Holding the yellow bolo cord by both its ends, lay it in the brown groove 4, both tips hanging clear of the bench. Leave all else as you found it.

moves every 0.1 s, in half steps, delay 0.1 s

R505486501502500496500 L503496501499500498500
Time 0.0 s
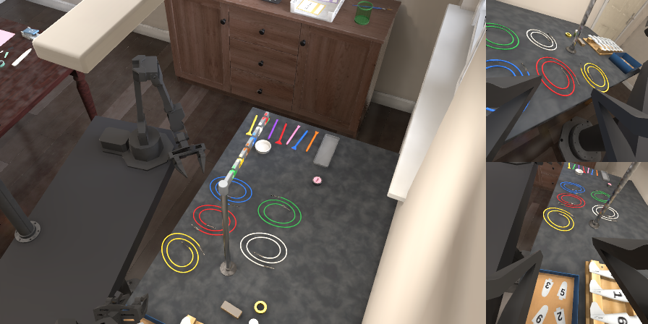C551 R426822384534557575592463487066 L461843517545537419417485447066

R509494511502498499500 L501498495503502498500
R516504527501494506493 L500500484510504497493
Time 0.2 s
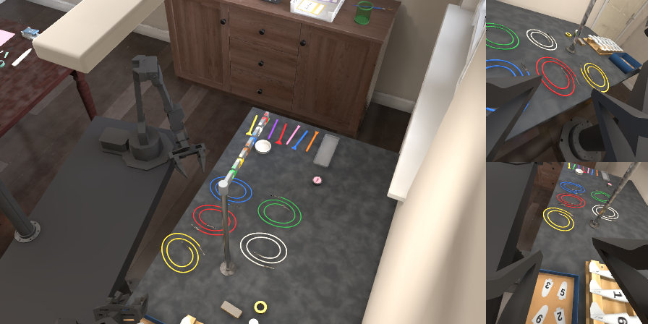C551 R426822384534557575592463487066 L461843517545537419417485447066

R525518550499488514500 L501504467519508493500
R534530575497484523495 L502506450528512492495
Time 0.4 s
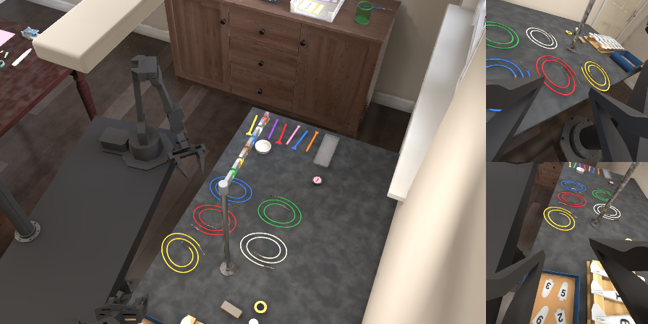C551 R427823385532558575593465488059 L461843516544540420416486447059

R539542591495480526500 L502510438533514492500
R546552600492478526495 L504512430534512494495
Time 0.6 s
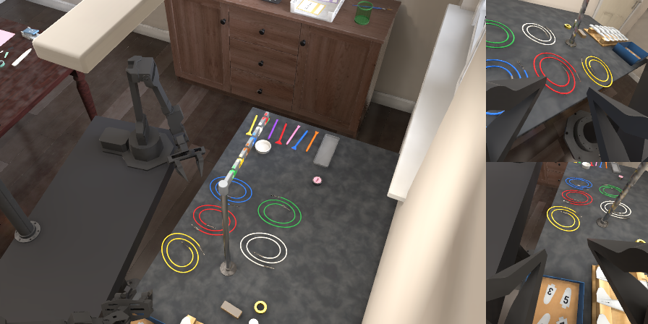C551 R429827391524561575596473492054 L460845512541546421414491450054

R550556603491478524500 L505512427532510495500
R553556604490480522495 L504512425531506498495
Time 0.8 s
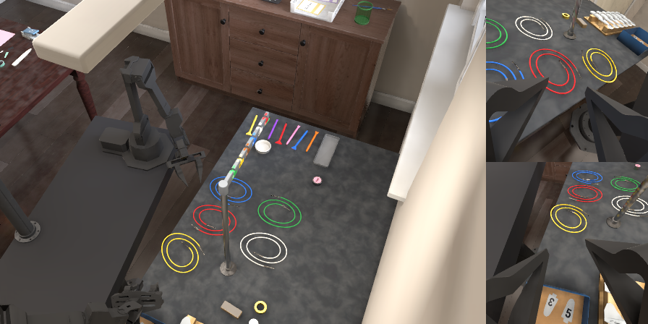C551 R432832398514565575598481498049 L460847506538554425412497453049

R553554604488482519500 L504512425529502501500
R552554606489482516495 L503514424528498504495
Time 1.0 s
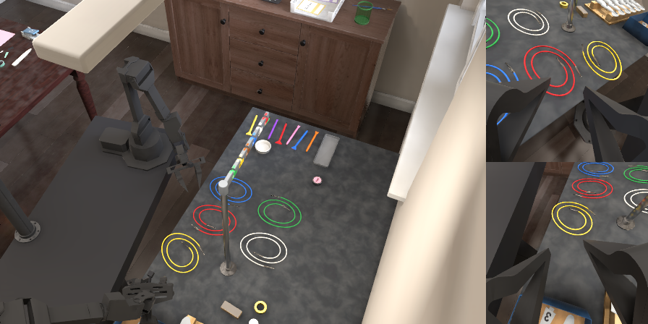C551 R436838406505568573599489503044 L459849501536561429411500455044

R552552606487484513500 L502514422527494507500
R554552605486486508495 L499516421527490510495
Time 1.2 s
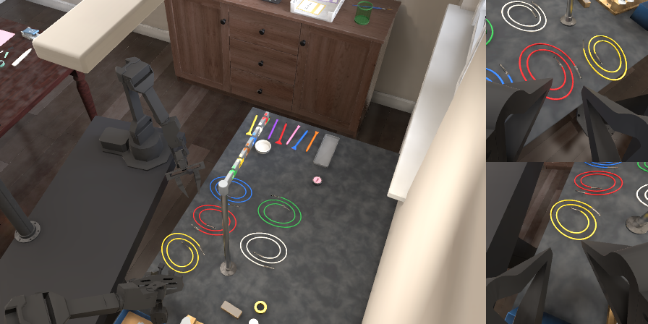C551 R440844414498571570600495507039 L459851495535567435411503455039

R553552604486490504500 L498518422526486512500
R552552606487492501496 L498518422524482513496
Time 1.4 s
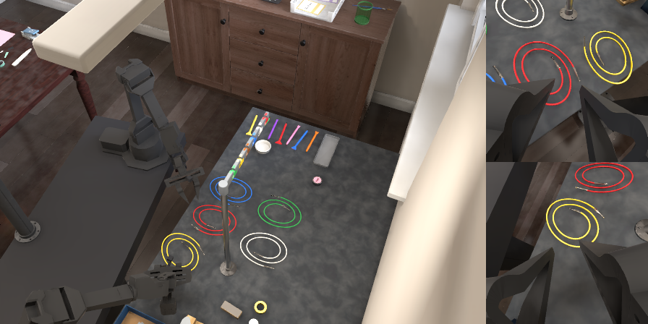C551 R445851424493575566599500511034 L458853488534575443412503452034

R550548603487494498500 L499516424524480516500
R547542598490496495500 L497512429522478517500
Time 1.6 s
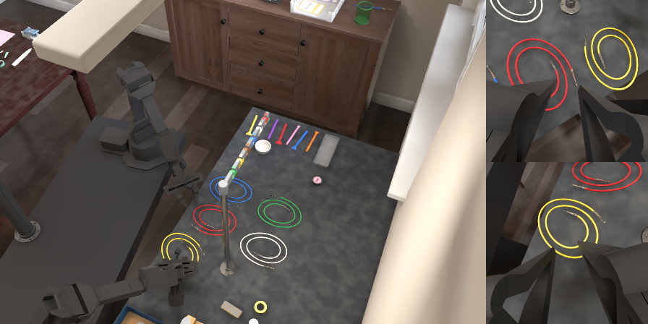C551 R448857431491578562599502512030 L457855482533580451415503448030

R542530582492498491500 L501508439516478516500
R536518567 L501504451512480512500
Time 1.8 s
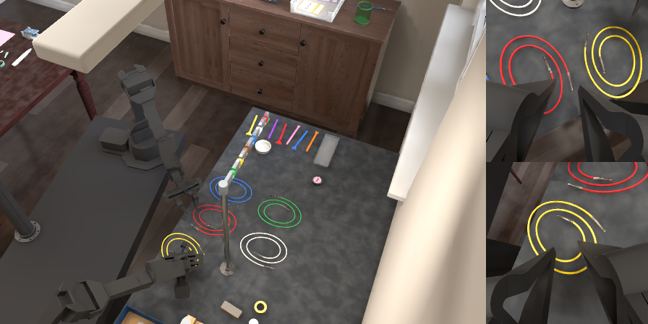C551 R451860436491579560599502513030 L457857479532584456417503444030

R529502548498500492500 L498502462507488508500
R520490530500500493497 L501496474502494503497
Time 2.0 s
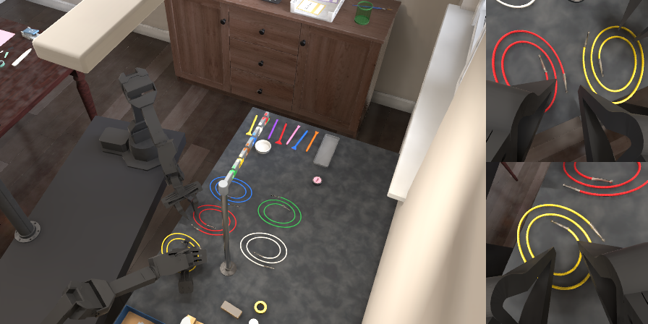C551 R453864441491581558599501513030 L457858476531587462421501439030

R513480518503500493497 L504492484500500500497
hold
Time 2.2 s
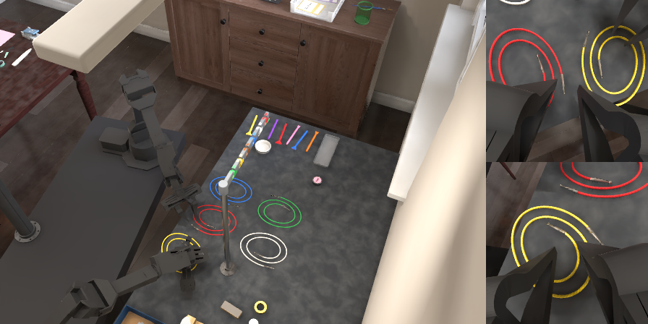C551 R454865442492581557599501513027 L456858475530588463421501438027

R508474514504500495500
L506488487496500498500
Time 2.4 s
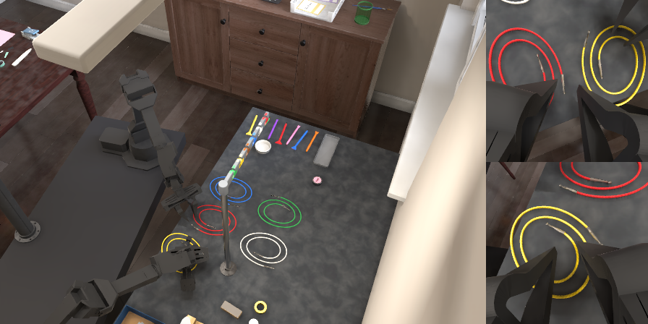C551 R454865443492581558599500513027 L456858475530588464421501438027

hold
hold
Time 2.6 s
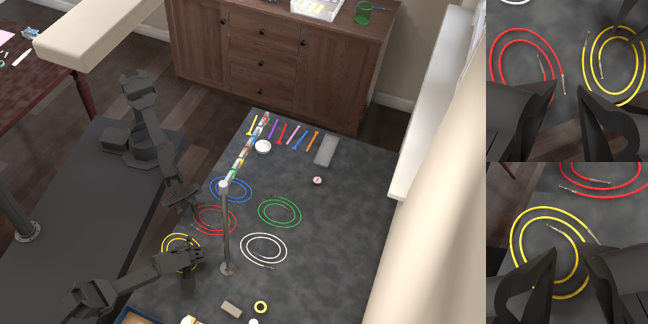C551 R454865443492581558599500513027 L456858475530588464421501438027

hold
R506478513502500496493
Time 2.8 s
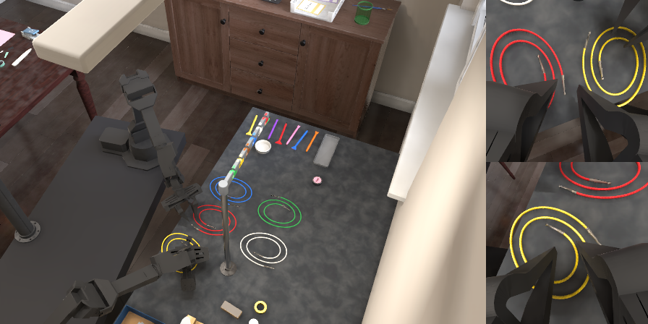C551 R454865443492581558599500513027 L456858475530588464422501438027

R508488521504502500500
R510498529504504502500
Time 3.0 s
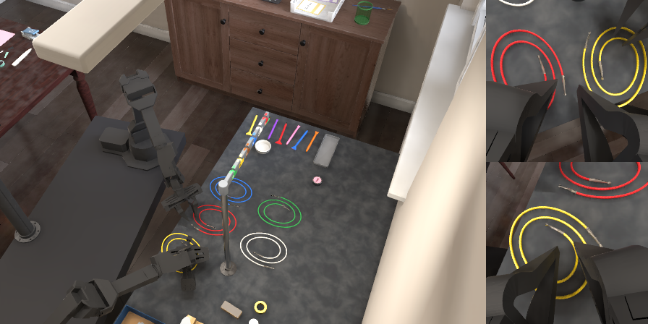C551 R454865443492582557599500513020 L456858475530588464421501438027

R510510536
R507512538
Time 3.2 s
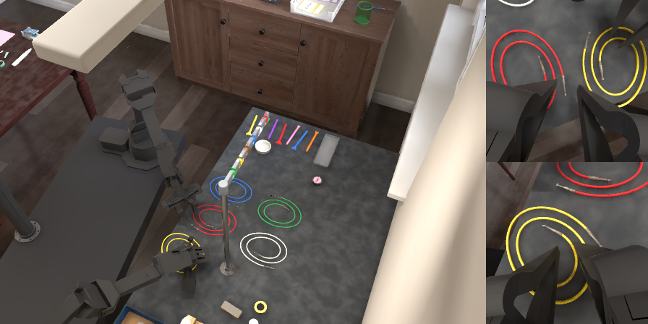C551 R455867444492581558599502511020 L456858475530588464421501438027

R504510535 L504490488
R504500530504498495500
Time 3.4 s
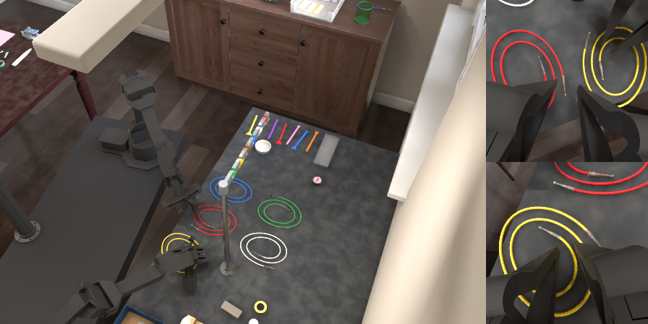C551 R455871446491581557599503511020 L456858475530588464421501438027

R506484522
R508470516506498494500
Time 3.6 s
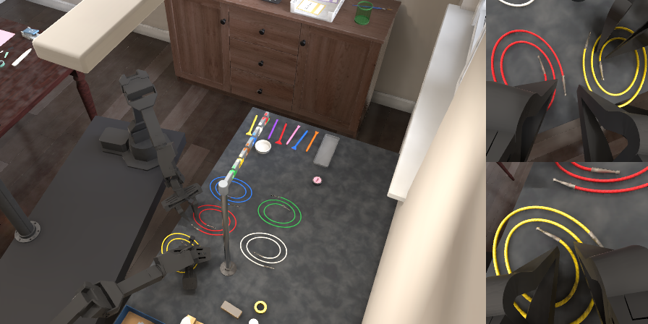C551 R455873447491581557599503511020 L456858475530588464421501438027

hold
R507466515506500494480
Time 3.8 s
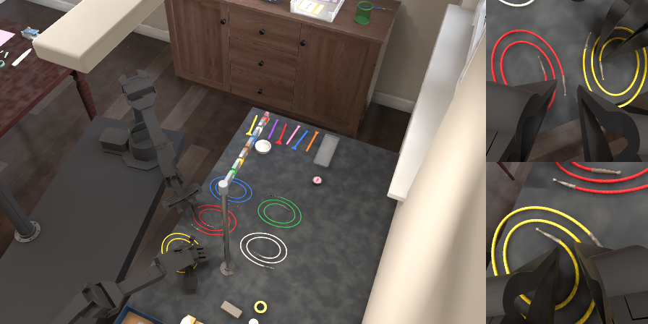C551 R455873448491581557599503511020 L456858475530588464421501438027

hold
hold
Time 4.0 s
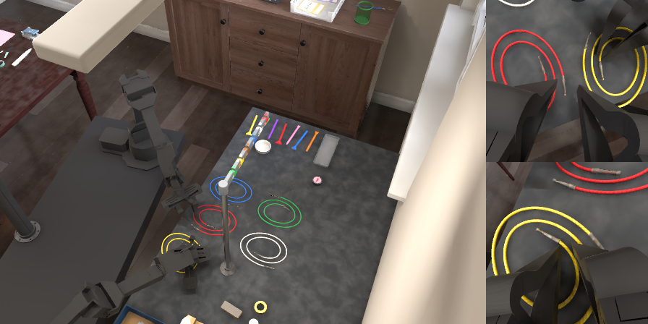C551 R455873448491581558599503511002 L456858475530588464421501438027

hold
R503452510
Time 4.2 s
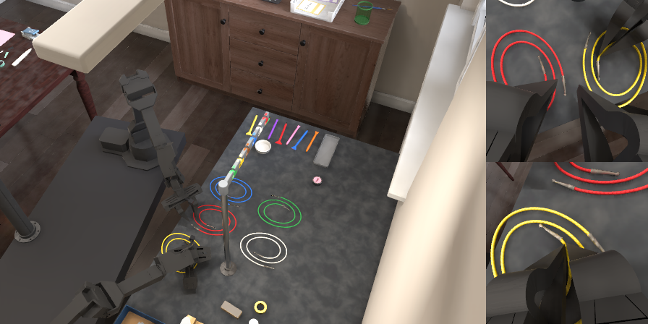C551 R455873448492581558599503511002 L456858475530588464421501438027

R503424505503498493500 L505490485
R500394493499502491500 L505492481
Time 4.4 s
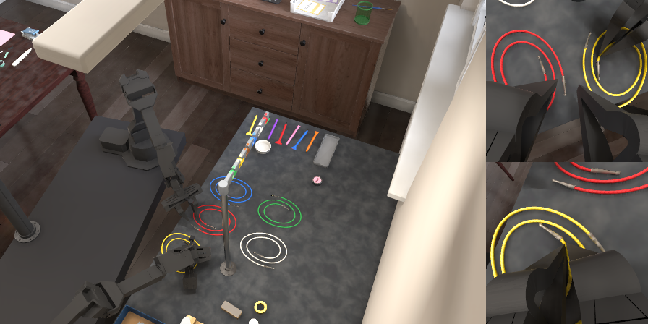C551 R455873447491581558599503511002 L456858475530588464421501438027

R498370480497508490500 L506492475
R496362465497518490500 L505494466
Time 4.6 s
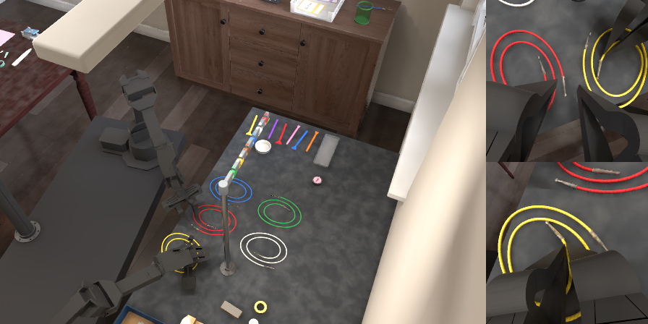C551 R454868445492583555599503510002 L457859474530588464422501438027

R493372453498530492500 L507496458497502499500
R490388441501540495500 L508500451
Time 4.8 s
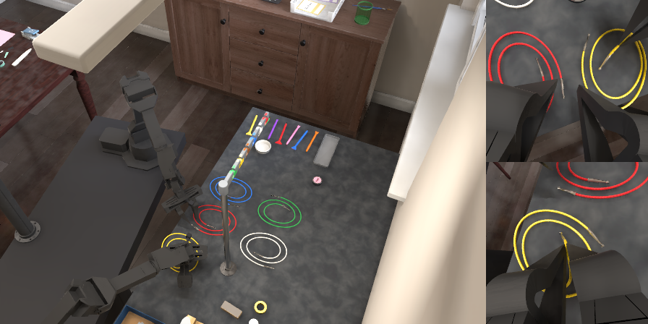C551 R452861441496584553600503503002 L457859472530588464422501438027

R491398435503546493500 L509500448
R493406434505546492500 L506500448
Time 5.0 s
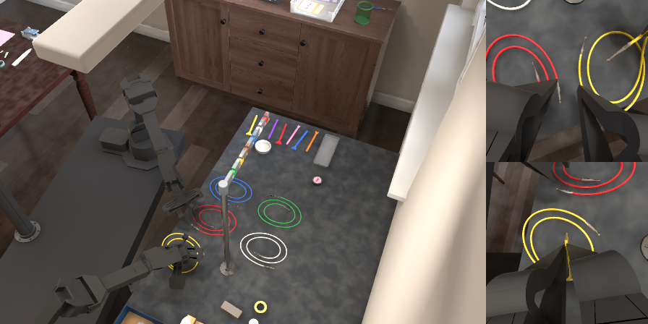C551 R451857438500585553600503495002 L457860470530588464421501438027

R493410439507544491500 L505500450496502500500
R494416448507538489500 L505498455
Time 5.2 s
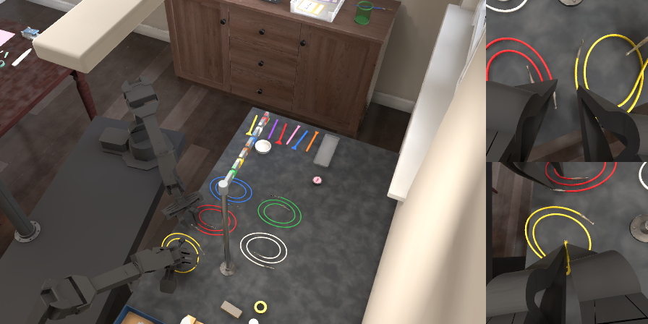C551 R449853432507585552598503482002 L458861467529589464421501438027

R495424461509530488500 L507496461
R498436473508522490500 L506494468
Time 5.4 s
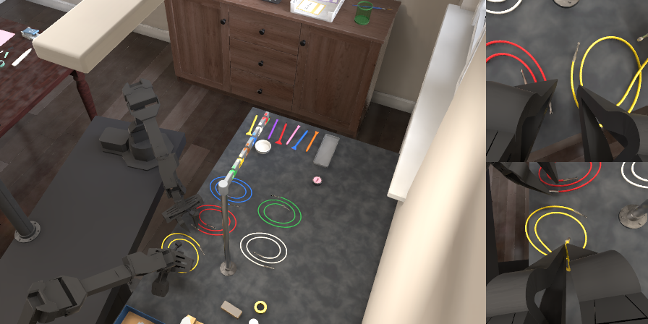C551 R448849428513585551596502472002 L458862464529589464421500438027

hold
R506454494
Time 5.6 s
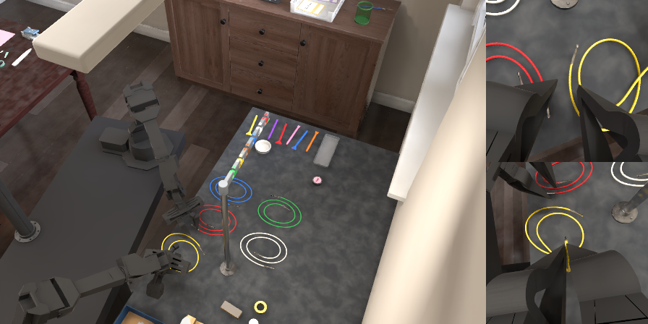C551 R447847426517584551594501467002 L458862463529589463421500439027

hold
R510458501507502491500
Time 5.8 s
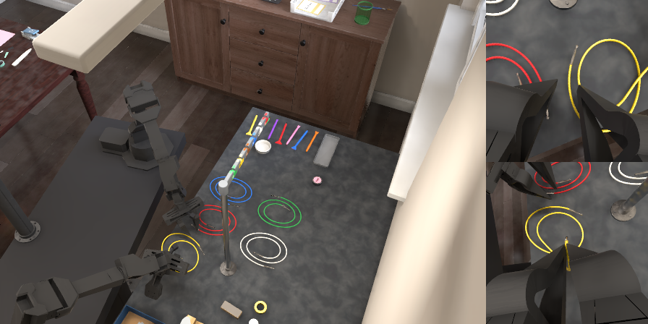C551 R447847425517584551594502466002 L458862462529589464421500439027

hold
hold
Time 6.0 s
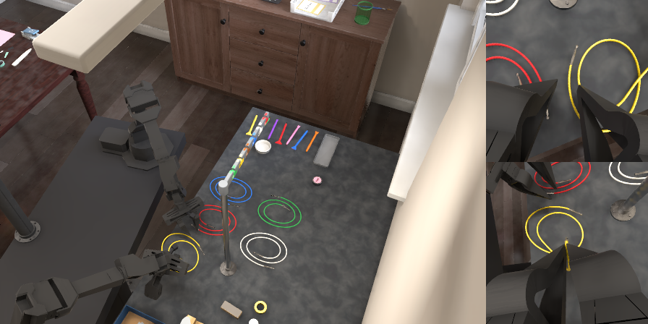C551 R447847425518584551594501465002 L458862462529589464421500439027

hold
L513500478490498499496
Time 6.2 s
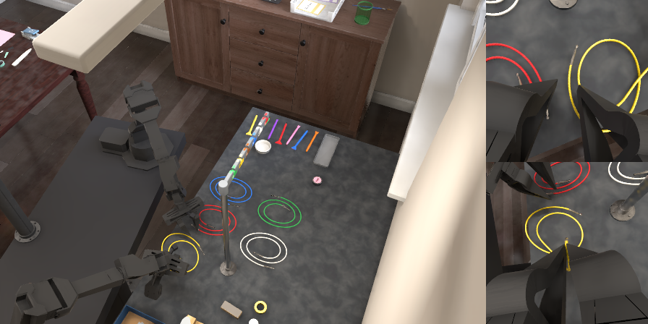C551 R447847425518584551594501465002 L458862462529589464421500439027

L521514473485494502492
L530526468482492501500
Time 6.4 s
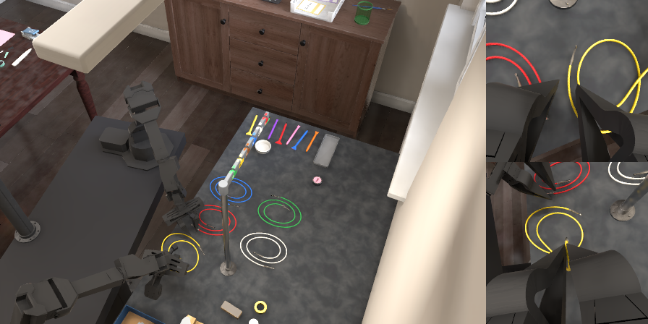C551 R447847425518584551594501465002 L458863462528588463421499438019

L537530468483492503500
L533530469
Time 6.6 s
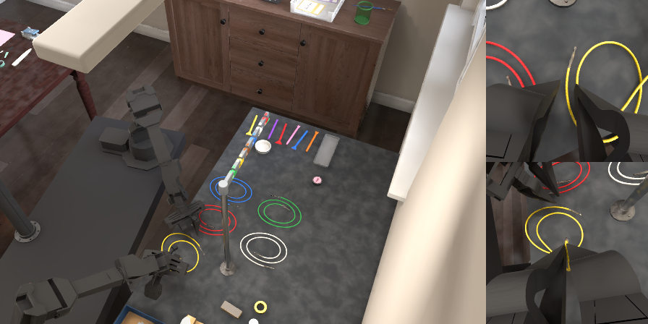C551 R447847425518584551594501465002 L460868460528587459423495436019

L527526472493496500500
L521520473496498500500
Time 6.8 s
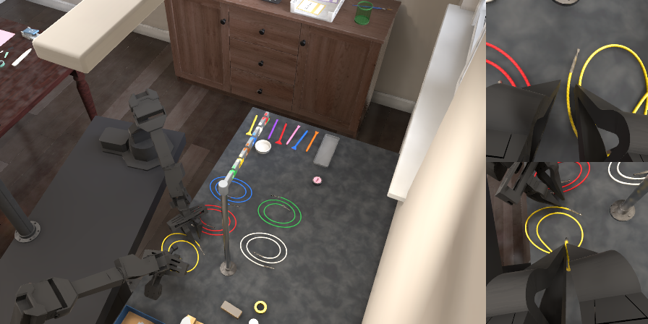C551 R447847425518584551594501465002 L462871458527587458424493436019

L519512477
L515498482
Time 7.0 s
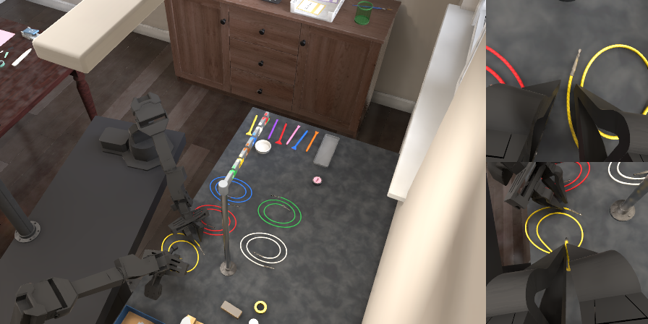C551 R447847425518584551594501465002 L462873457527587459424493436019

L512488486496500498481
L512486486
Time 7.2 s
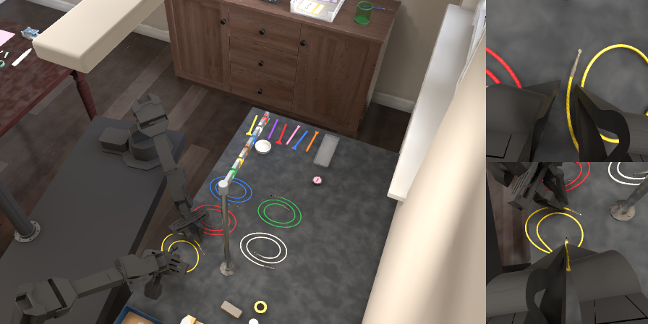C551 R447847425518584551594501465002 L463873458527587459425493435004

R508456502 L504484484493502497500
R506442499 L500464488494508494500
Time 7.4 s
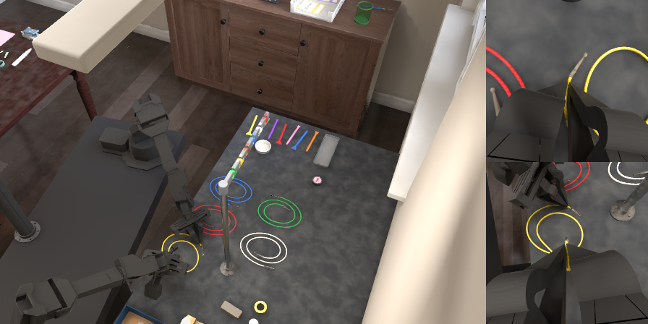C551 R447847425518584551594501465002 L464873458527587459425493435002

R502424492507500491500 L499438498496512489500
R496400481510502489500 L503400512491514482500
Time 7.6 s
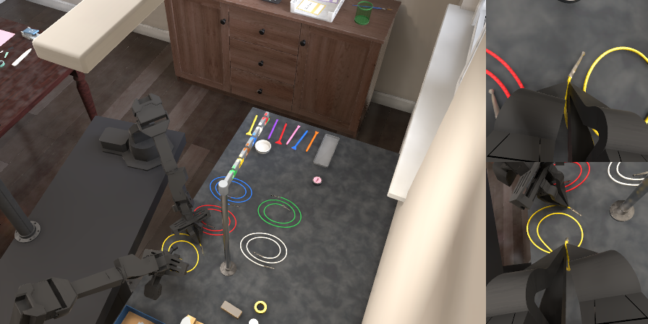C551 R447845424518584552594501466002 L464872458528587459423494437002

R491382473512504488500 L507370524487514478500
R487368466512506488500 L512356535477508477500
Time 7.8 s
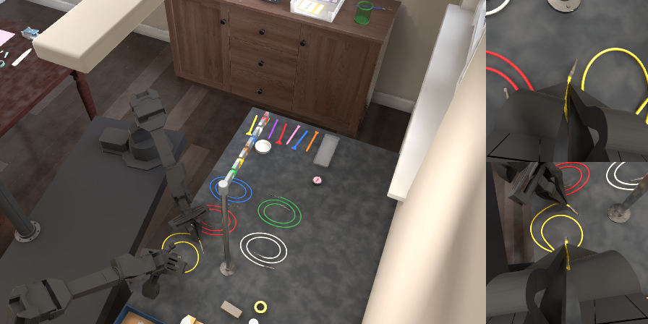C551 R446841423519583553594500466002 L463866459529585457421496439002

R483364464512508488500 L520356549468498477500
R478368464512510488500 L521362555458490481500
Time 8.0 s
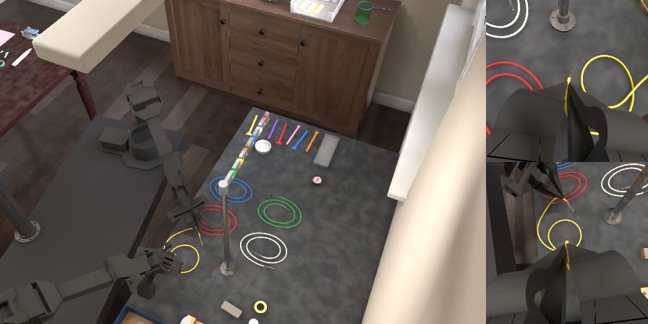C551 R444833421521581554593499464002 L463856462533581452419498441002

R479374466512510488500 L518370557453488484500
R480380467512510488500 L511376557451488485500
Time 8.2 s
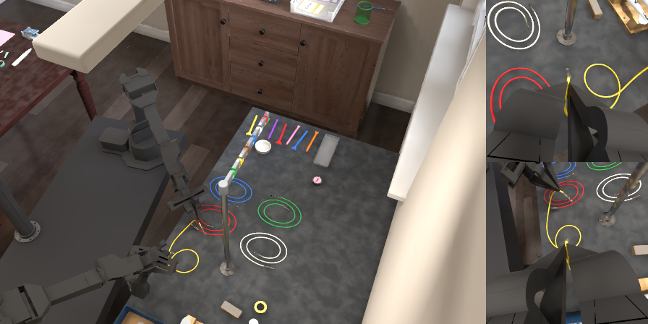C551 R442825418524580555593499462002 L465846467538574445421496439002

R481382469512510488500 L511378557451488485500
R483382468513510487500 L513380557451488485500
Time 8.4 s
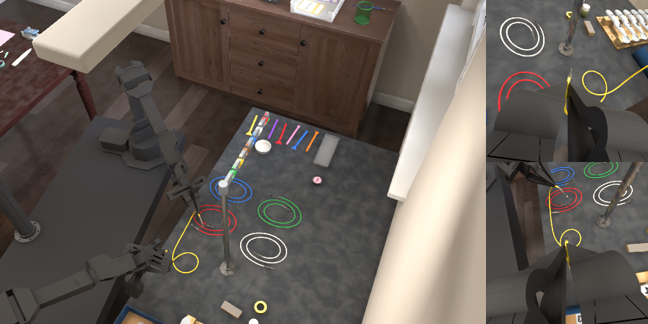C551 R440816415527578557591498459002 L466835473544563436423489437002

R481382469512510486500 L513382557450488486500
R480382467512512486500 L514382559451490485500
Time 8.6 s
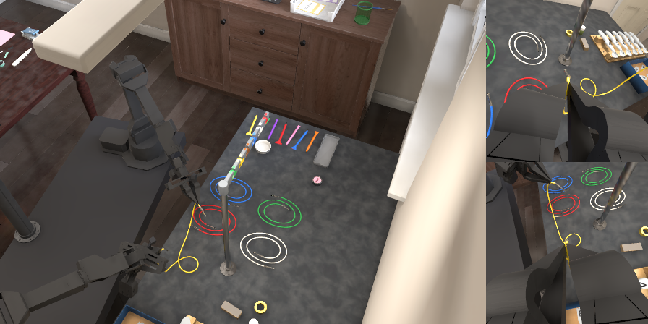C551 R438809413530576558590497457002 L467827477548553430425483436002

R478382467514512485500 L514380562451490485500
R477380465514512485500 L510376564452492482500
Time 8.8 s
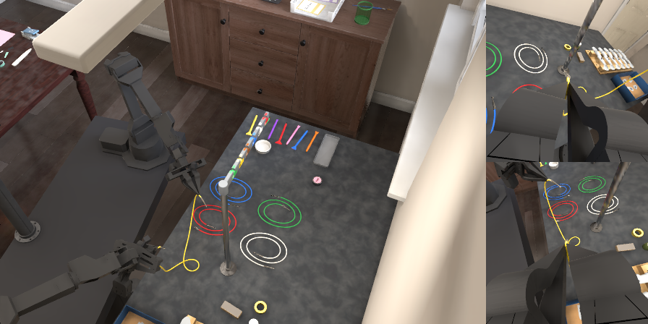C551 R437803412533574559589496455002 L468821481551544426426478436002

R473376463516510484500 L506374564454492481500
R474370460516512484500 L506370569454494478500
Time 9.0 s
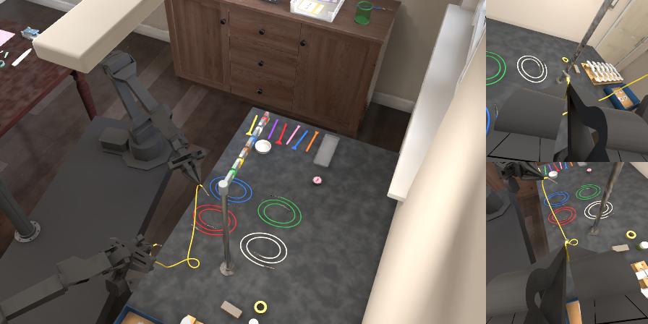C551 R435796409537571560588495452002 L469812486555533423427473437002

R474366460517512482500 L506366571456494477500
R475362459519514481500 L510360575460494473500
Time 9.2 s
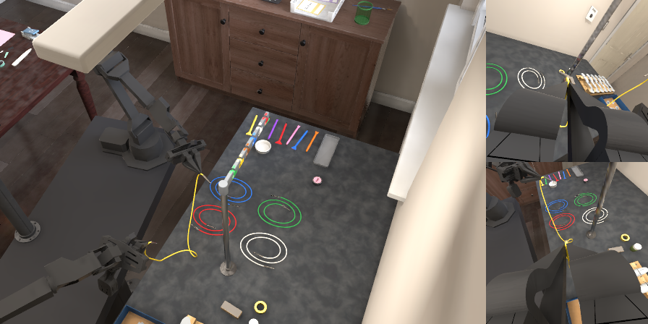C551 R433785406542567562586494449002 L469800493558517421427468440002

R475356459520512479500 L510354578466496471500
R474352457522512478500 L509352576474498472500
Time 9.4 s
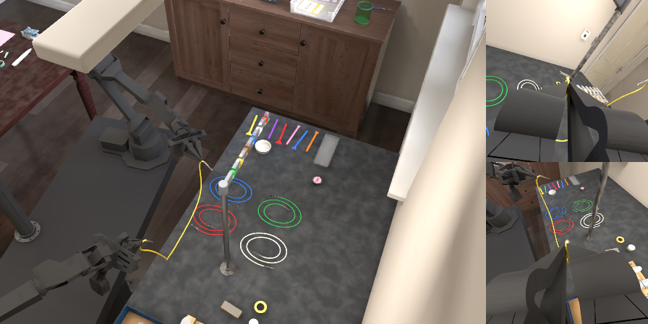C551 R431780404545564562584493446002 L470792497560508421427466441002

R473350458522514478500 L510348575480500470500
R471352456523514477500 L508348575489502469500
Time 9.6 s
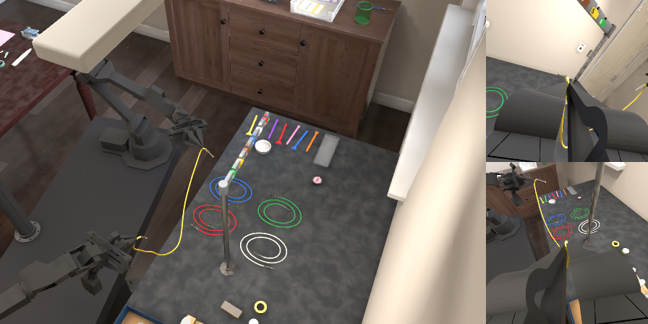C551 R429770401549559564582492444002 L471782504561498421425466443002

R471356456522514478500 L505352574495502473500
R470358458522512478500 L502356573504502476500
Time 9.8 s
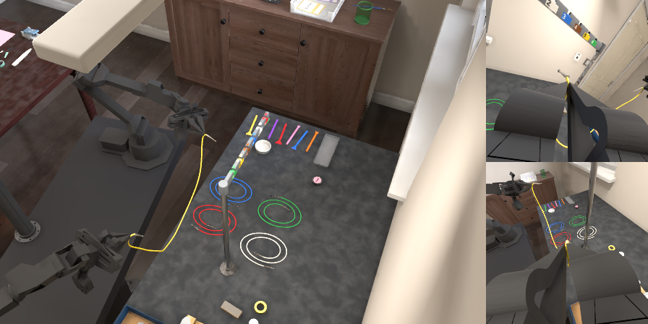C551 R427761398554554565580492440002 L472771510561491421423469444002

R471358456523512479500 L501360572511502479500
R470358458524512478500 L504366572519500484500
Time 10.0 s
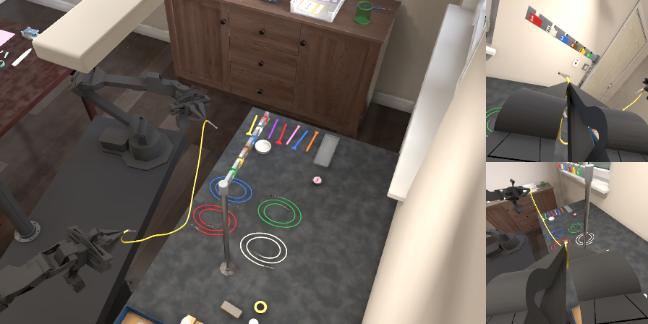C551 R425750395559547566577492437002 L473758517560489421421474444002

R469360456524512478500 L508372575525500487500
R466360455524512478500 L509376574531500493500
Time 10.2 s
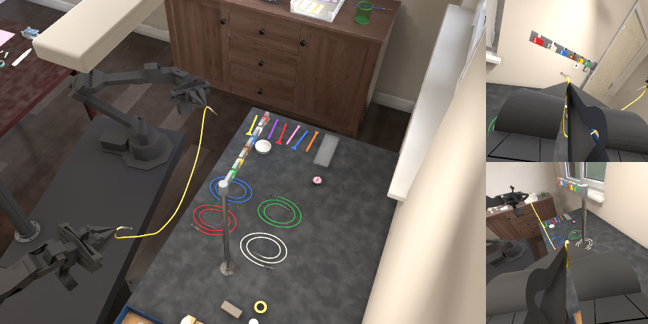C551 R424743392562542566575492435002 L473751521559491420421478443002

R464362452524512478500 L507376573537500496500
R466364451524514478500 L504376572542498500500
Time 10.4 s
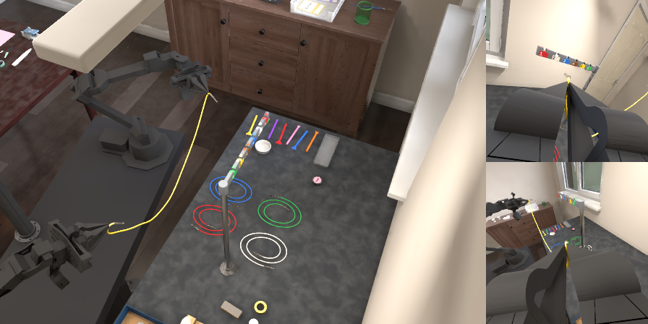C551 R422735390565536567573493432002 L474742527559497420420483442002

R466368451524512481500 L503380571546496503500
R469376456522512482500 L504392565545494505500
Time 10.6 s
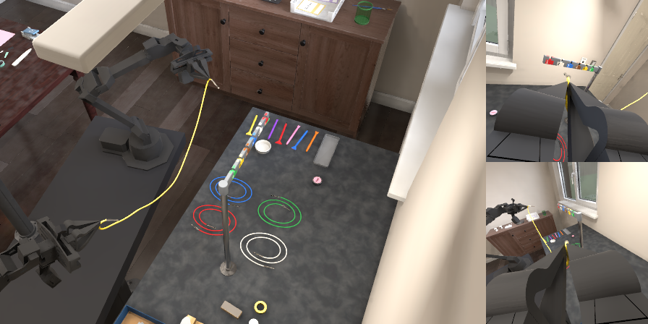C551 R420726387569529566570494429002 L474733533560506420421488440002

R474388460520510483500 L505406555543492505500
R476406468517508485500 L505424544536492502500
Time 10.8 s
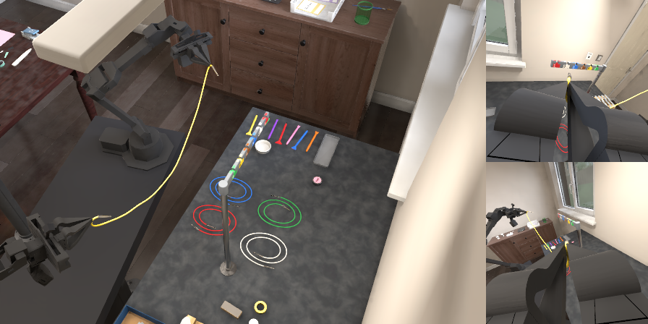C551 R418718384572524565568495427002 L475725539560518422422494438002

R479426473513506487500 L502440534528494500500
R483446480 L499460522520496498500
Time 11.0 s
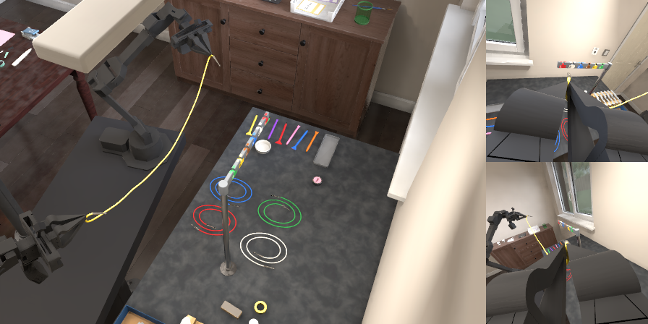C551 R417712382574519565567496425002 L476718543562527426423499436002

hold
hold
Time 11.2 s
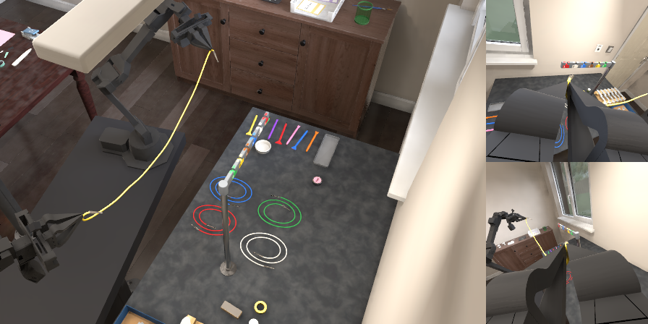C551 R416710381574518565566496425002 L476717544562530428424502435002

hold
R489476490
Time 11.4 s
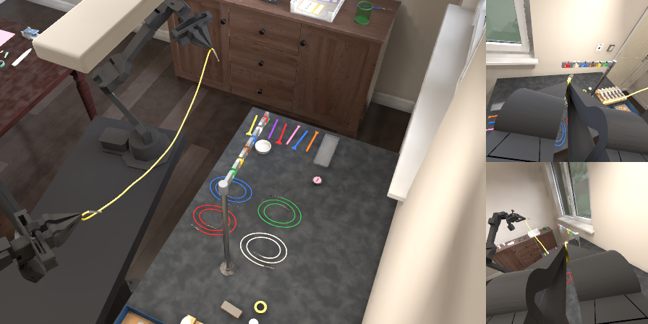C551 R416710381574518565566496425002 L476717544562530428424502435002

hold
hold
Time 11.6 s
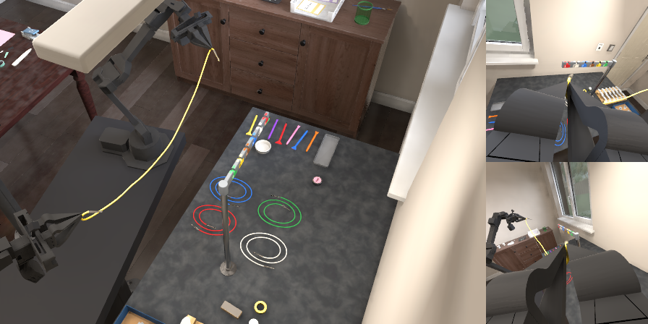C551 R416710381574518565566496425002 L476717544562530428424502435002

hold
hold
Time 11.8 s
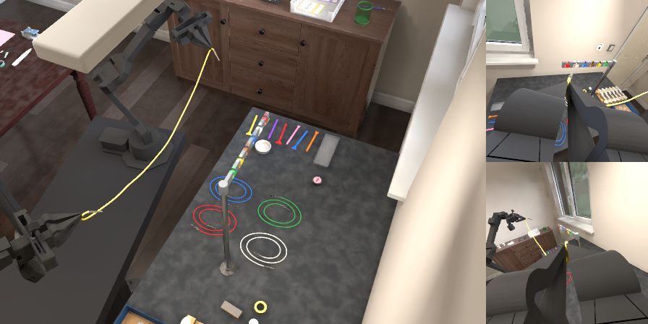C551 R416710381574518565566496425002 L476717544562530428424502435002

hold
hold
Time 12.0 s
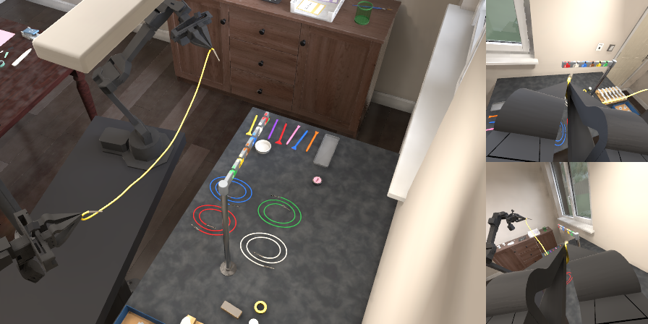C551 R416710381574518565566496425002 L476717544562530428424502435002

R489476490
hold
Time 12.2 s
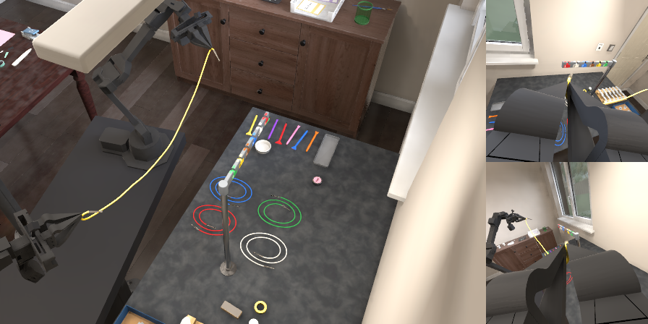C551 R416710381574518565566496425002 L476717544562530428424502435002

hold
hold
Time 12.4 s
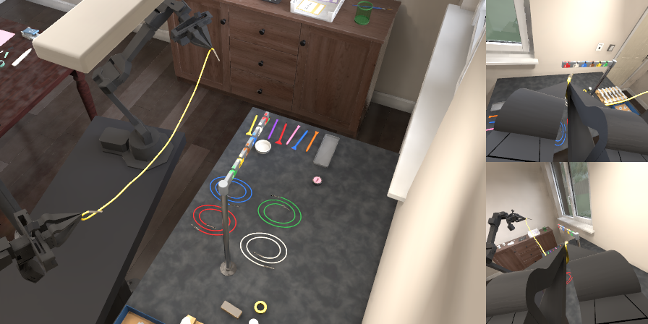C551 R416710381574518565566496425002 L476717544562530428424502435002

hold
hold
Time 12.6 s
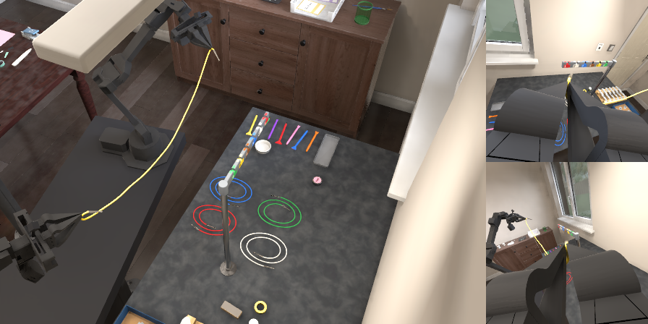C551 R416710381574518565566496425002 L476717544562530428424502435002

hold
hold
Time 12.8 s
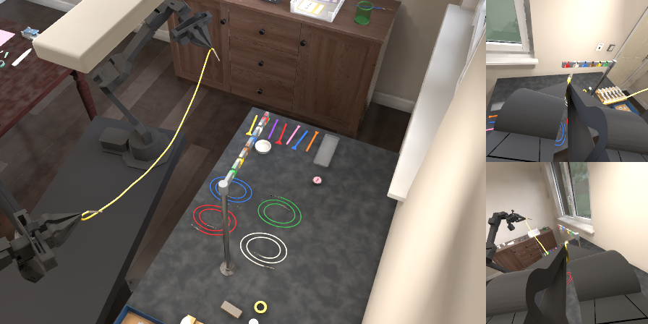C551 R416710381574518565566496425002 L476717544562530428424502435002

hold
hold
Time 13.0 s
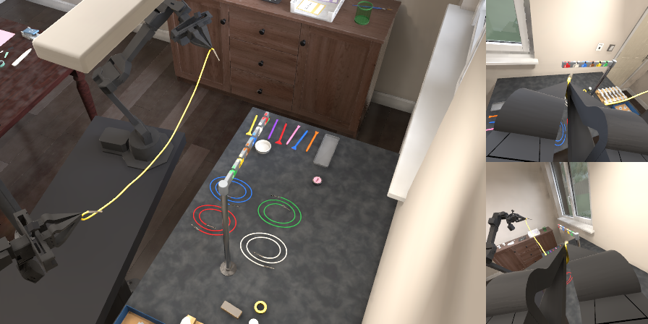C551 R416710381574518565566496425002 L476717544562530428424502435002

hold
hold
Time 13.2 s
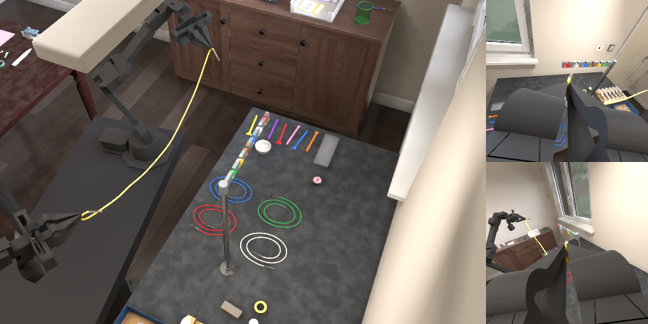C551 R416710381574518565566496425002 L476717544562530428424502435002

hold
hold
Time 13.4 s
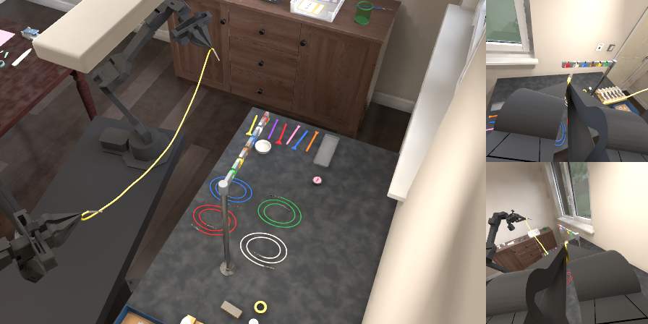C551 R416710381574517565566496425002 L476717544562530428424502435002

hold
hold
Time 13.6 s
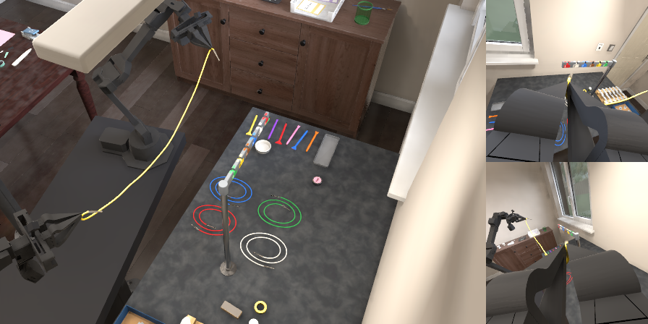C551 R416709381574517565566496425002 L476717544562530428424502435002

R502480499505500497500 L519484496499498498500
R511482507503500498500 L544476492496498498500
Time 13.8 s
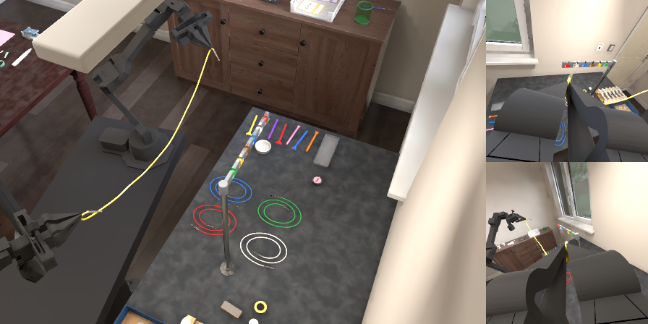C551 R416709381574517565566496425002 L476717544562530428424502435002

R525482515502500499500 L577468489494494494500
R533480520502500499500 L601464486492490491500
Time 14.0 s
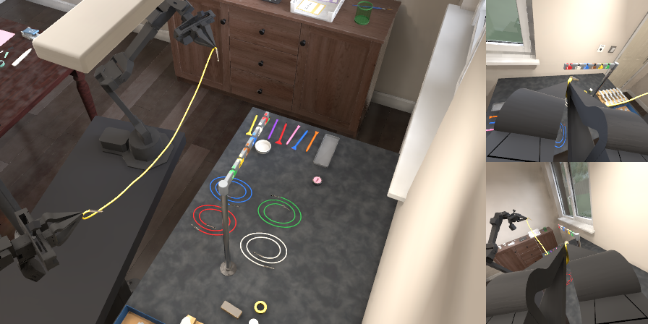C551 R418709383574518565566497425002 L482715544563529428425501434002

R536478521502498499500 L622460490491484489500
R537478520502498499500 L633458492488482488500
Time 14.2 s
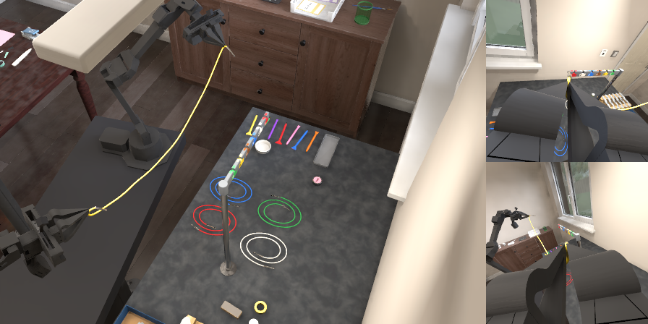C551 R421709385573519565567498426002 L491713544566526430427500431002

R539478518502498499500 L636456493488480484500
R538478521 L637454490487478482500
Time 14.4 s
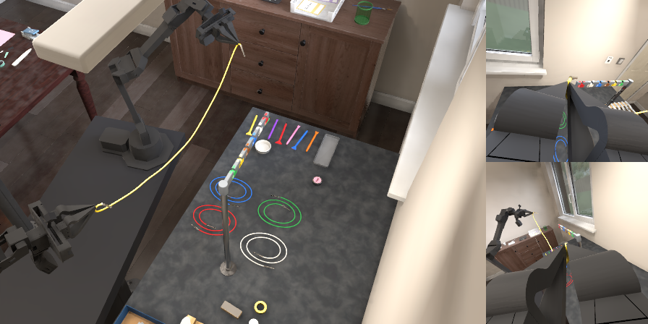C551 R424709387573520565567498426002 L500711544569524432430499428002

R539478523503498498500 L635452489487476478500
R539476523 L634450487485476474500
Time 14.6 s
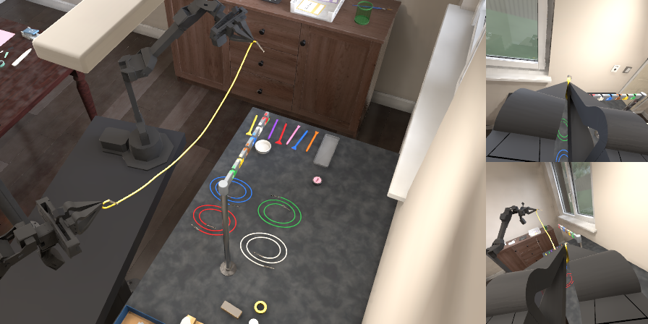C551 R427709389572520566568498426002 L512709544574518436435499424002

R540474520502498496500 L632452486486476469500
R541474517502498496500 L631456484486478464500
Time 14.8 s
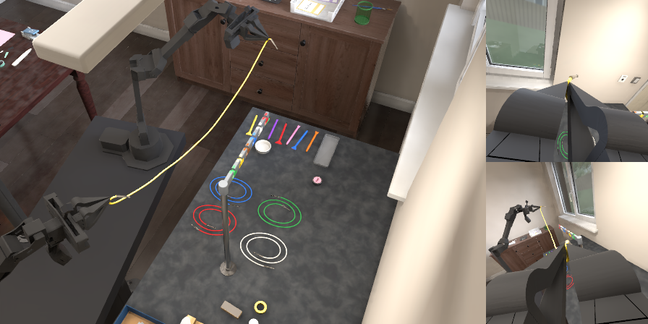C551 R431708391572520566568499427002 L523706543579512440440499420002

R540474513 L625472479488482461500
R541474506 L617488474490486457500
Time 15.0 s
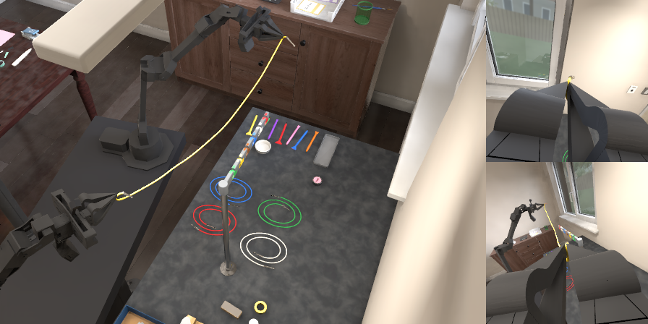C551 R435708394571521567569499427002 L537705542584500446446502416002

R539474500 L607502468493484453500
R536472494504500495500 L596506466494482452500
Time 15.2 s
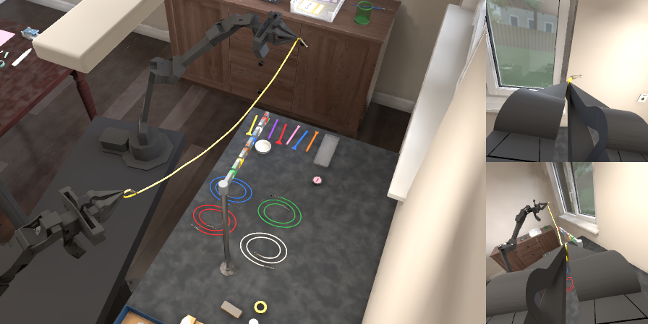C551 R438707395571521567569499427002 L545706541585493449449506414002

R532474490 L585512467495478456500
R526474489 L575514469496478465500
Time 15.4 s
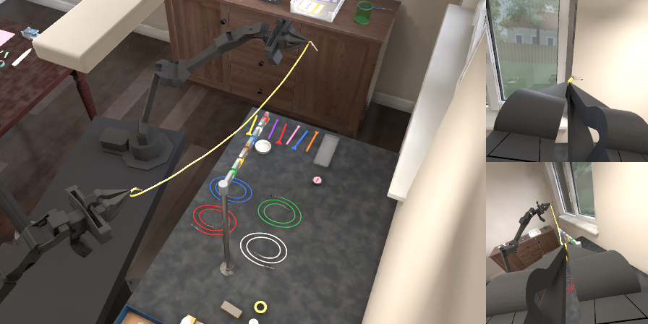C551 R442707395571521567569500427002 L553707539586481453455513412002

R517474490 L556504476494480471500
R511474491503500493500 L535490484496482477500
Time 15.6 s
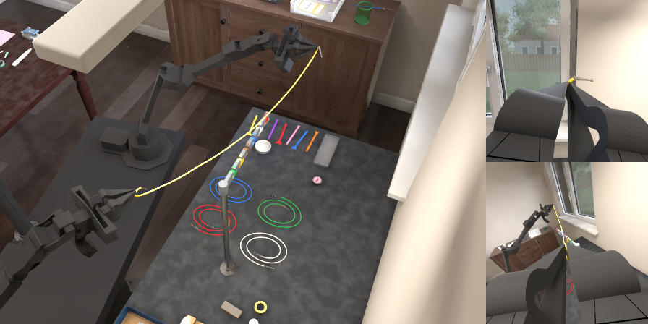C551 R444706395571521567569500427002 L560710536587473459462517409002

L514476492496488481500
R499478491
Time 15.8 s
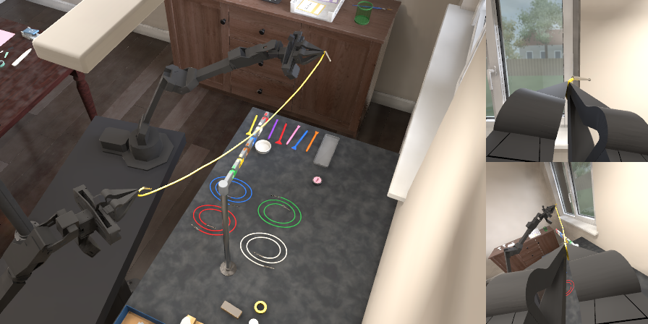C551 R446706395571520568569500428002 L564712535588469463467518407002

hold
hold
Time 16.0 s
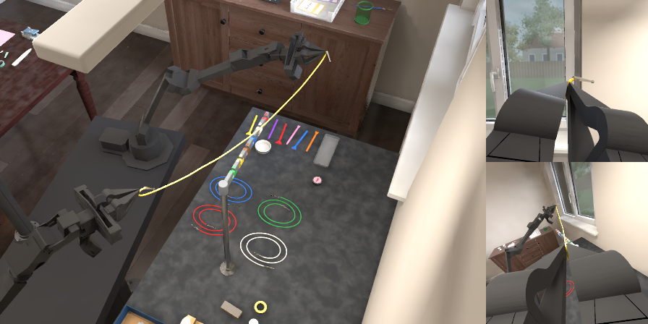C551 R446706395571520568569500428002 L565711535588467465469518407002

hold
hold
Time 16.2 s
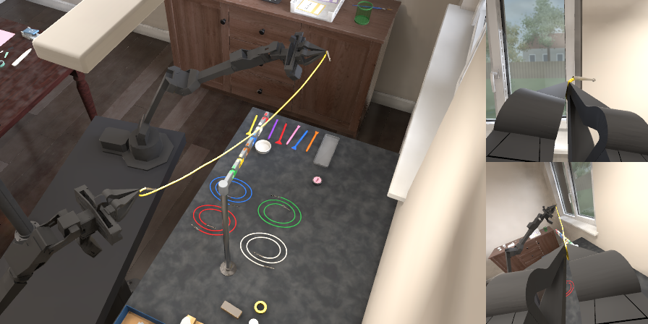C551 R446706395571520568569500428002 L565711535588467465469518407002

hold
hold
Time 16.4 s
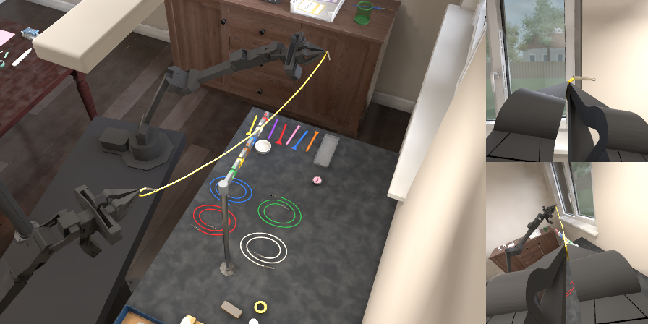C551 R446706395571520568569500428002 L565711535588467465469518407002

hold
hold
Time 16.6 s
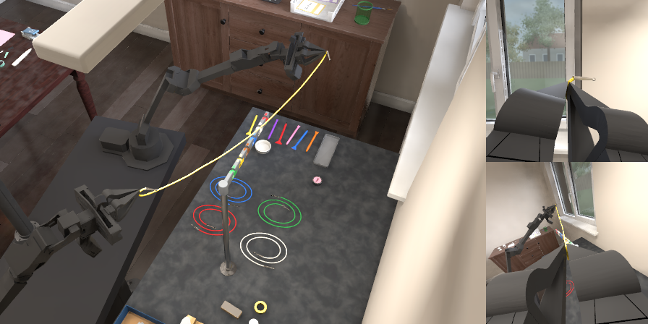C551 R446706395571520568569500428002 L565711535588467465469518407002

hold
hold
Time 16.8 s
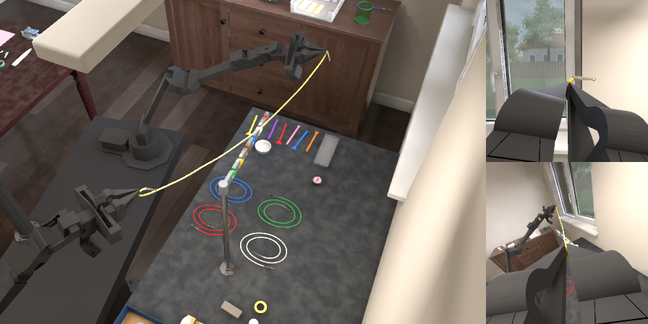C551 R446706395571520568569500428002 L565711535588467465469518407002

hold
R481462516504496488500 L494488490500502496500
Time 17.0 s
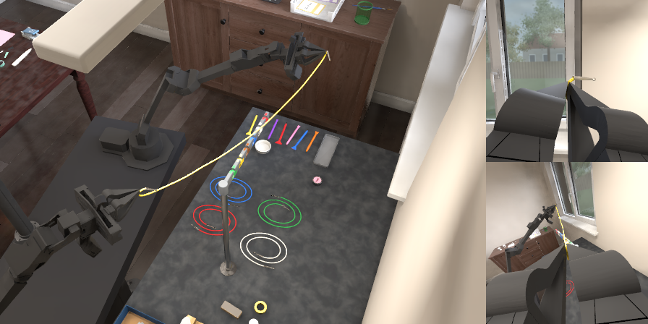C551 R446706395571520568569500428002 L565711535588467465469518407002

R472444538508492481500 L506508483500502500500
R458420565514490473500 L520532472499504503500
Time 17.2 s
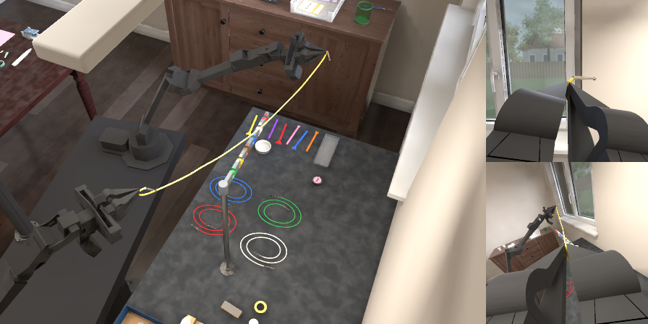C551 R446704396571518568570499428002 L566713535588468464469518407002

R446406581518488468500 L529548464500506507500
R443398583522488466500 L536560459500506507500
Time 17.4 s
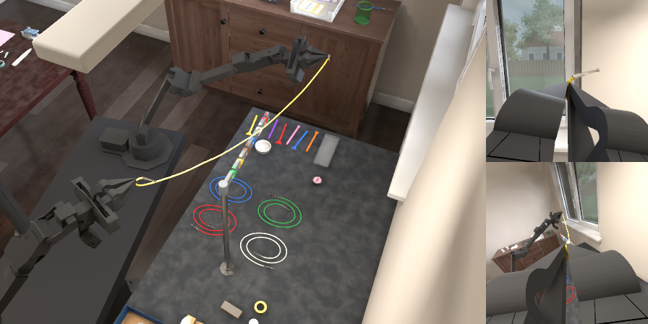C551 R443699403570511571572496430002 L569717532588470463467517407002

R443404576522488466500 L539564460500506507500
R449438563514492473500 L535568458499506510500
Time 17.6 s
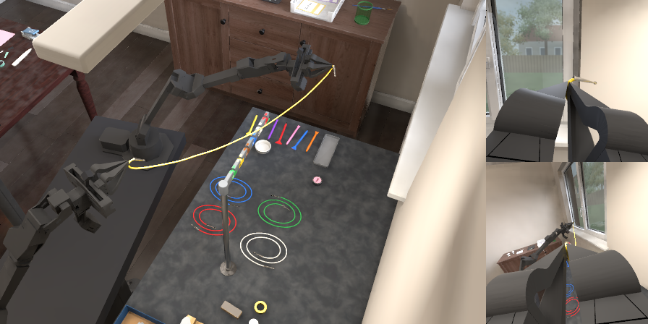C551 R439692410567501574574493433002 L573725529589474462465516408002

R454476551503496482500 L529574452500508512500
R460508545494500487500 L526574447501508513500
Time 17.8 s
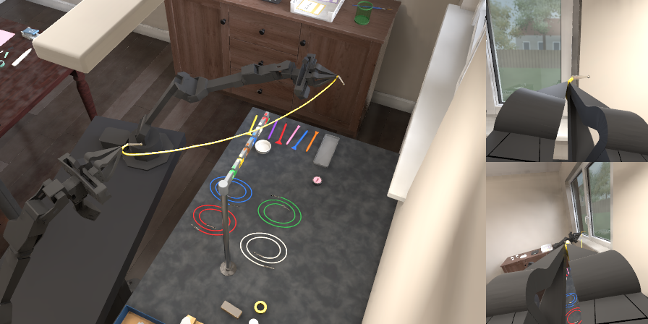C551 R436690414566497575574491434002 L576731527589476461464515408002

R464528545489502490500 L527580444499508514500
R461526540488502488500 L527580444501508513500
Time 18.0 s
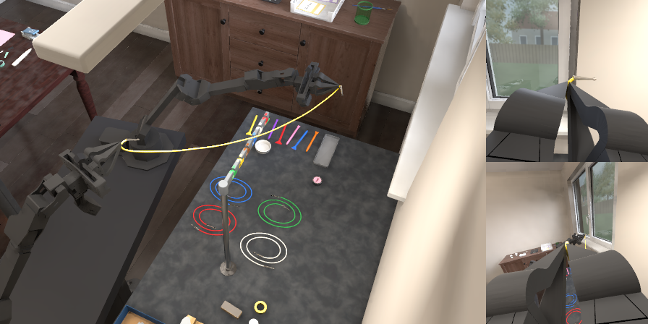C551 R435694419566499575574488434002 L579738524589480459461514409002

R460522538489500486500 L524576443500508512500
R460522538489500486500 L522572443501508509500
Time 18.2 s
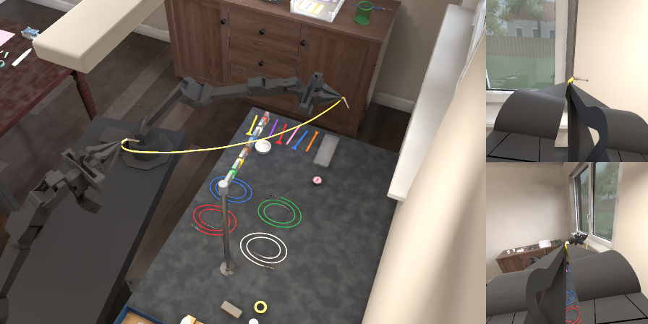C551 R433698423567501574574483434002 L582747519589485457458512410002

R463522536491498485500 L519566439500508507500
R463522527493496485500 L513560432500510504500
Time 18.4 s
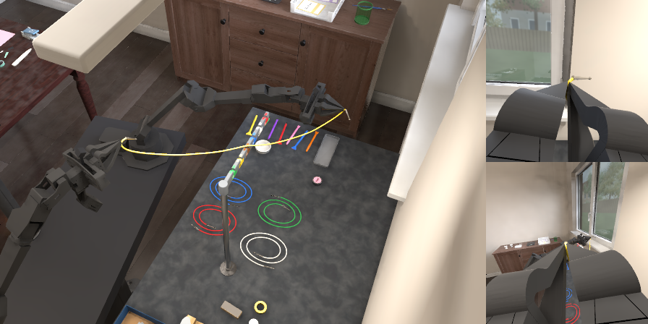C551 R431704429567503575573477436002 L585757514589490455456510411002

R463522515499494487500 L506558421501512506500
R464520498504494488500 L498560408500514507500
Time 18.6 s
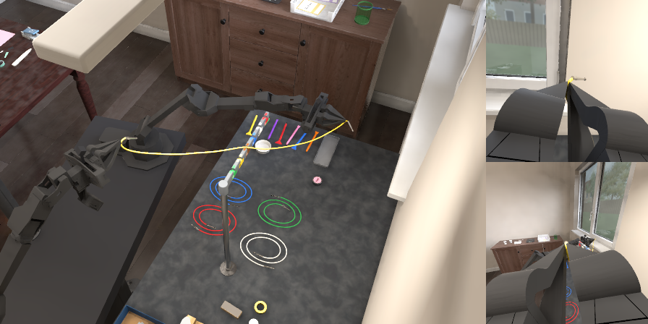C551 R430707432566504575573474437002 L587763510588493453454509412002

R464520487511492491500 L490562394501516509500
R465520481515492493500 L482558385501518509500
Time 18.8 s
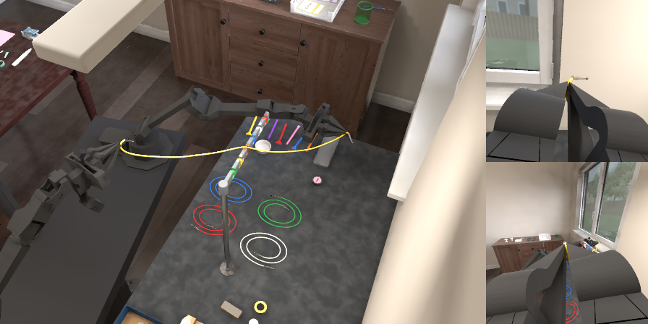C551 R428712433565503576574472439002 L587771504587496450450508414002

R465520481517490494500 L476550379501520506500
R467522485522490494500 L471550378501520506500
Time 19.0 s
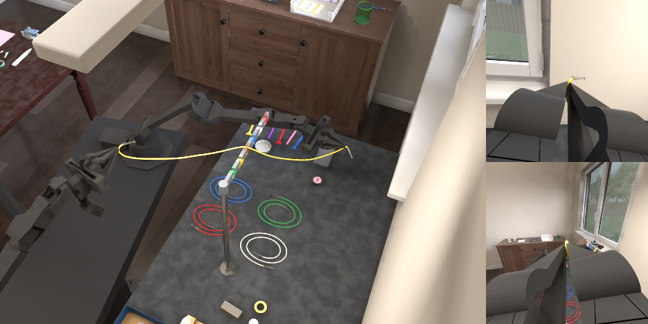C551 R427716432563501578575473440002 L587778495584500446446506416002

R468524489528490492500 L463548380501520506500
R467528499537492492500 L450532383501518509500
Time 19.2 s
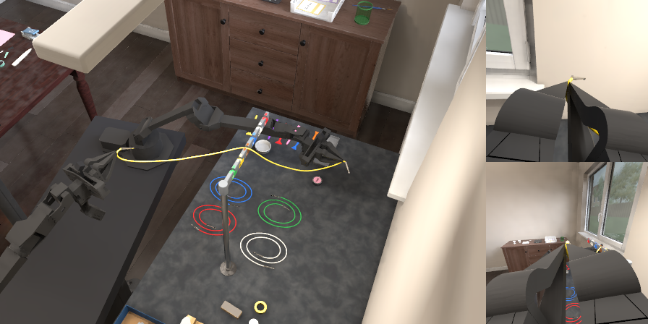C551 R424720433560497580577475441002 L585785485581504441441505419002

R463528508541494491500 L438516386501518509500
R464532517543502493500 L435510396502516508500
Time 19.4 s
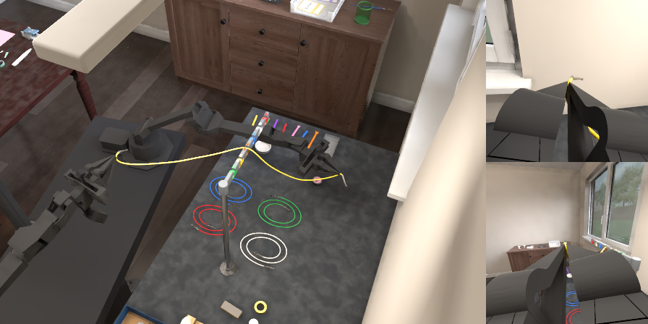C551 R423726434558488581578481441002 L580792474577508437436503423002

R472536519537510496500 L434494409501516506500
R474540523537520503500 L435476420501514502500
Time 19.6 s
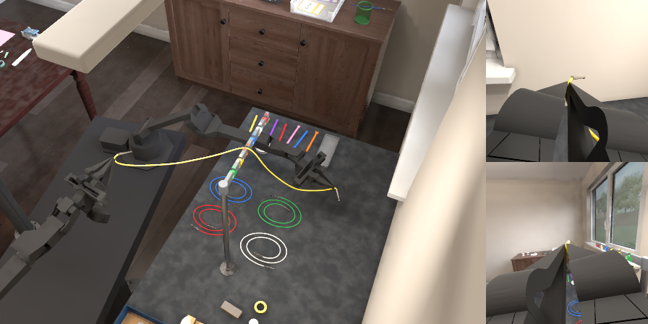C551 R421729435558480579577482439002 L577797468574512434433501425002

R490550518532530511500 L437466426500512500500
R496546512526540512500 L439470425500512500500
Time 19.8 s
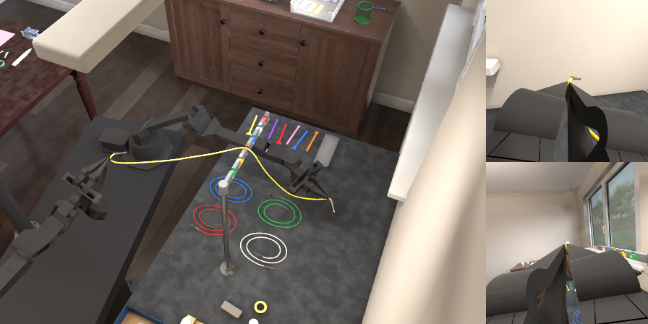C551 R419732438562474574574488434002 L573801461571516431431500428002

R493536509521544515500 L441478426500512500500
R492530507516544519500 L446482430500512500500
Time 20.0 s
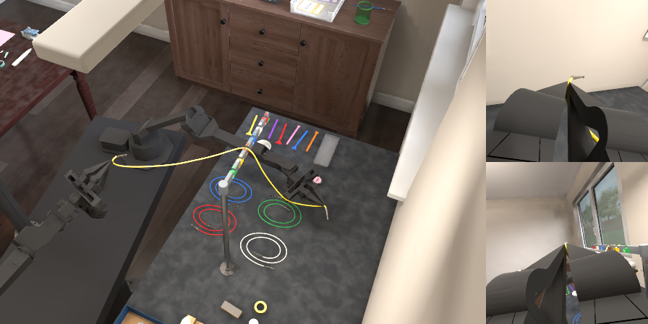C551 R419737439570472565567495426002 L569804456569518430428499430002

R491522505512542521500 L454482439500512500500
R492512502510538520500 L464484452498510501500
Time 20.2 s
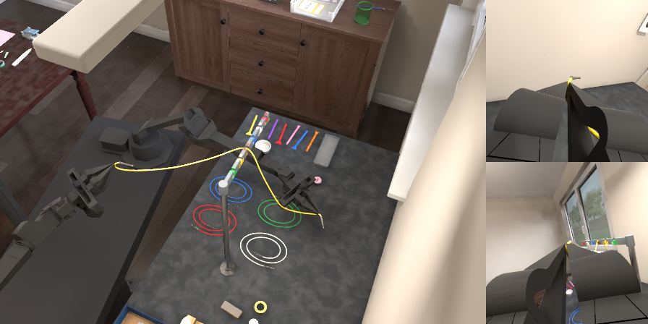C551 R418742440581475553555500417002 L564807449565521427425498433002

R494506501506530517500 L474488464
R495500499506522513500 L482490474499504498500
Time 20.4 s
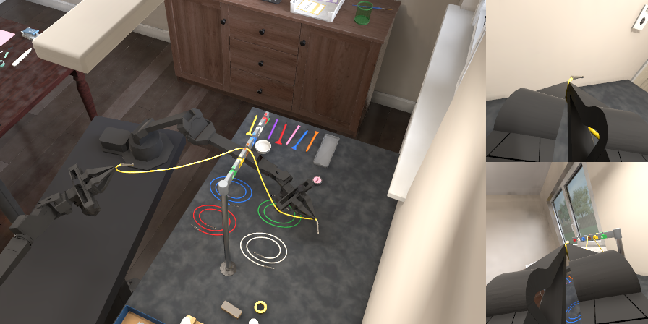C551 R418744441586479547548503413002 L562807446563521426424498435002

L488490484
R495482496505506501500 L492486491499502498500
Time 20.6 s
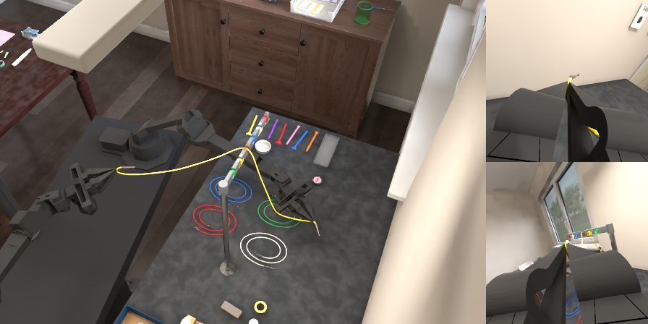C551 R418746441590483541542505410002 L561808444563522425424498436002

hold
hold
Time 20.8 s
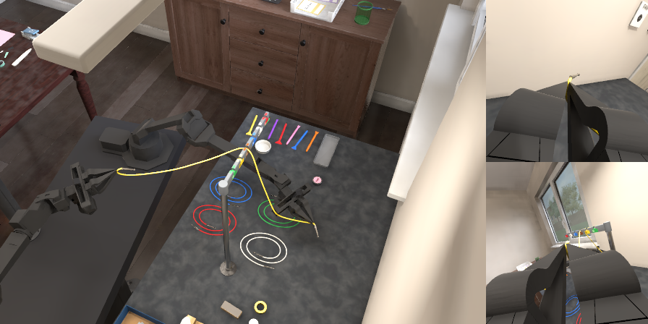C551 R418747441590483540542505409002 L560808444562522425423498436002

R495476499 L498478497
hold
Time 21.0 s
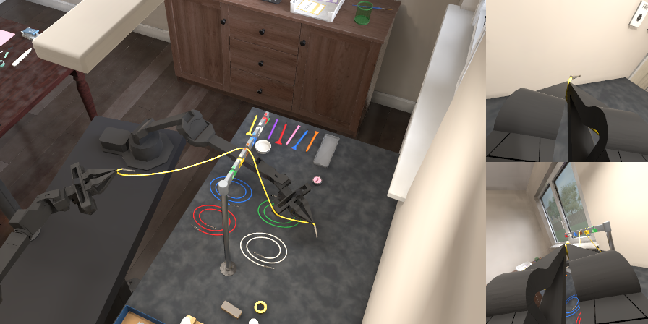C551 R418747441590483540541505409002 L560809444562522425423498436002

hold
hold
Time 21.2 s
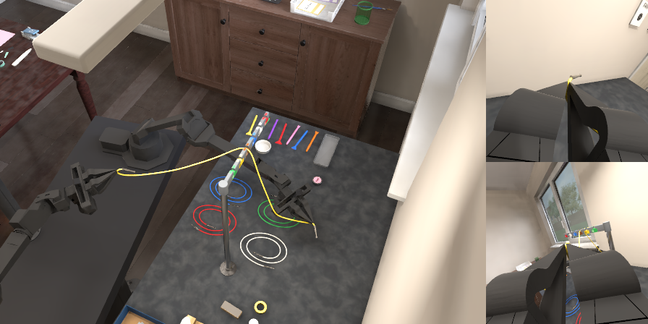C551 R418747441590483540541505409002 L560809444562522425423498436002

hold
hold
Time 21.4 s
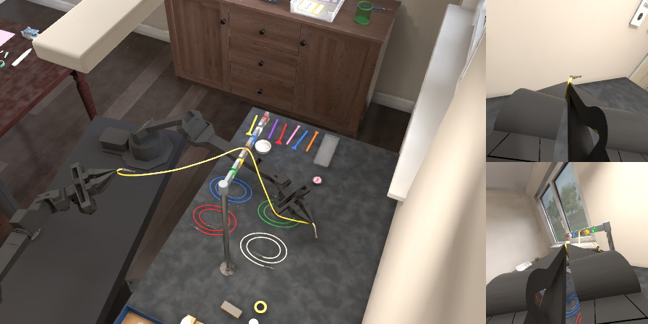C551 R418747441590483540541505409002 L560809444562522425423498436002

R496478500503500498500
R502490508502500499500 L493466500
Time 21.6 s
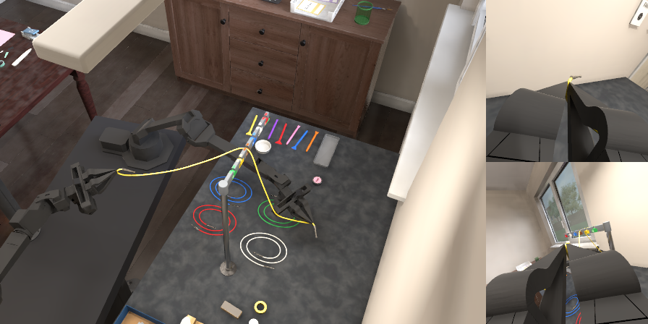C551 R418747441590483540541505409002 L560809444562522425423498436002

R512510521498500501500 L489460504
R522536540495496503500 L483464510500500500500
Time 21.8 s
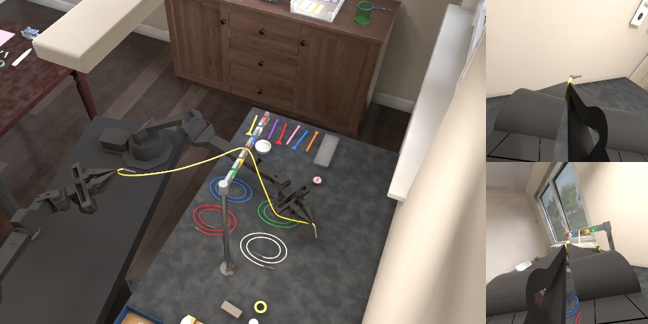C551 R418748442590484540541505409002 L560810444562523425423497436002

R529560560493496504500 L480456514500498500500
R533574571494494506500 L478450518500498500500
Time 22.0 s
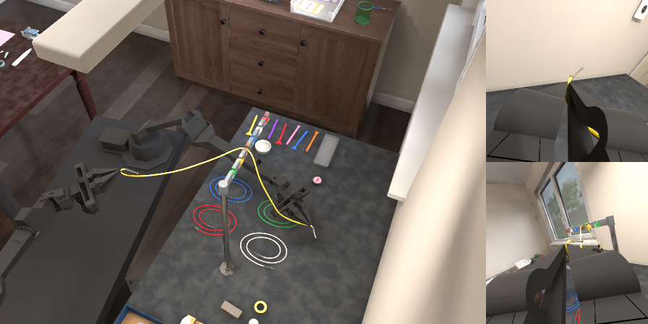C551 R419752446590487542543503410002 L559814444561526425423496436002

R532582576494494506500 L477452521498498501500
R534582580496492505500 L477458521499498503500
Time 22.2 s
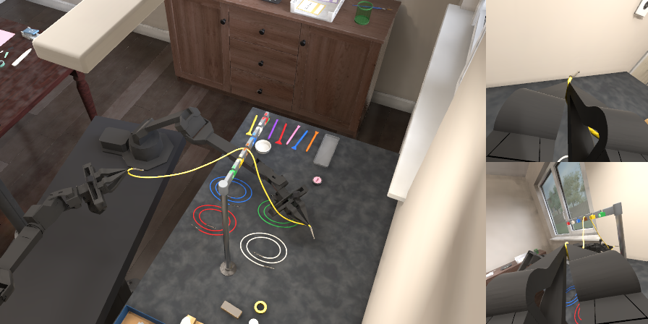C551 R422761452589490544544501410002 L557815446561529426424495436002

R538582582497492507500 L480460521501498502500
R541580583499492505500 L482462525501498502500
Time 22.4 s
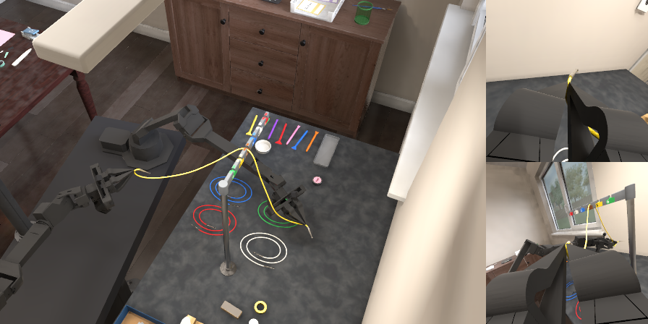C551 R425772461588495547547499412002 L555817447560532427424493435002

R541580580501494506500 L482462527501498502500
R543578575501494506500 L479464527499498503500
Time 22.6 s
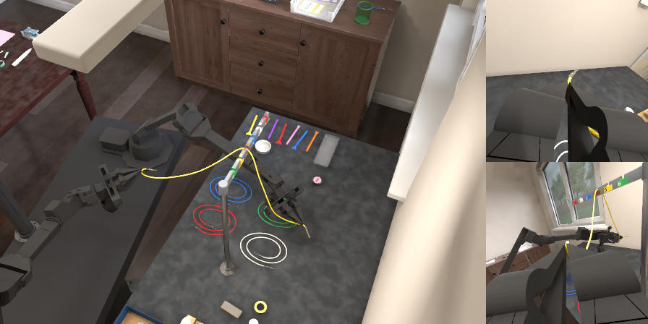C551 R428781467587498548548498413002 L553819448559535427424493435002

R547578567502494508500 L475466524499498503500
R561576547498494513500 L462468518500500504500
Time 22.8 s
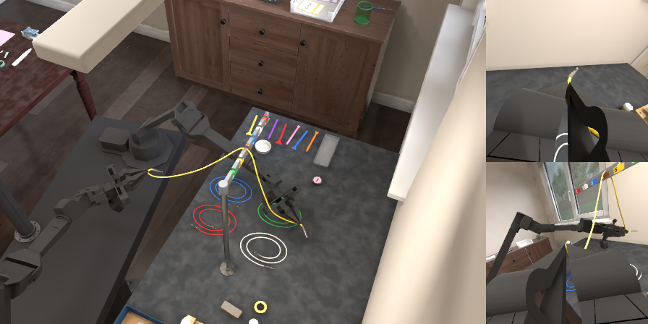C551 R429788472587500550550498413002 L551821450558537428425491435002

R577576526496496516500 L450472514503502505500
R594574504494496520500 L441474514503502505500
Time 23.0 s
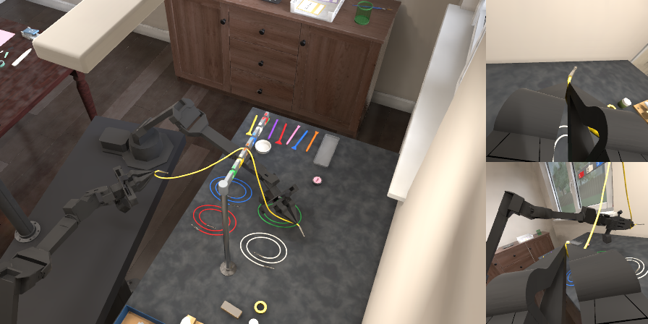C551 R435799477585506552552499415002 L548823452556542429425490435002

R605572488492496521500 L437478515504502507500
R609568479495496522500 L432480515504504507500
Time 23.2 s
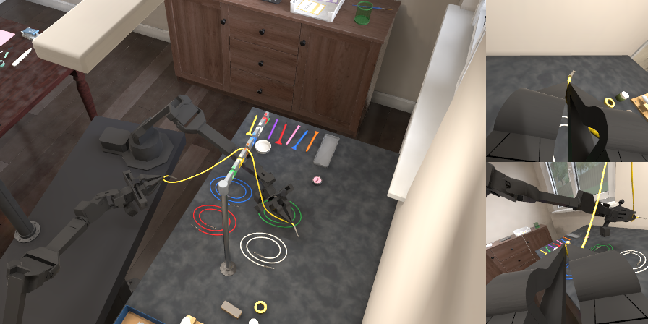C551 R440805477584512552553499415002 L544825453555544429425489435002

R609564472495498522500 L431482518504504507500
R609558465495500519500 L430482523503502510500
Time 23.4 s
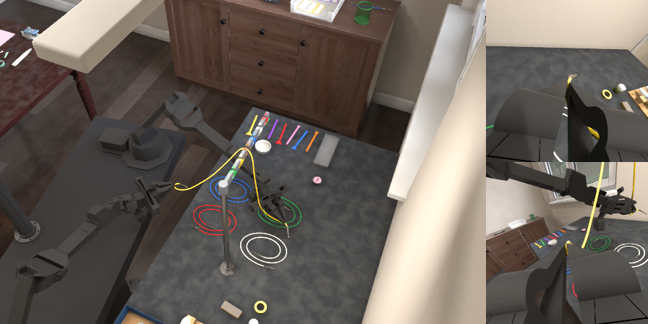C551 R448813475583520553554499416002 L539828455552548430425487435002

R611550459493500516500 L427484525503502510500
R616538452494502513500 L423484528503502510500
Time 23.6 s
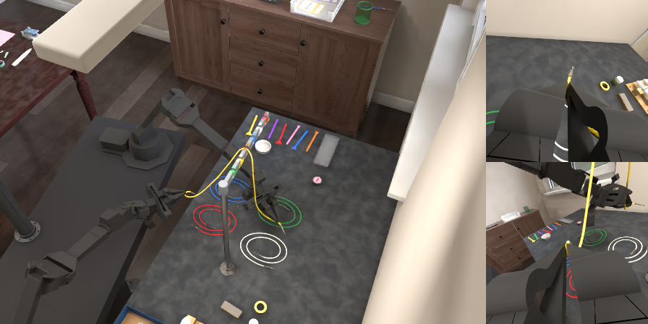C551 R459822472581528552554499416002 L532831458549553431426485435002

R619528445495502510500 L421486529505502509500
R617518442498504508500 L424488529504502507500
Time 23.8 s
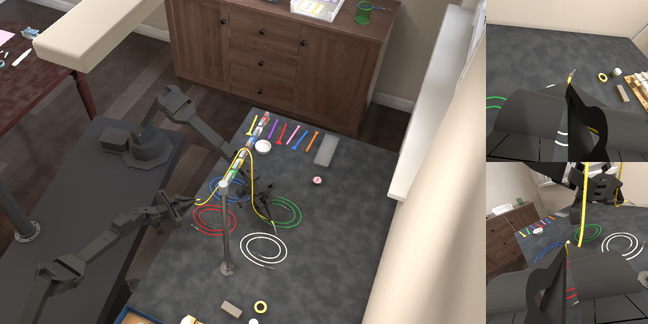C551 R465827469580533551554498416002 L527833460547556432426483435002

R609510444500504504500 L431486525504502507500
R592502454 L442484521502502503500
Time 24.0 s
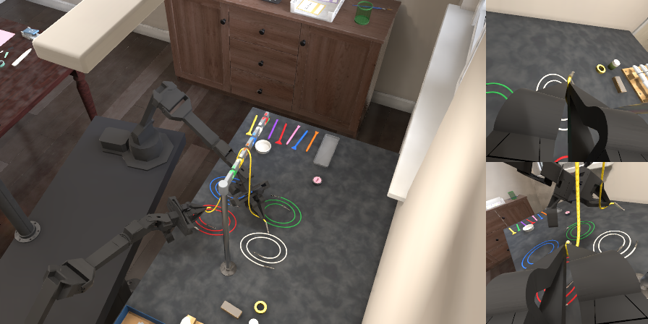C551 R474831464579537549554497416002 L521835463545560433426482435002

R569492468 L457478514501500502500
R544482483 L474474507
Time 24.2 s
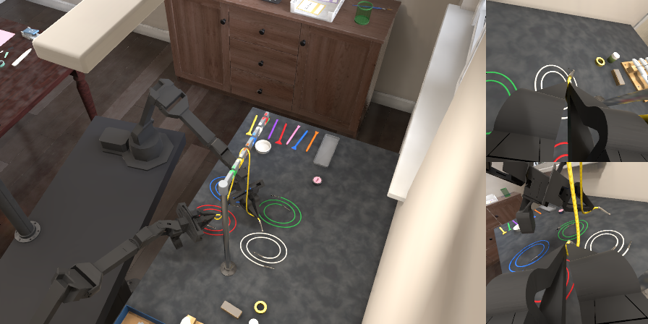C551 R481834460579538548553497415002 L516836465543562434427481435002

R524472497505498497500 L487468501
hold
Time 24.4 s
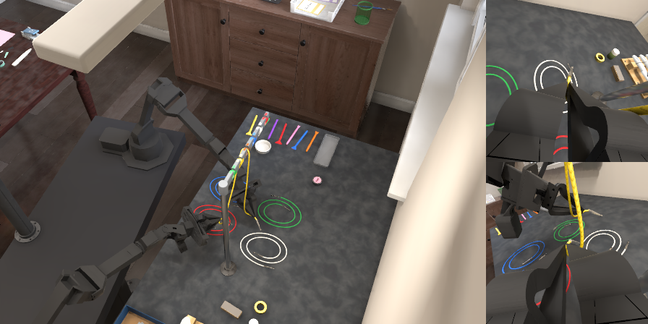C551 R485836458579538548552498415002 L514837466542563435427481434002

hold
hold
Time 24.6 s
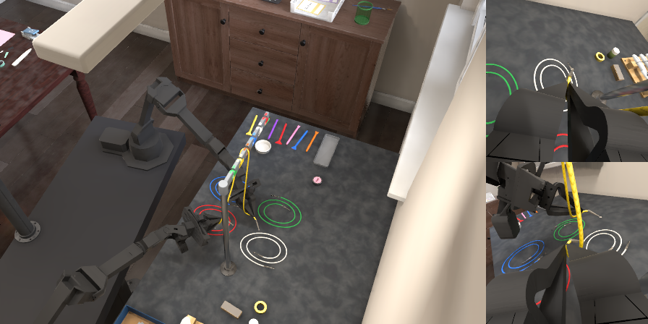C551 R485836458579539548553498415002 L514837466542563435427481434002

hold
hold
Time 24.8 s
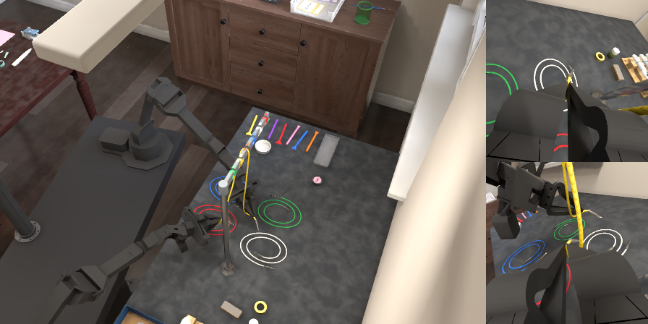C551 R485836458579539548553498415002 L514837466542563435427481434002

hold
hold
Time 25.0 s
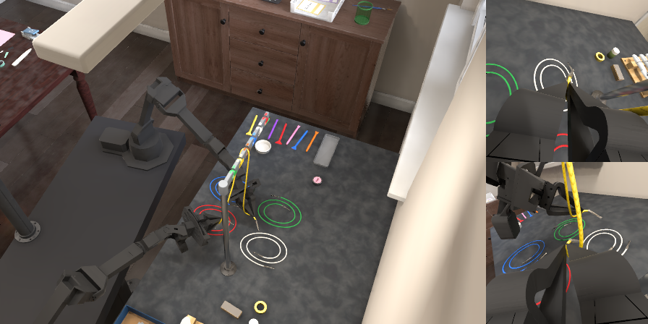C551 R485836458579539548553498415002 L514837466542563435427481434002

hold
R507462503505500492524 L503464493494502494524
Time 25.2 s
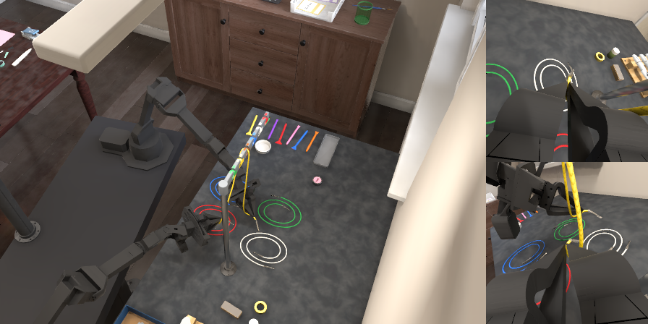C551 R485836458579539548553498415002 L514837466542563435427481434002

hold
hold
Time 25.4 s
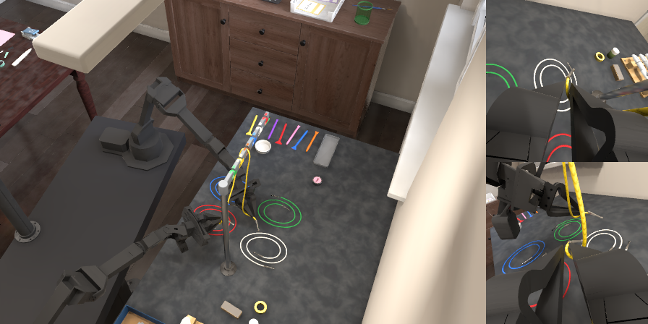C551 R485836458579538548553498415022 L513837466542563435427480435022

hold
L505466497
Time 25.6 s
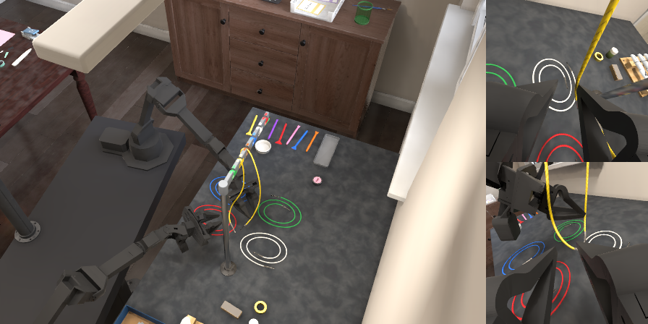C551 R485835458579538548553497415026 L513837466541563434427480435026

R487456498502500499500 L498464513497498495500
R463438492497500502500 L490460534497496499500
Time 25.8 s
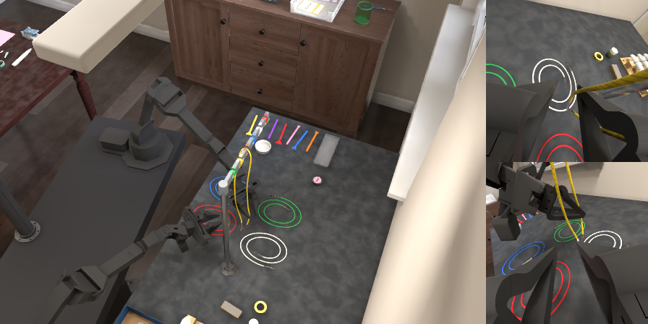C551 R485835458579538548553497415026 L513837466541563434427480435026

R433422477491500505500 L475454564495494503500
R406400468487500506500 L463448590494492506500
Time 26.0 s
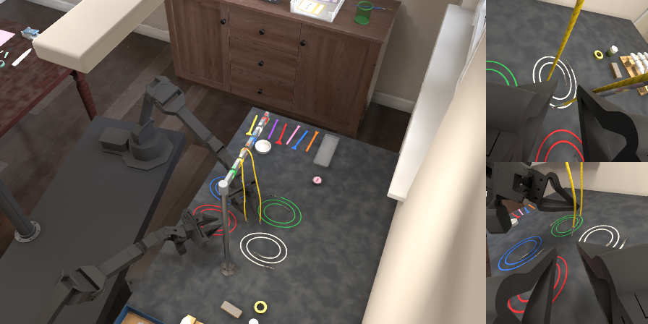C551 R483838456578543546552496415026 L511837468540564435427479435026

R394404459485500507500 L454448602492492507500
R394420452484502508500 L449450601491492508500
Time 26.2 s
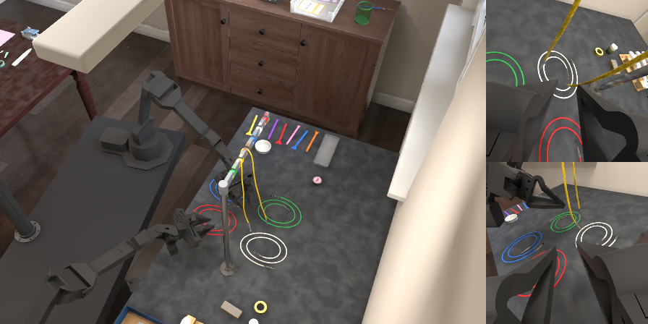C551 R473833452576548543552493415026 L507834477540565435430475433026

R409430454487502506500 L451456585492492507500
R430436461489502502500 L460460569493492504500
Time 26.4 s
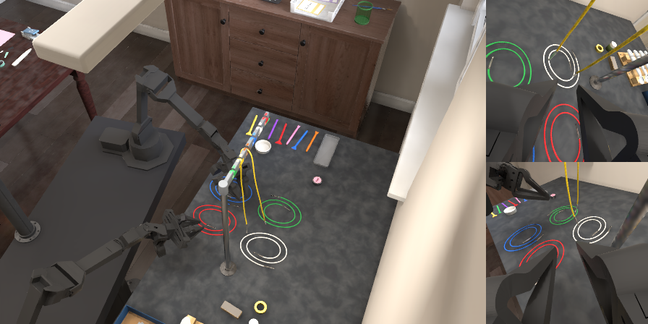C551 R467832448575553540552490415026 L503833483539565435432473432026

R452440475 L473466544
R474446488
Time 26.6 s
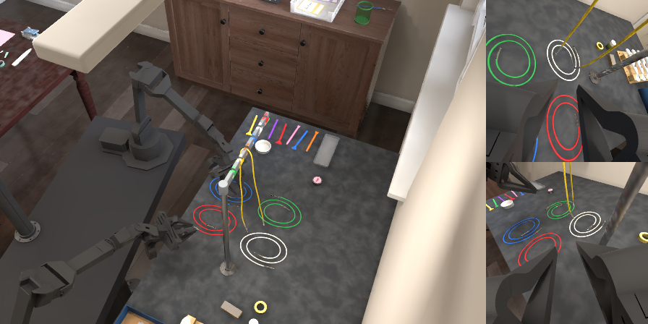C551 R462830445575556537551487415026 L500832489539565435434471431026

R487448498504498495500
hold
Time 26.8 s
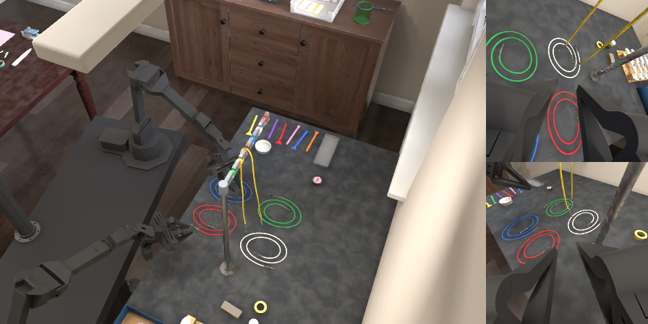C551 R460830444574557536551486415026 L499831490539565435434470431026

hold
L504476502
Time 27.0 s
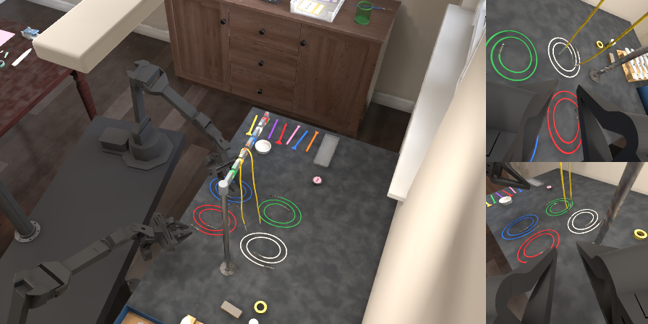C551 R459830443574557536551486415026 L498831490538565435434470431026

hold
hold
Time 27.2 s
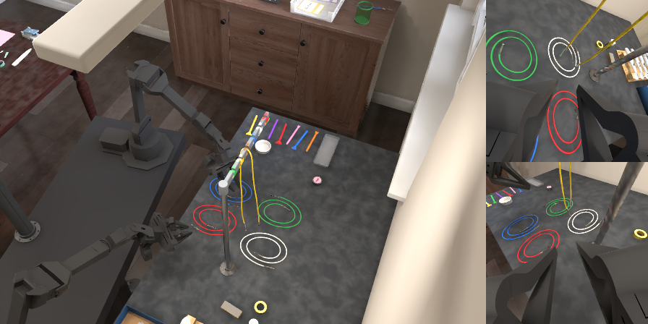C551 R459830443574557536551487415026 L498831490538565435434470431026

hold
hold
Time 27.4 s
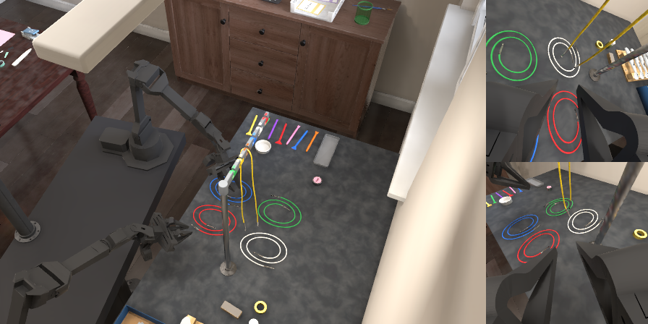C551 R459830443574557536551487415026 L498831490538565435434470431026

hold
hold
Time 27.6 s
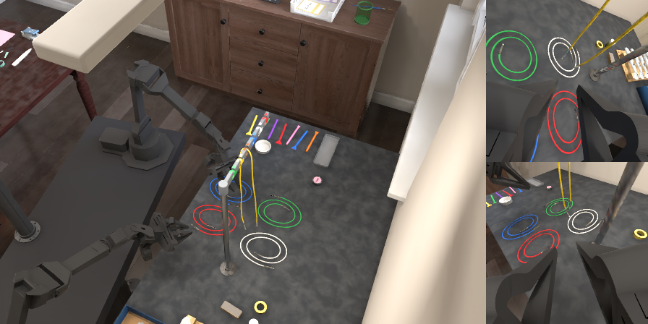C551 R459830443574557536551487415026 L498831490538565435434470431026

hold
hold
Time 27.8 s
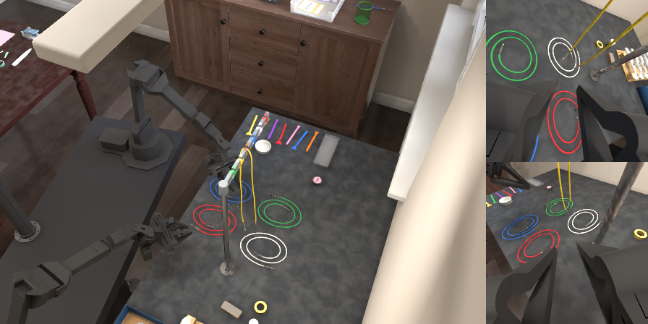C551 R459830443574557536551487415026 L498831490538565435434470431026

hold
hold
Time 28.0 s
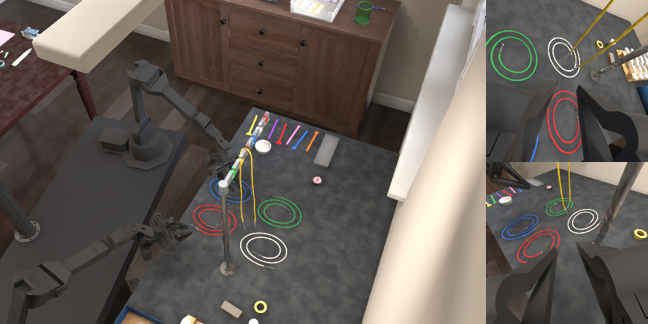C551 R459830443574557536551487415026 L498831490538565435434470431026

hold
hold
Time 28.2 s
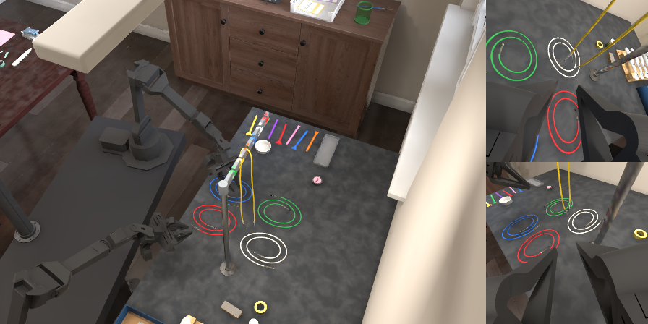C551 R459830443574557536551487415026 L498831490538565435434470431026

hold
hold
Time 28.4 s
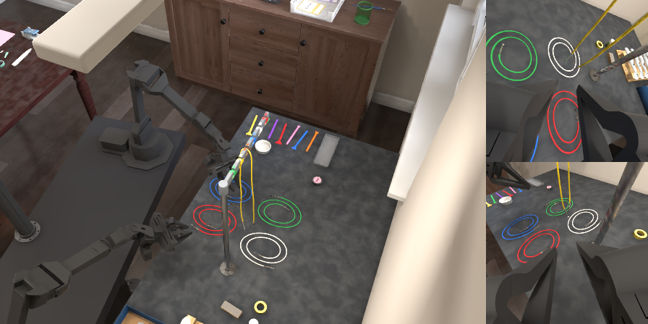C551 R459830443574557536551487415026 L498831490538565435434470431026

hold
hold
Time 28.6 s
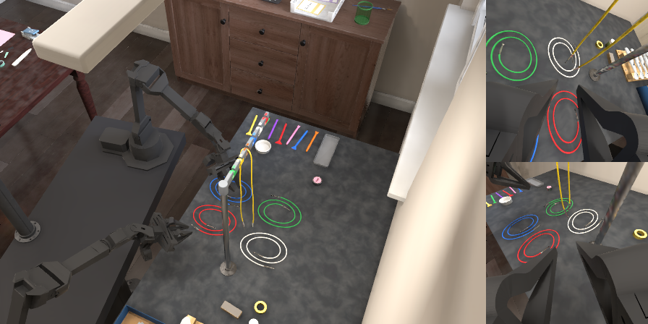C551 R459830443574557536551487415026 L498831490538565435434470431026

hold
hold
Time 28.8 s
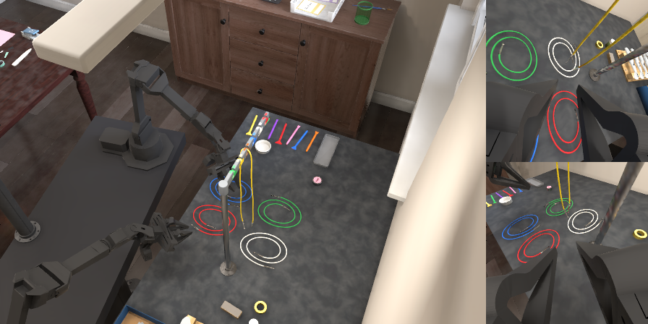C551 R459830443574557536551487415026 L498831490538565435434470431026

hold
hold
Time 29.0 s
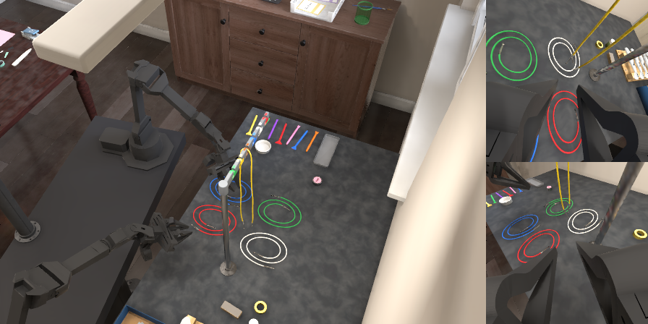C551 R459830443574557536551487415026 L498831490538565435434470431026

hold
hold
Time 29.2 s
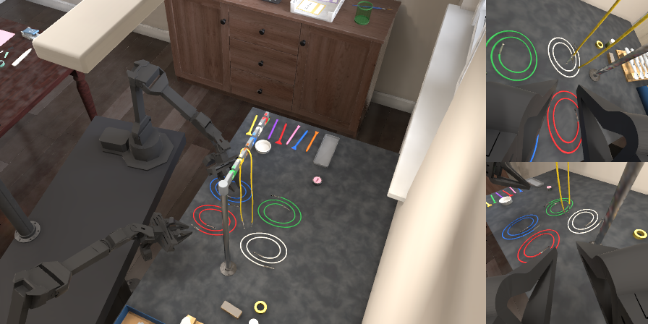C551 R459830443574557536551487415026 L498831490538565435434470431026

hold
hold
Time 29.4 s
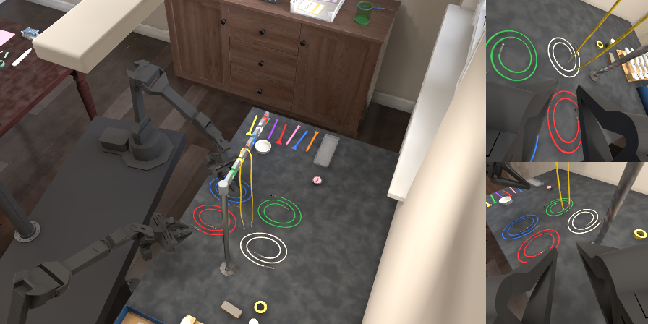C551 R459830443574557536551487415026 L498831490538565435434470431026

hold
hold
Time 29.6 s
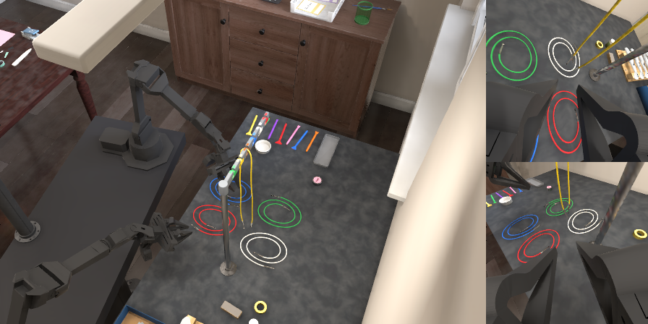C551 R459830443574557536551487415026 L498831490538565435434470431026

hold
hold
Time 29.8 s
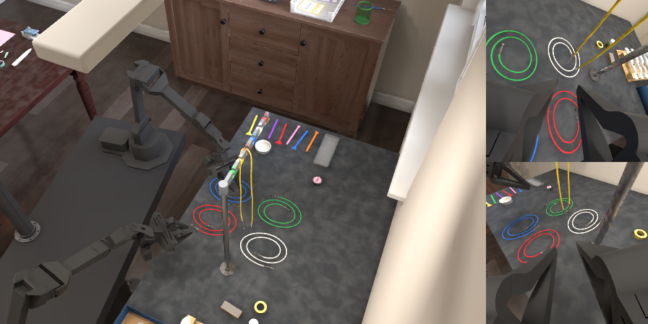C551 R459830443574557536551487415026 L498831490538565435434470431026

hold
hold
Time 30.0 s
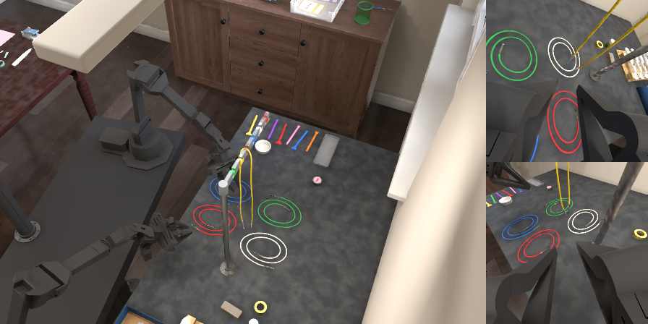C551 R459830443574557536551487415026 L498831490538565435434470431026

hold
hold
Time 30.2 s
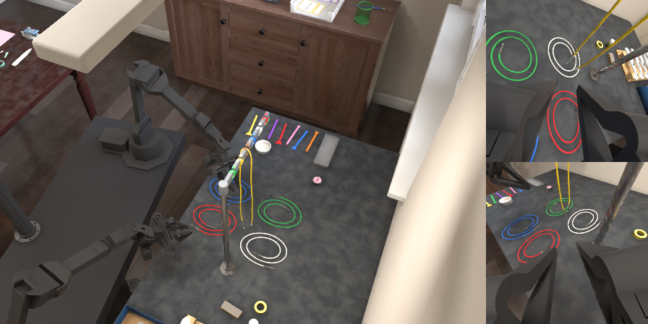C551 R459830443574557536551487415026 L498831490538565435434470431026

hold
hold
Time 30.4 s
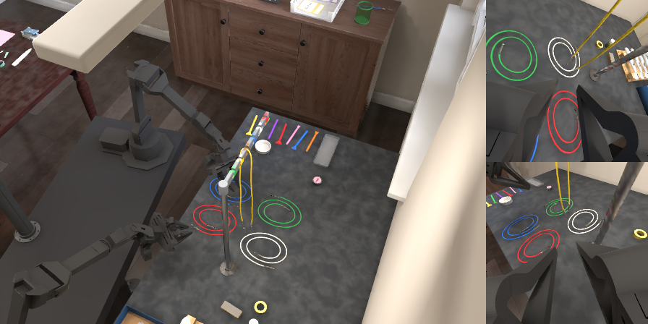C551 R459830443574557536551487415026 L498831490538565435434470431026

hold
hold
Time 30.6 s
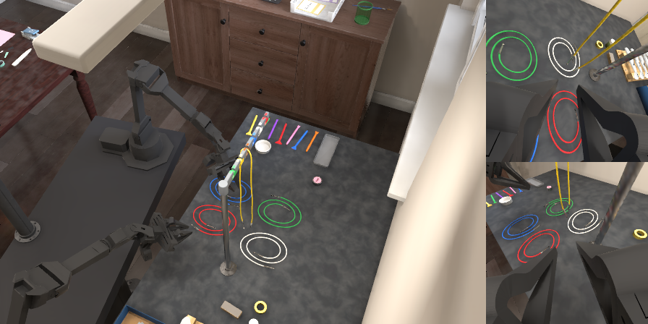C551 R459830443574557536551487415026 L498831490538565435434470431026

done
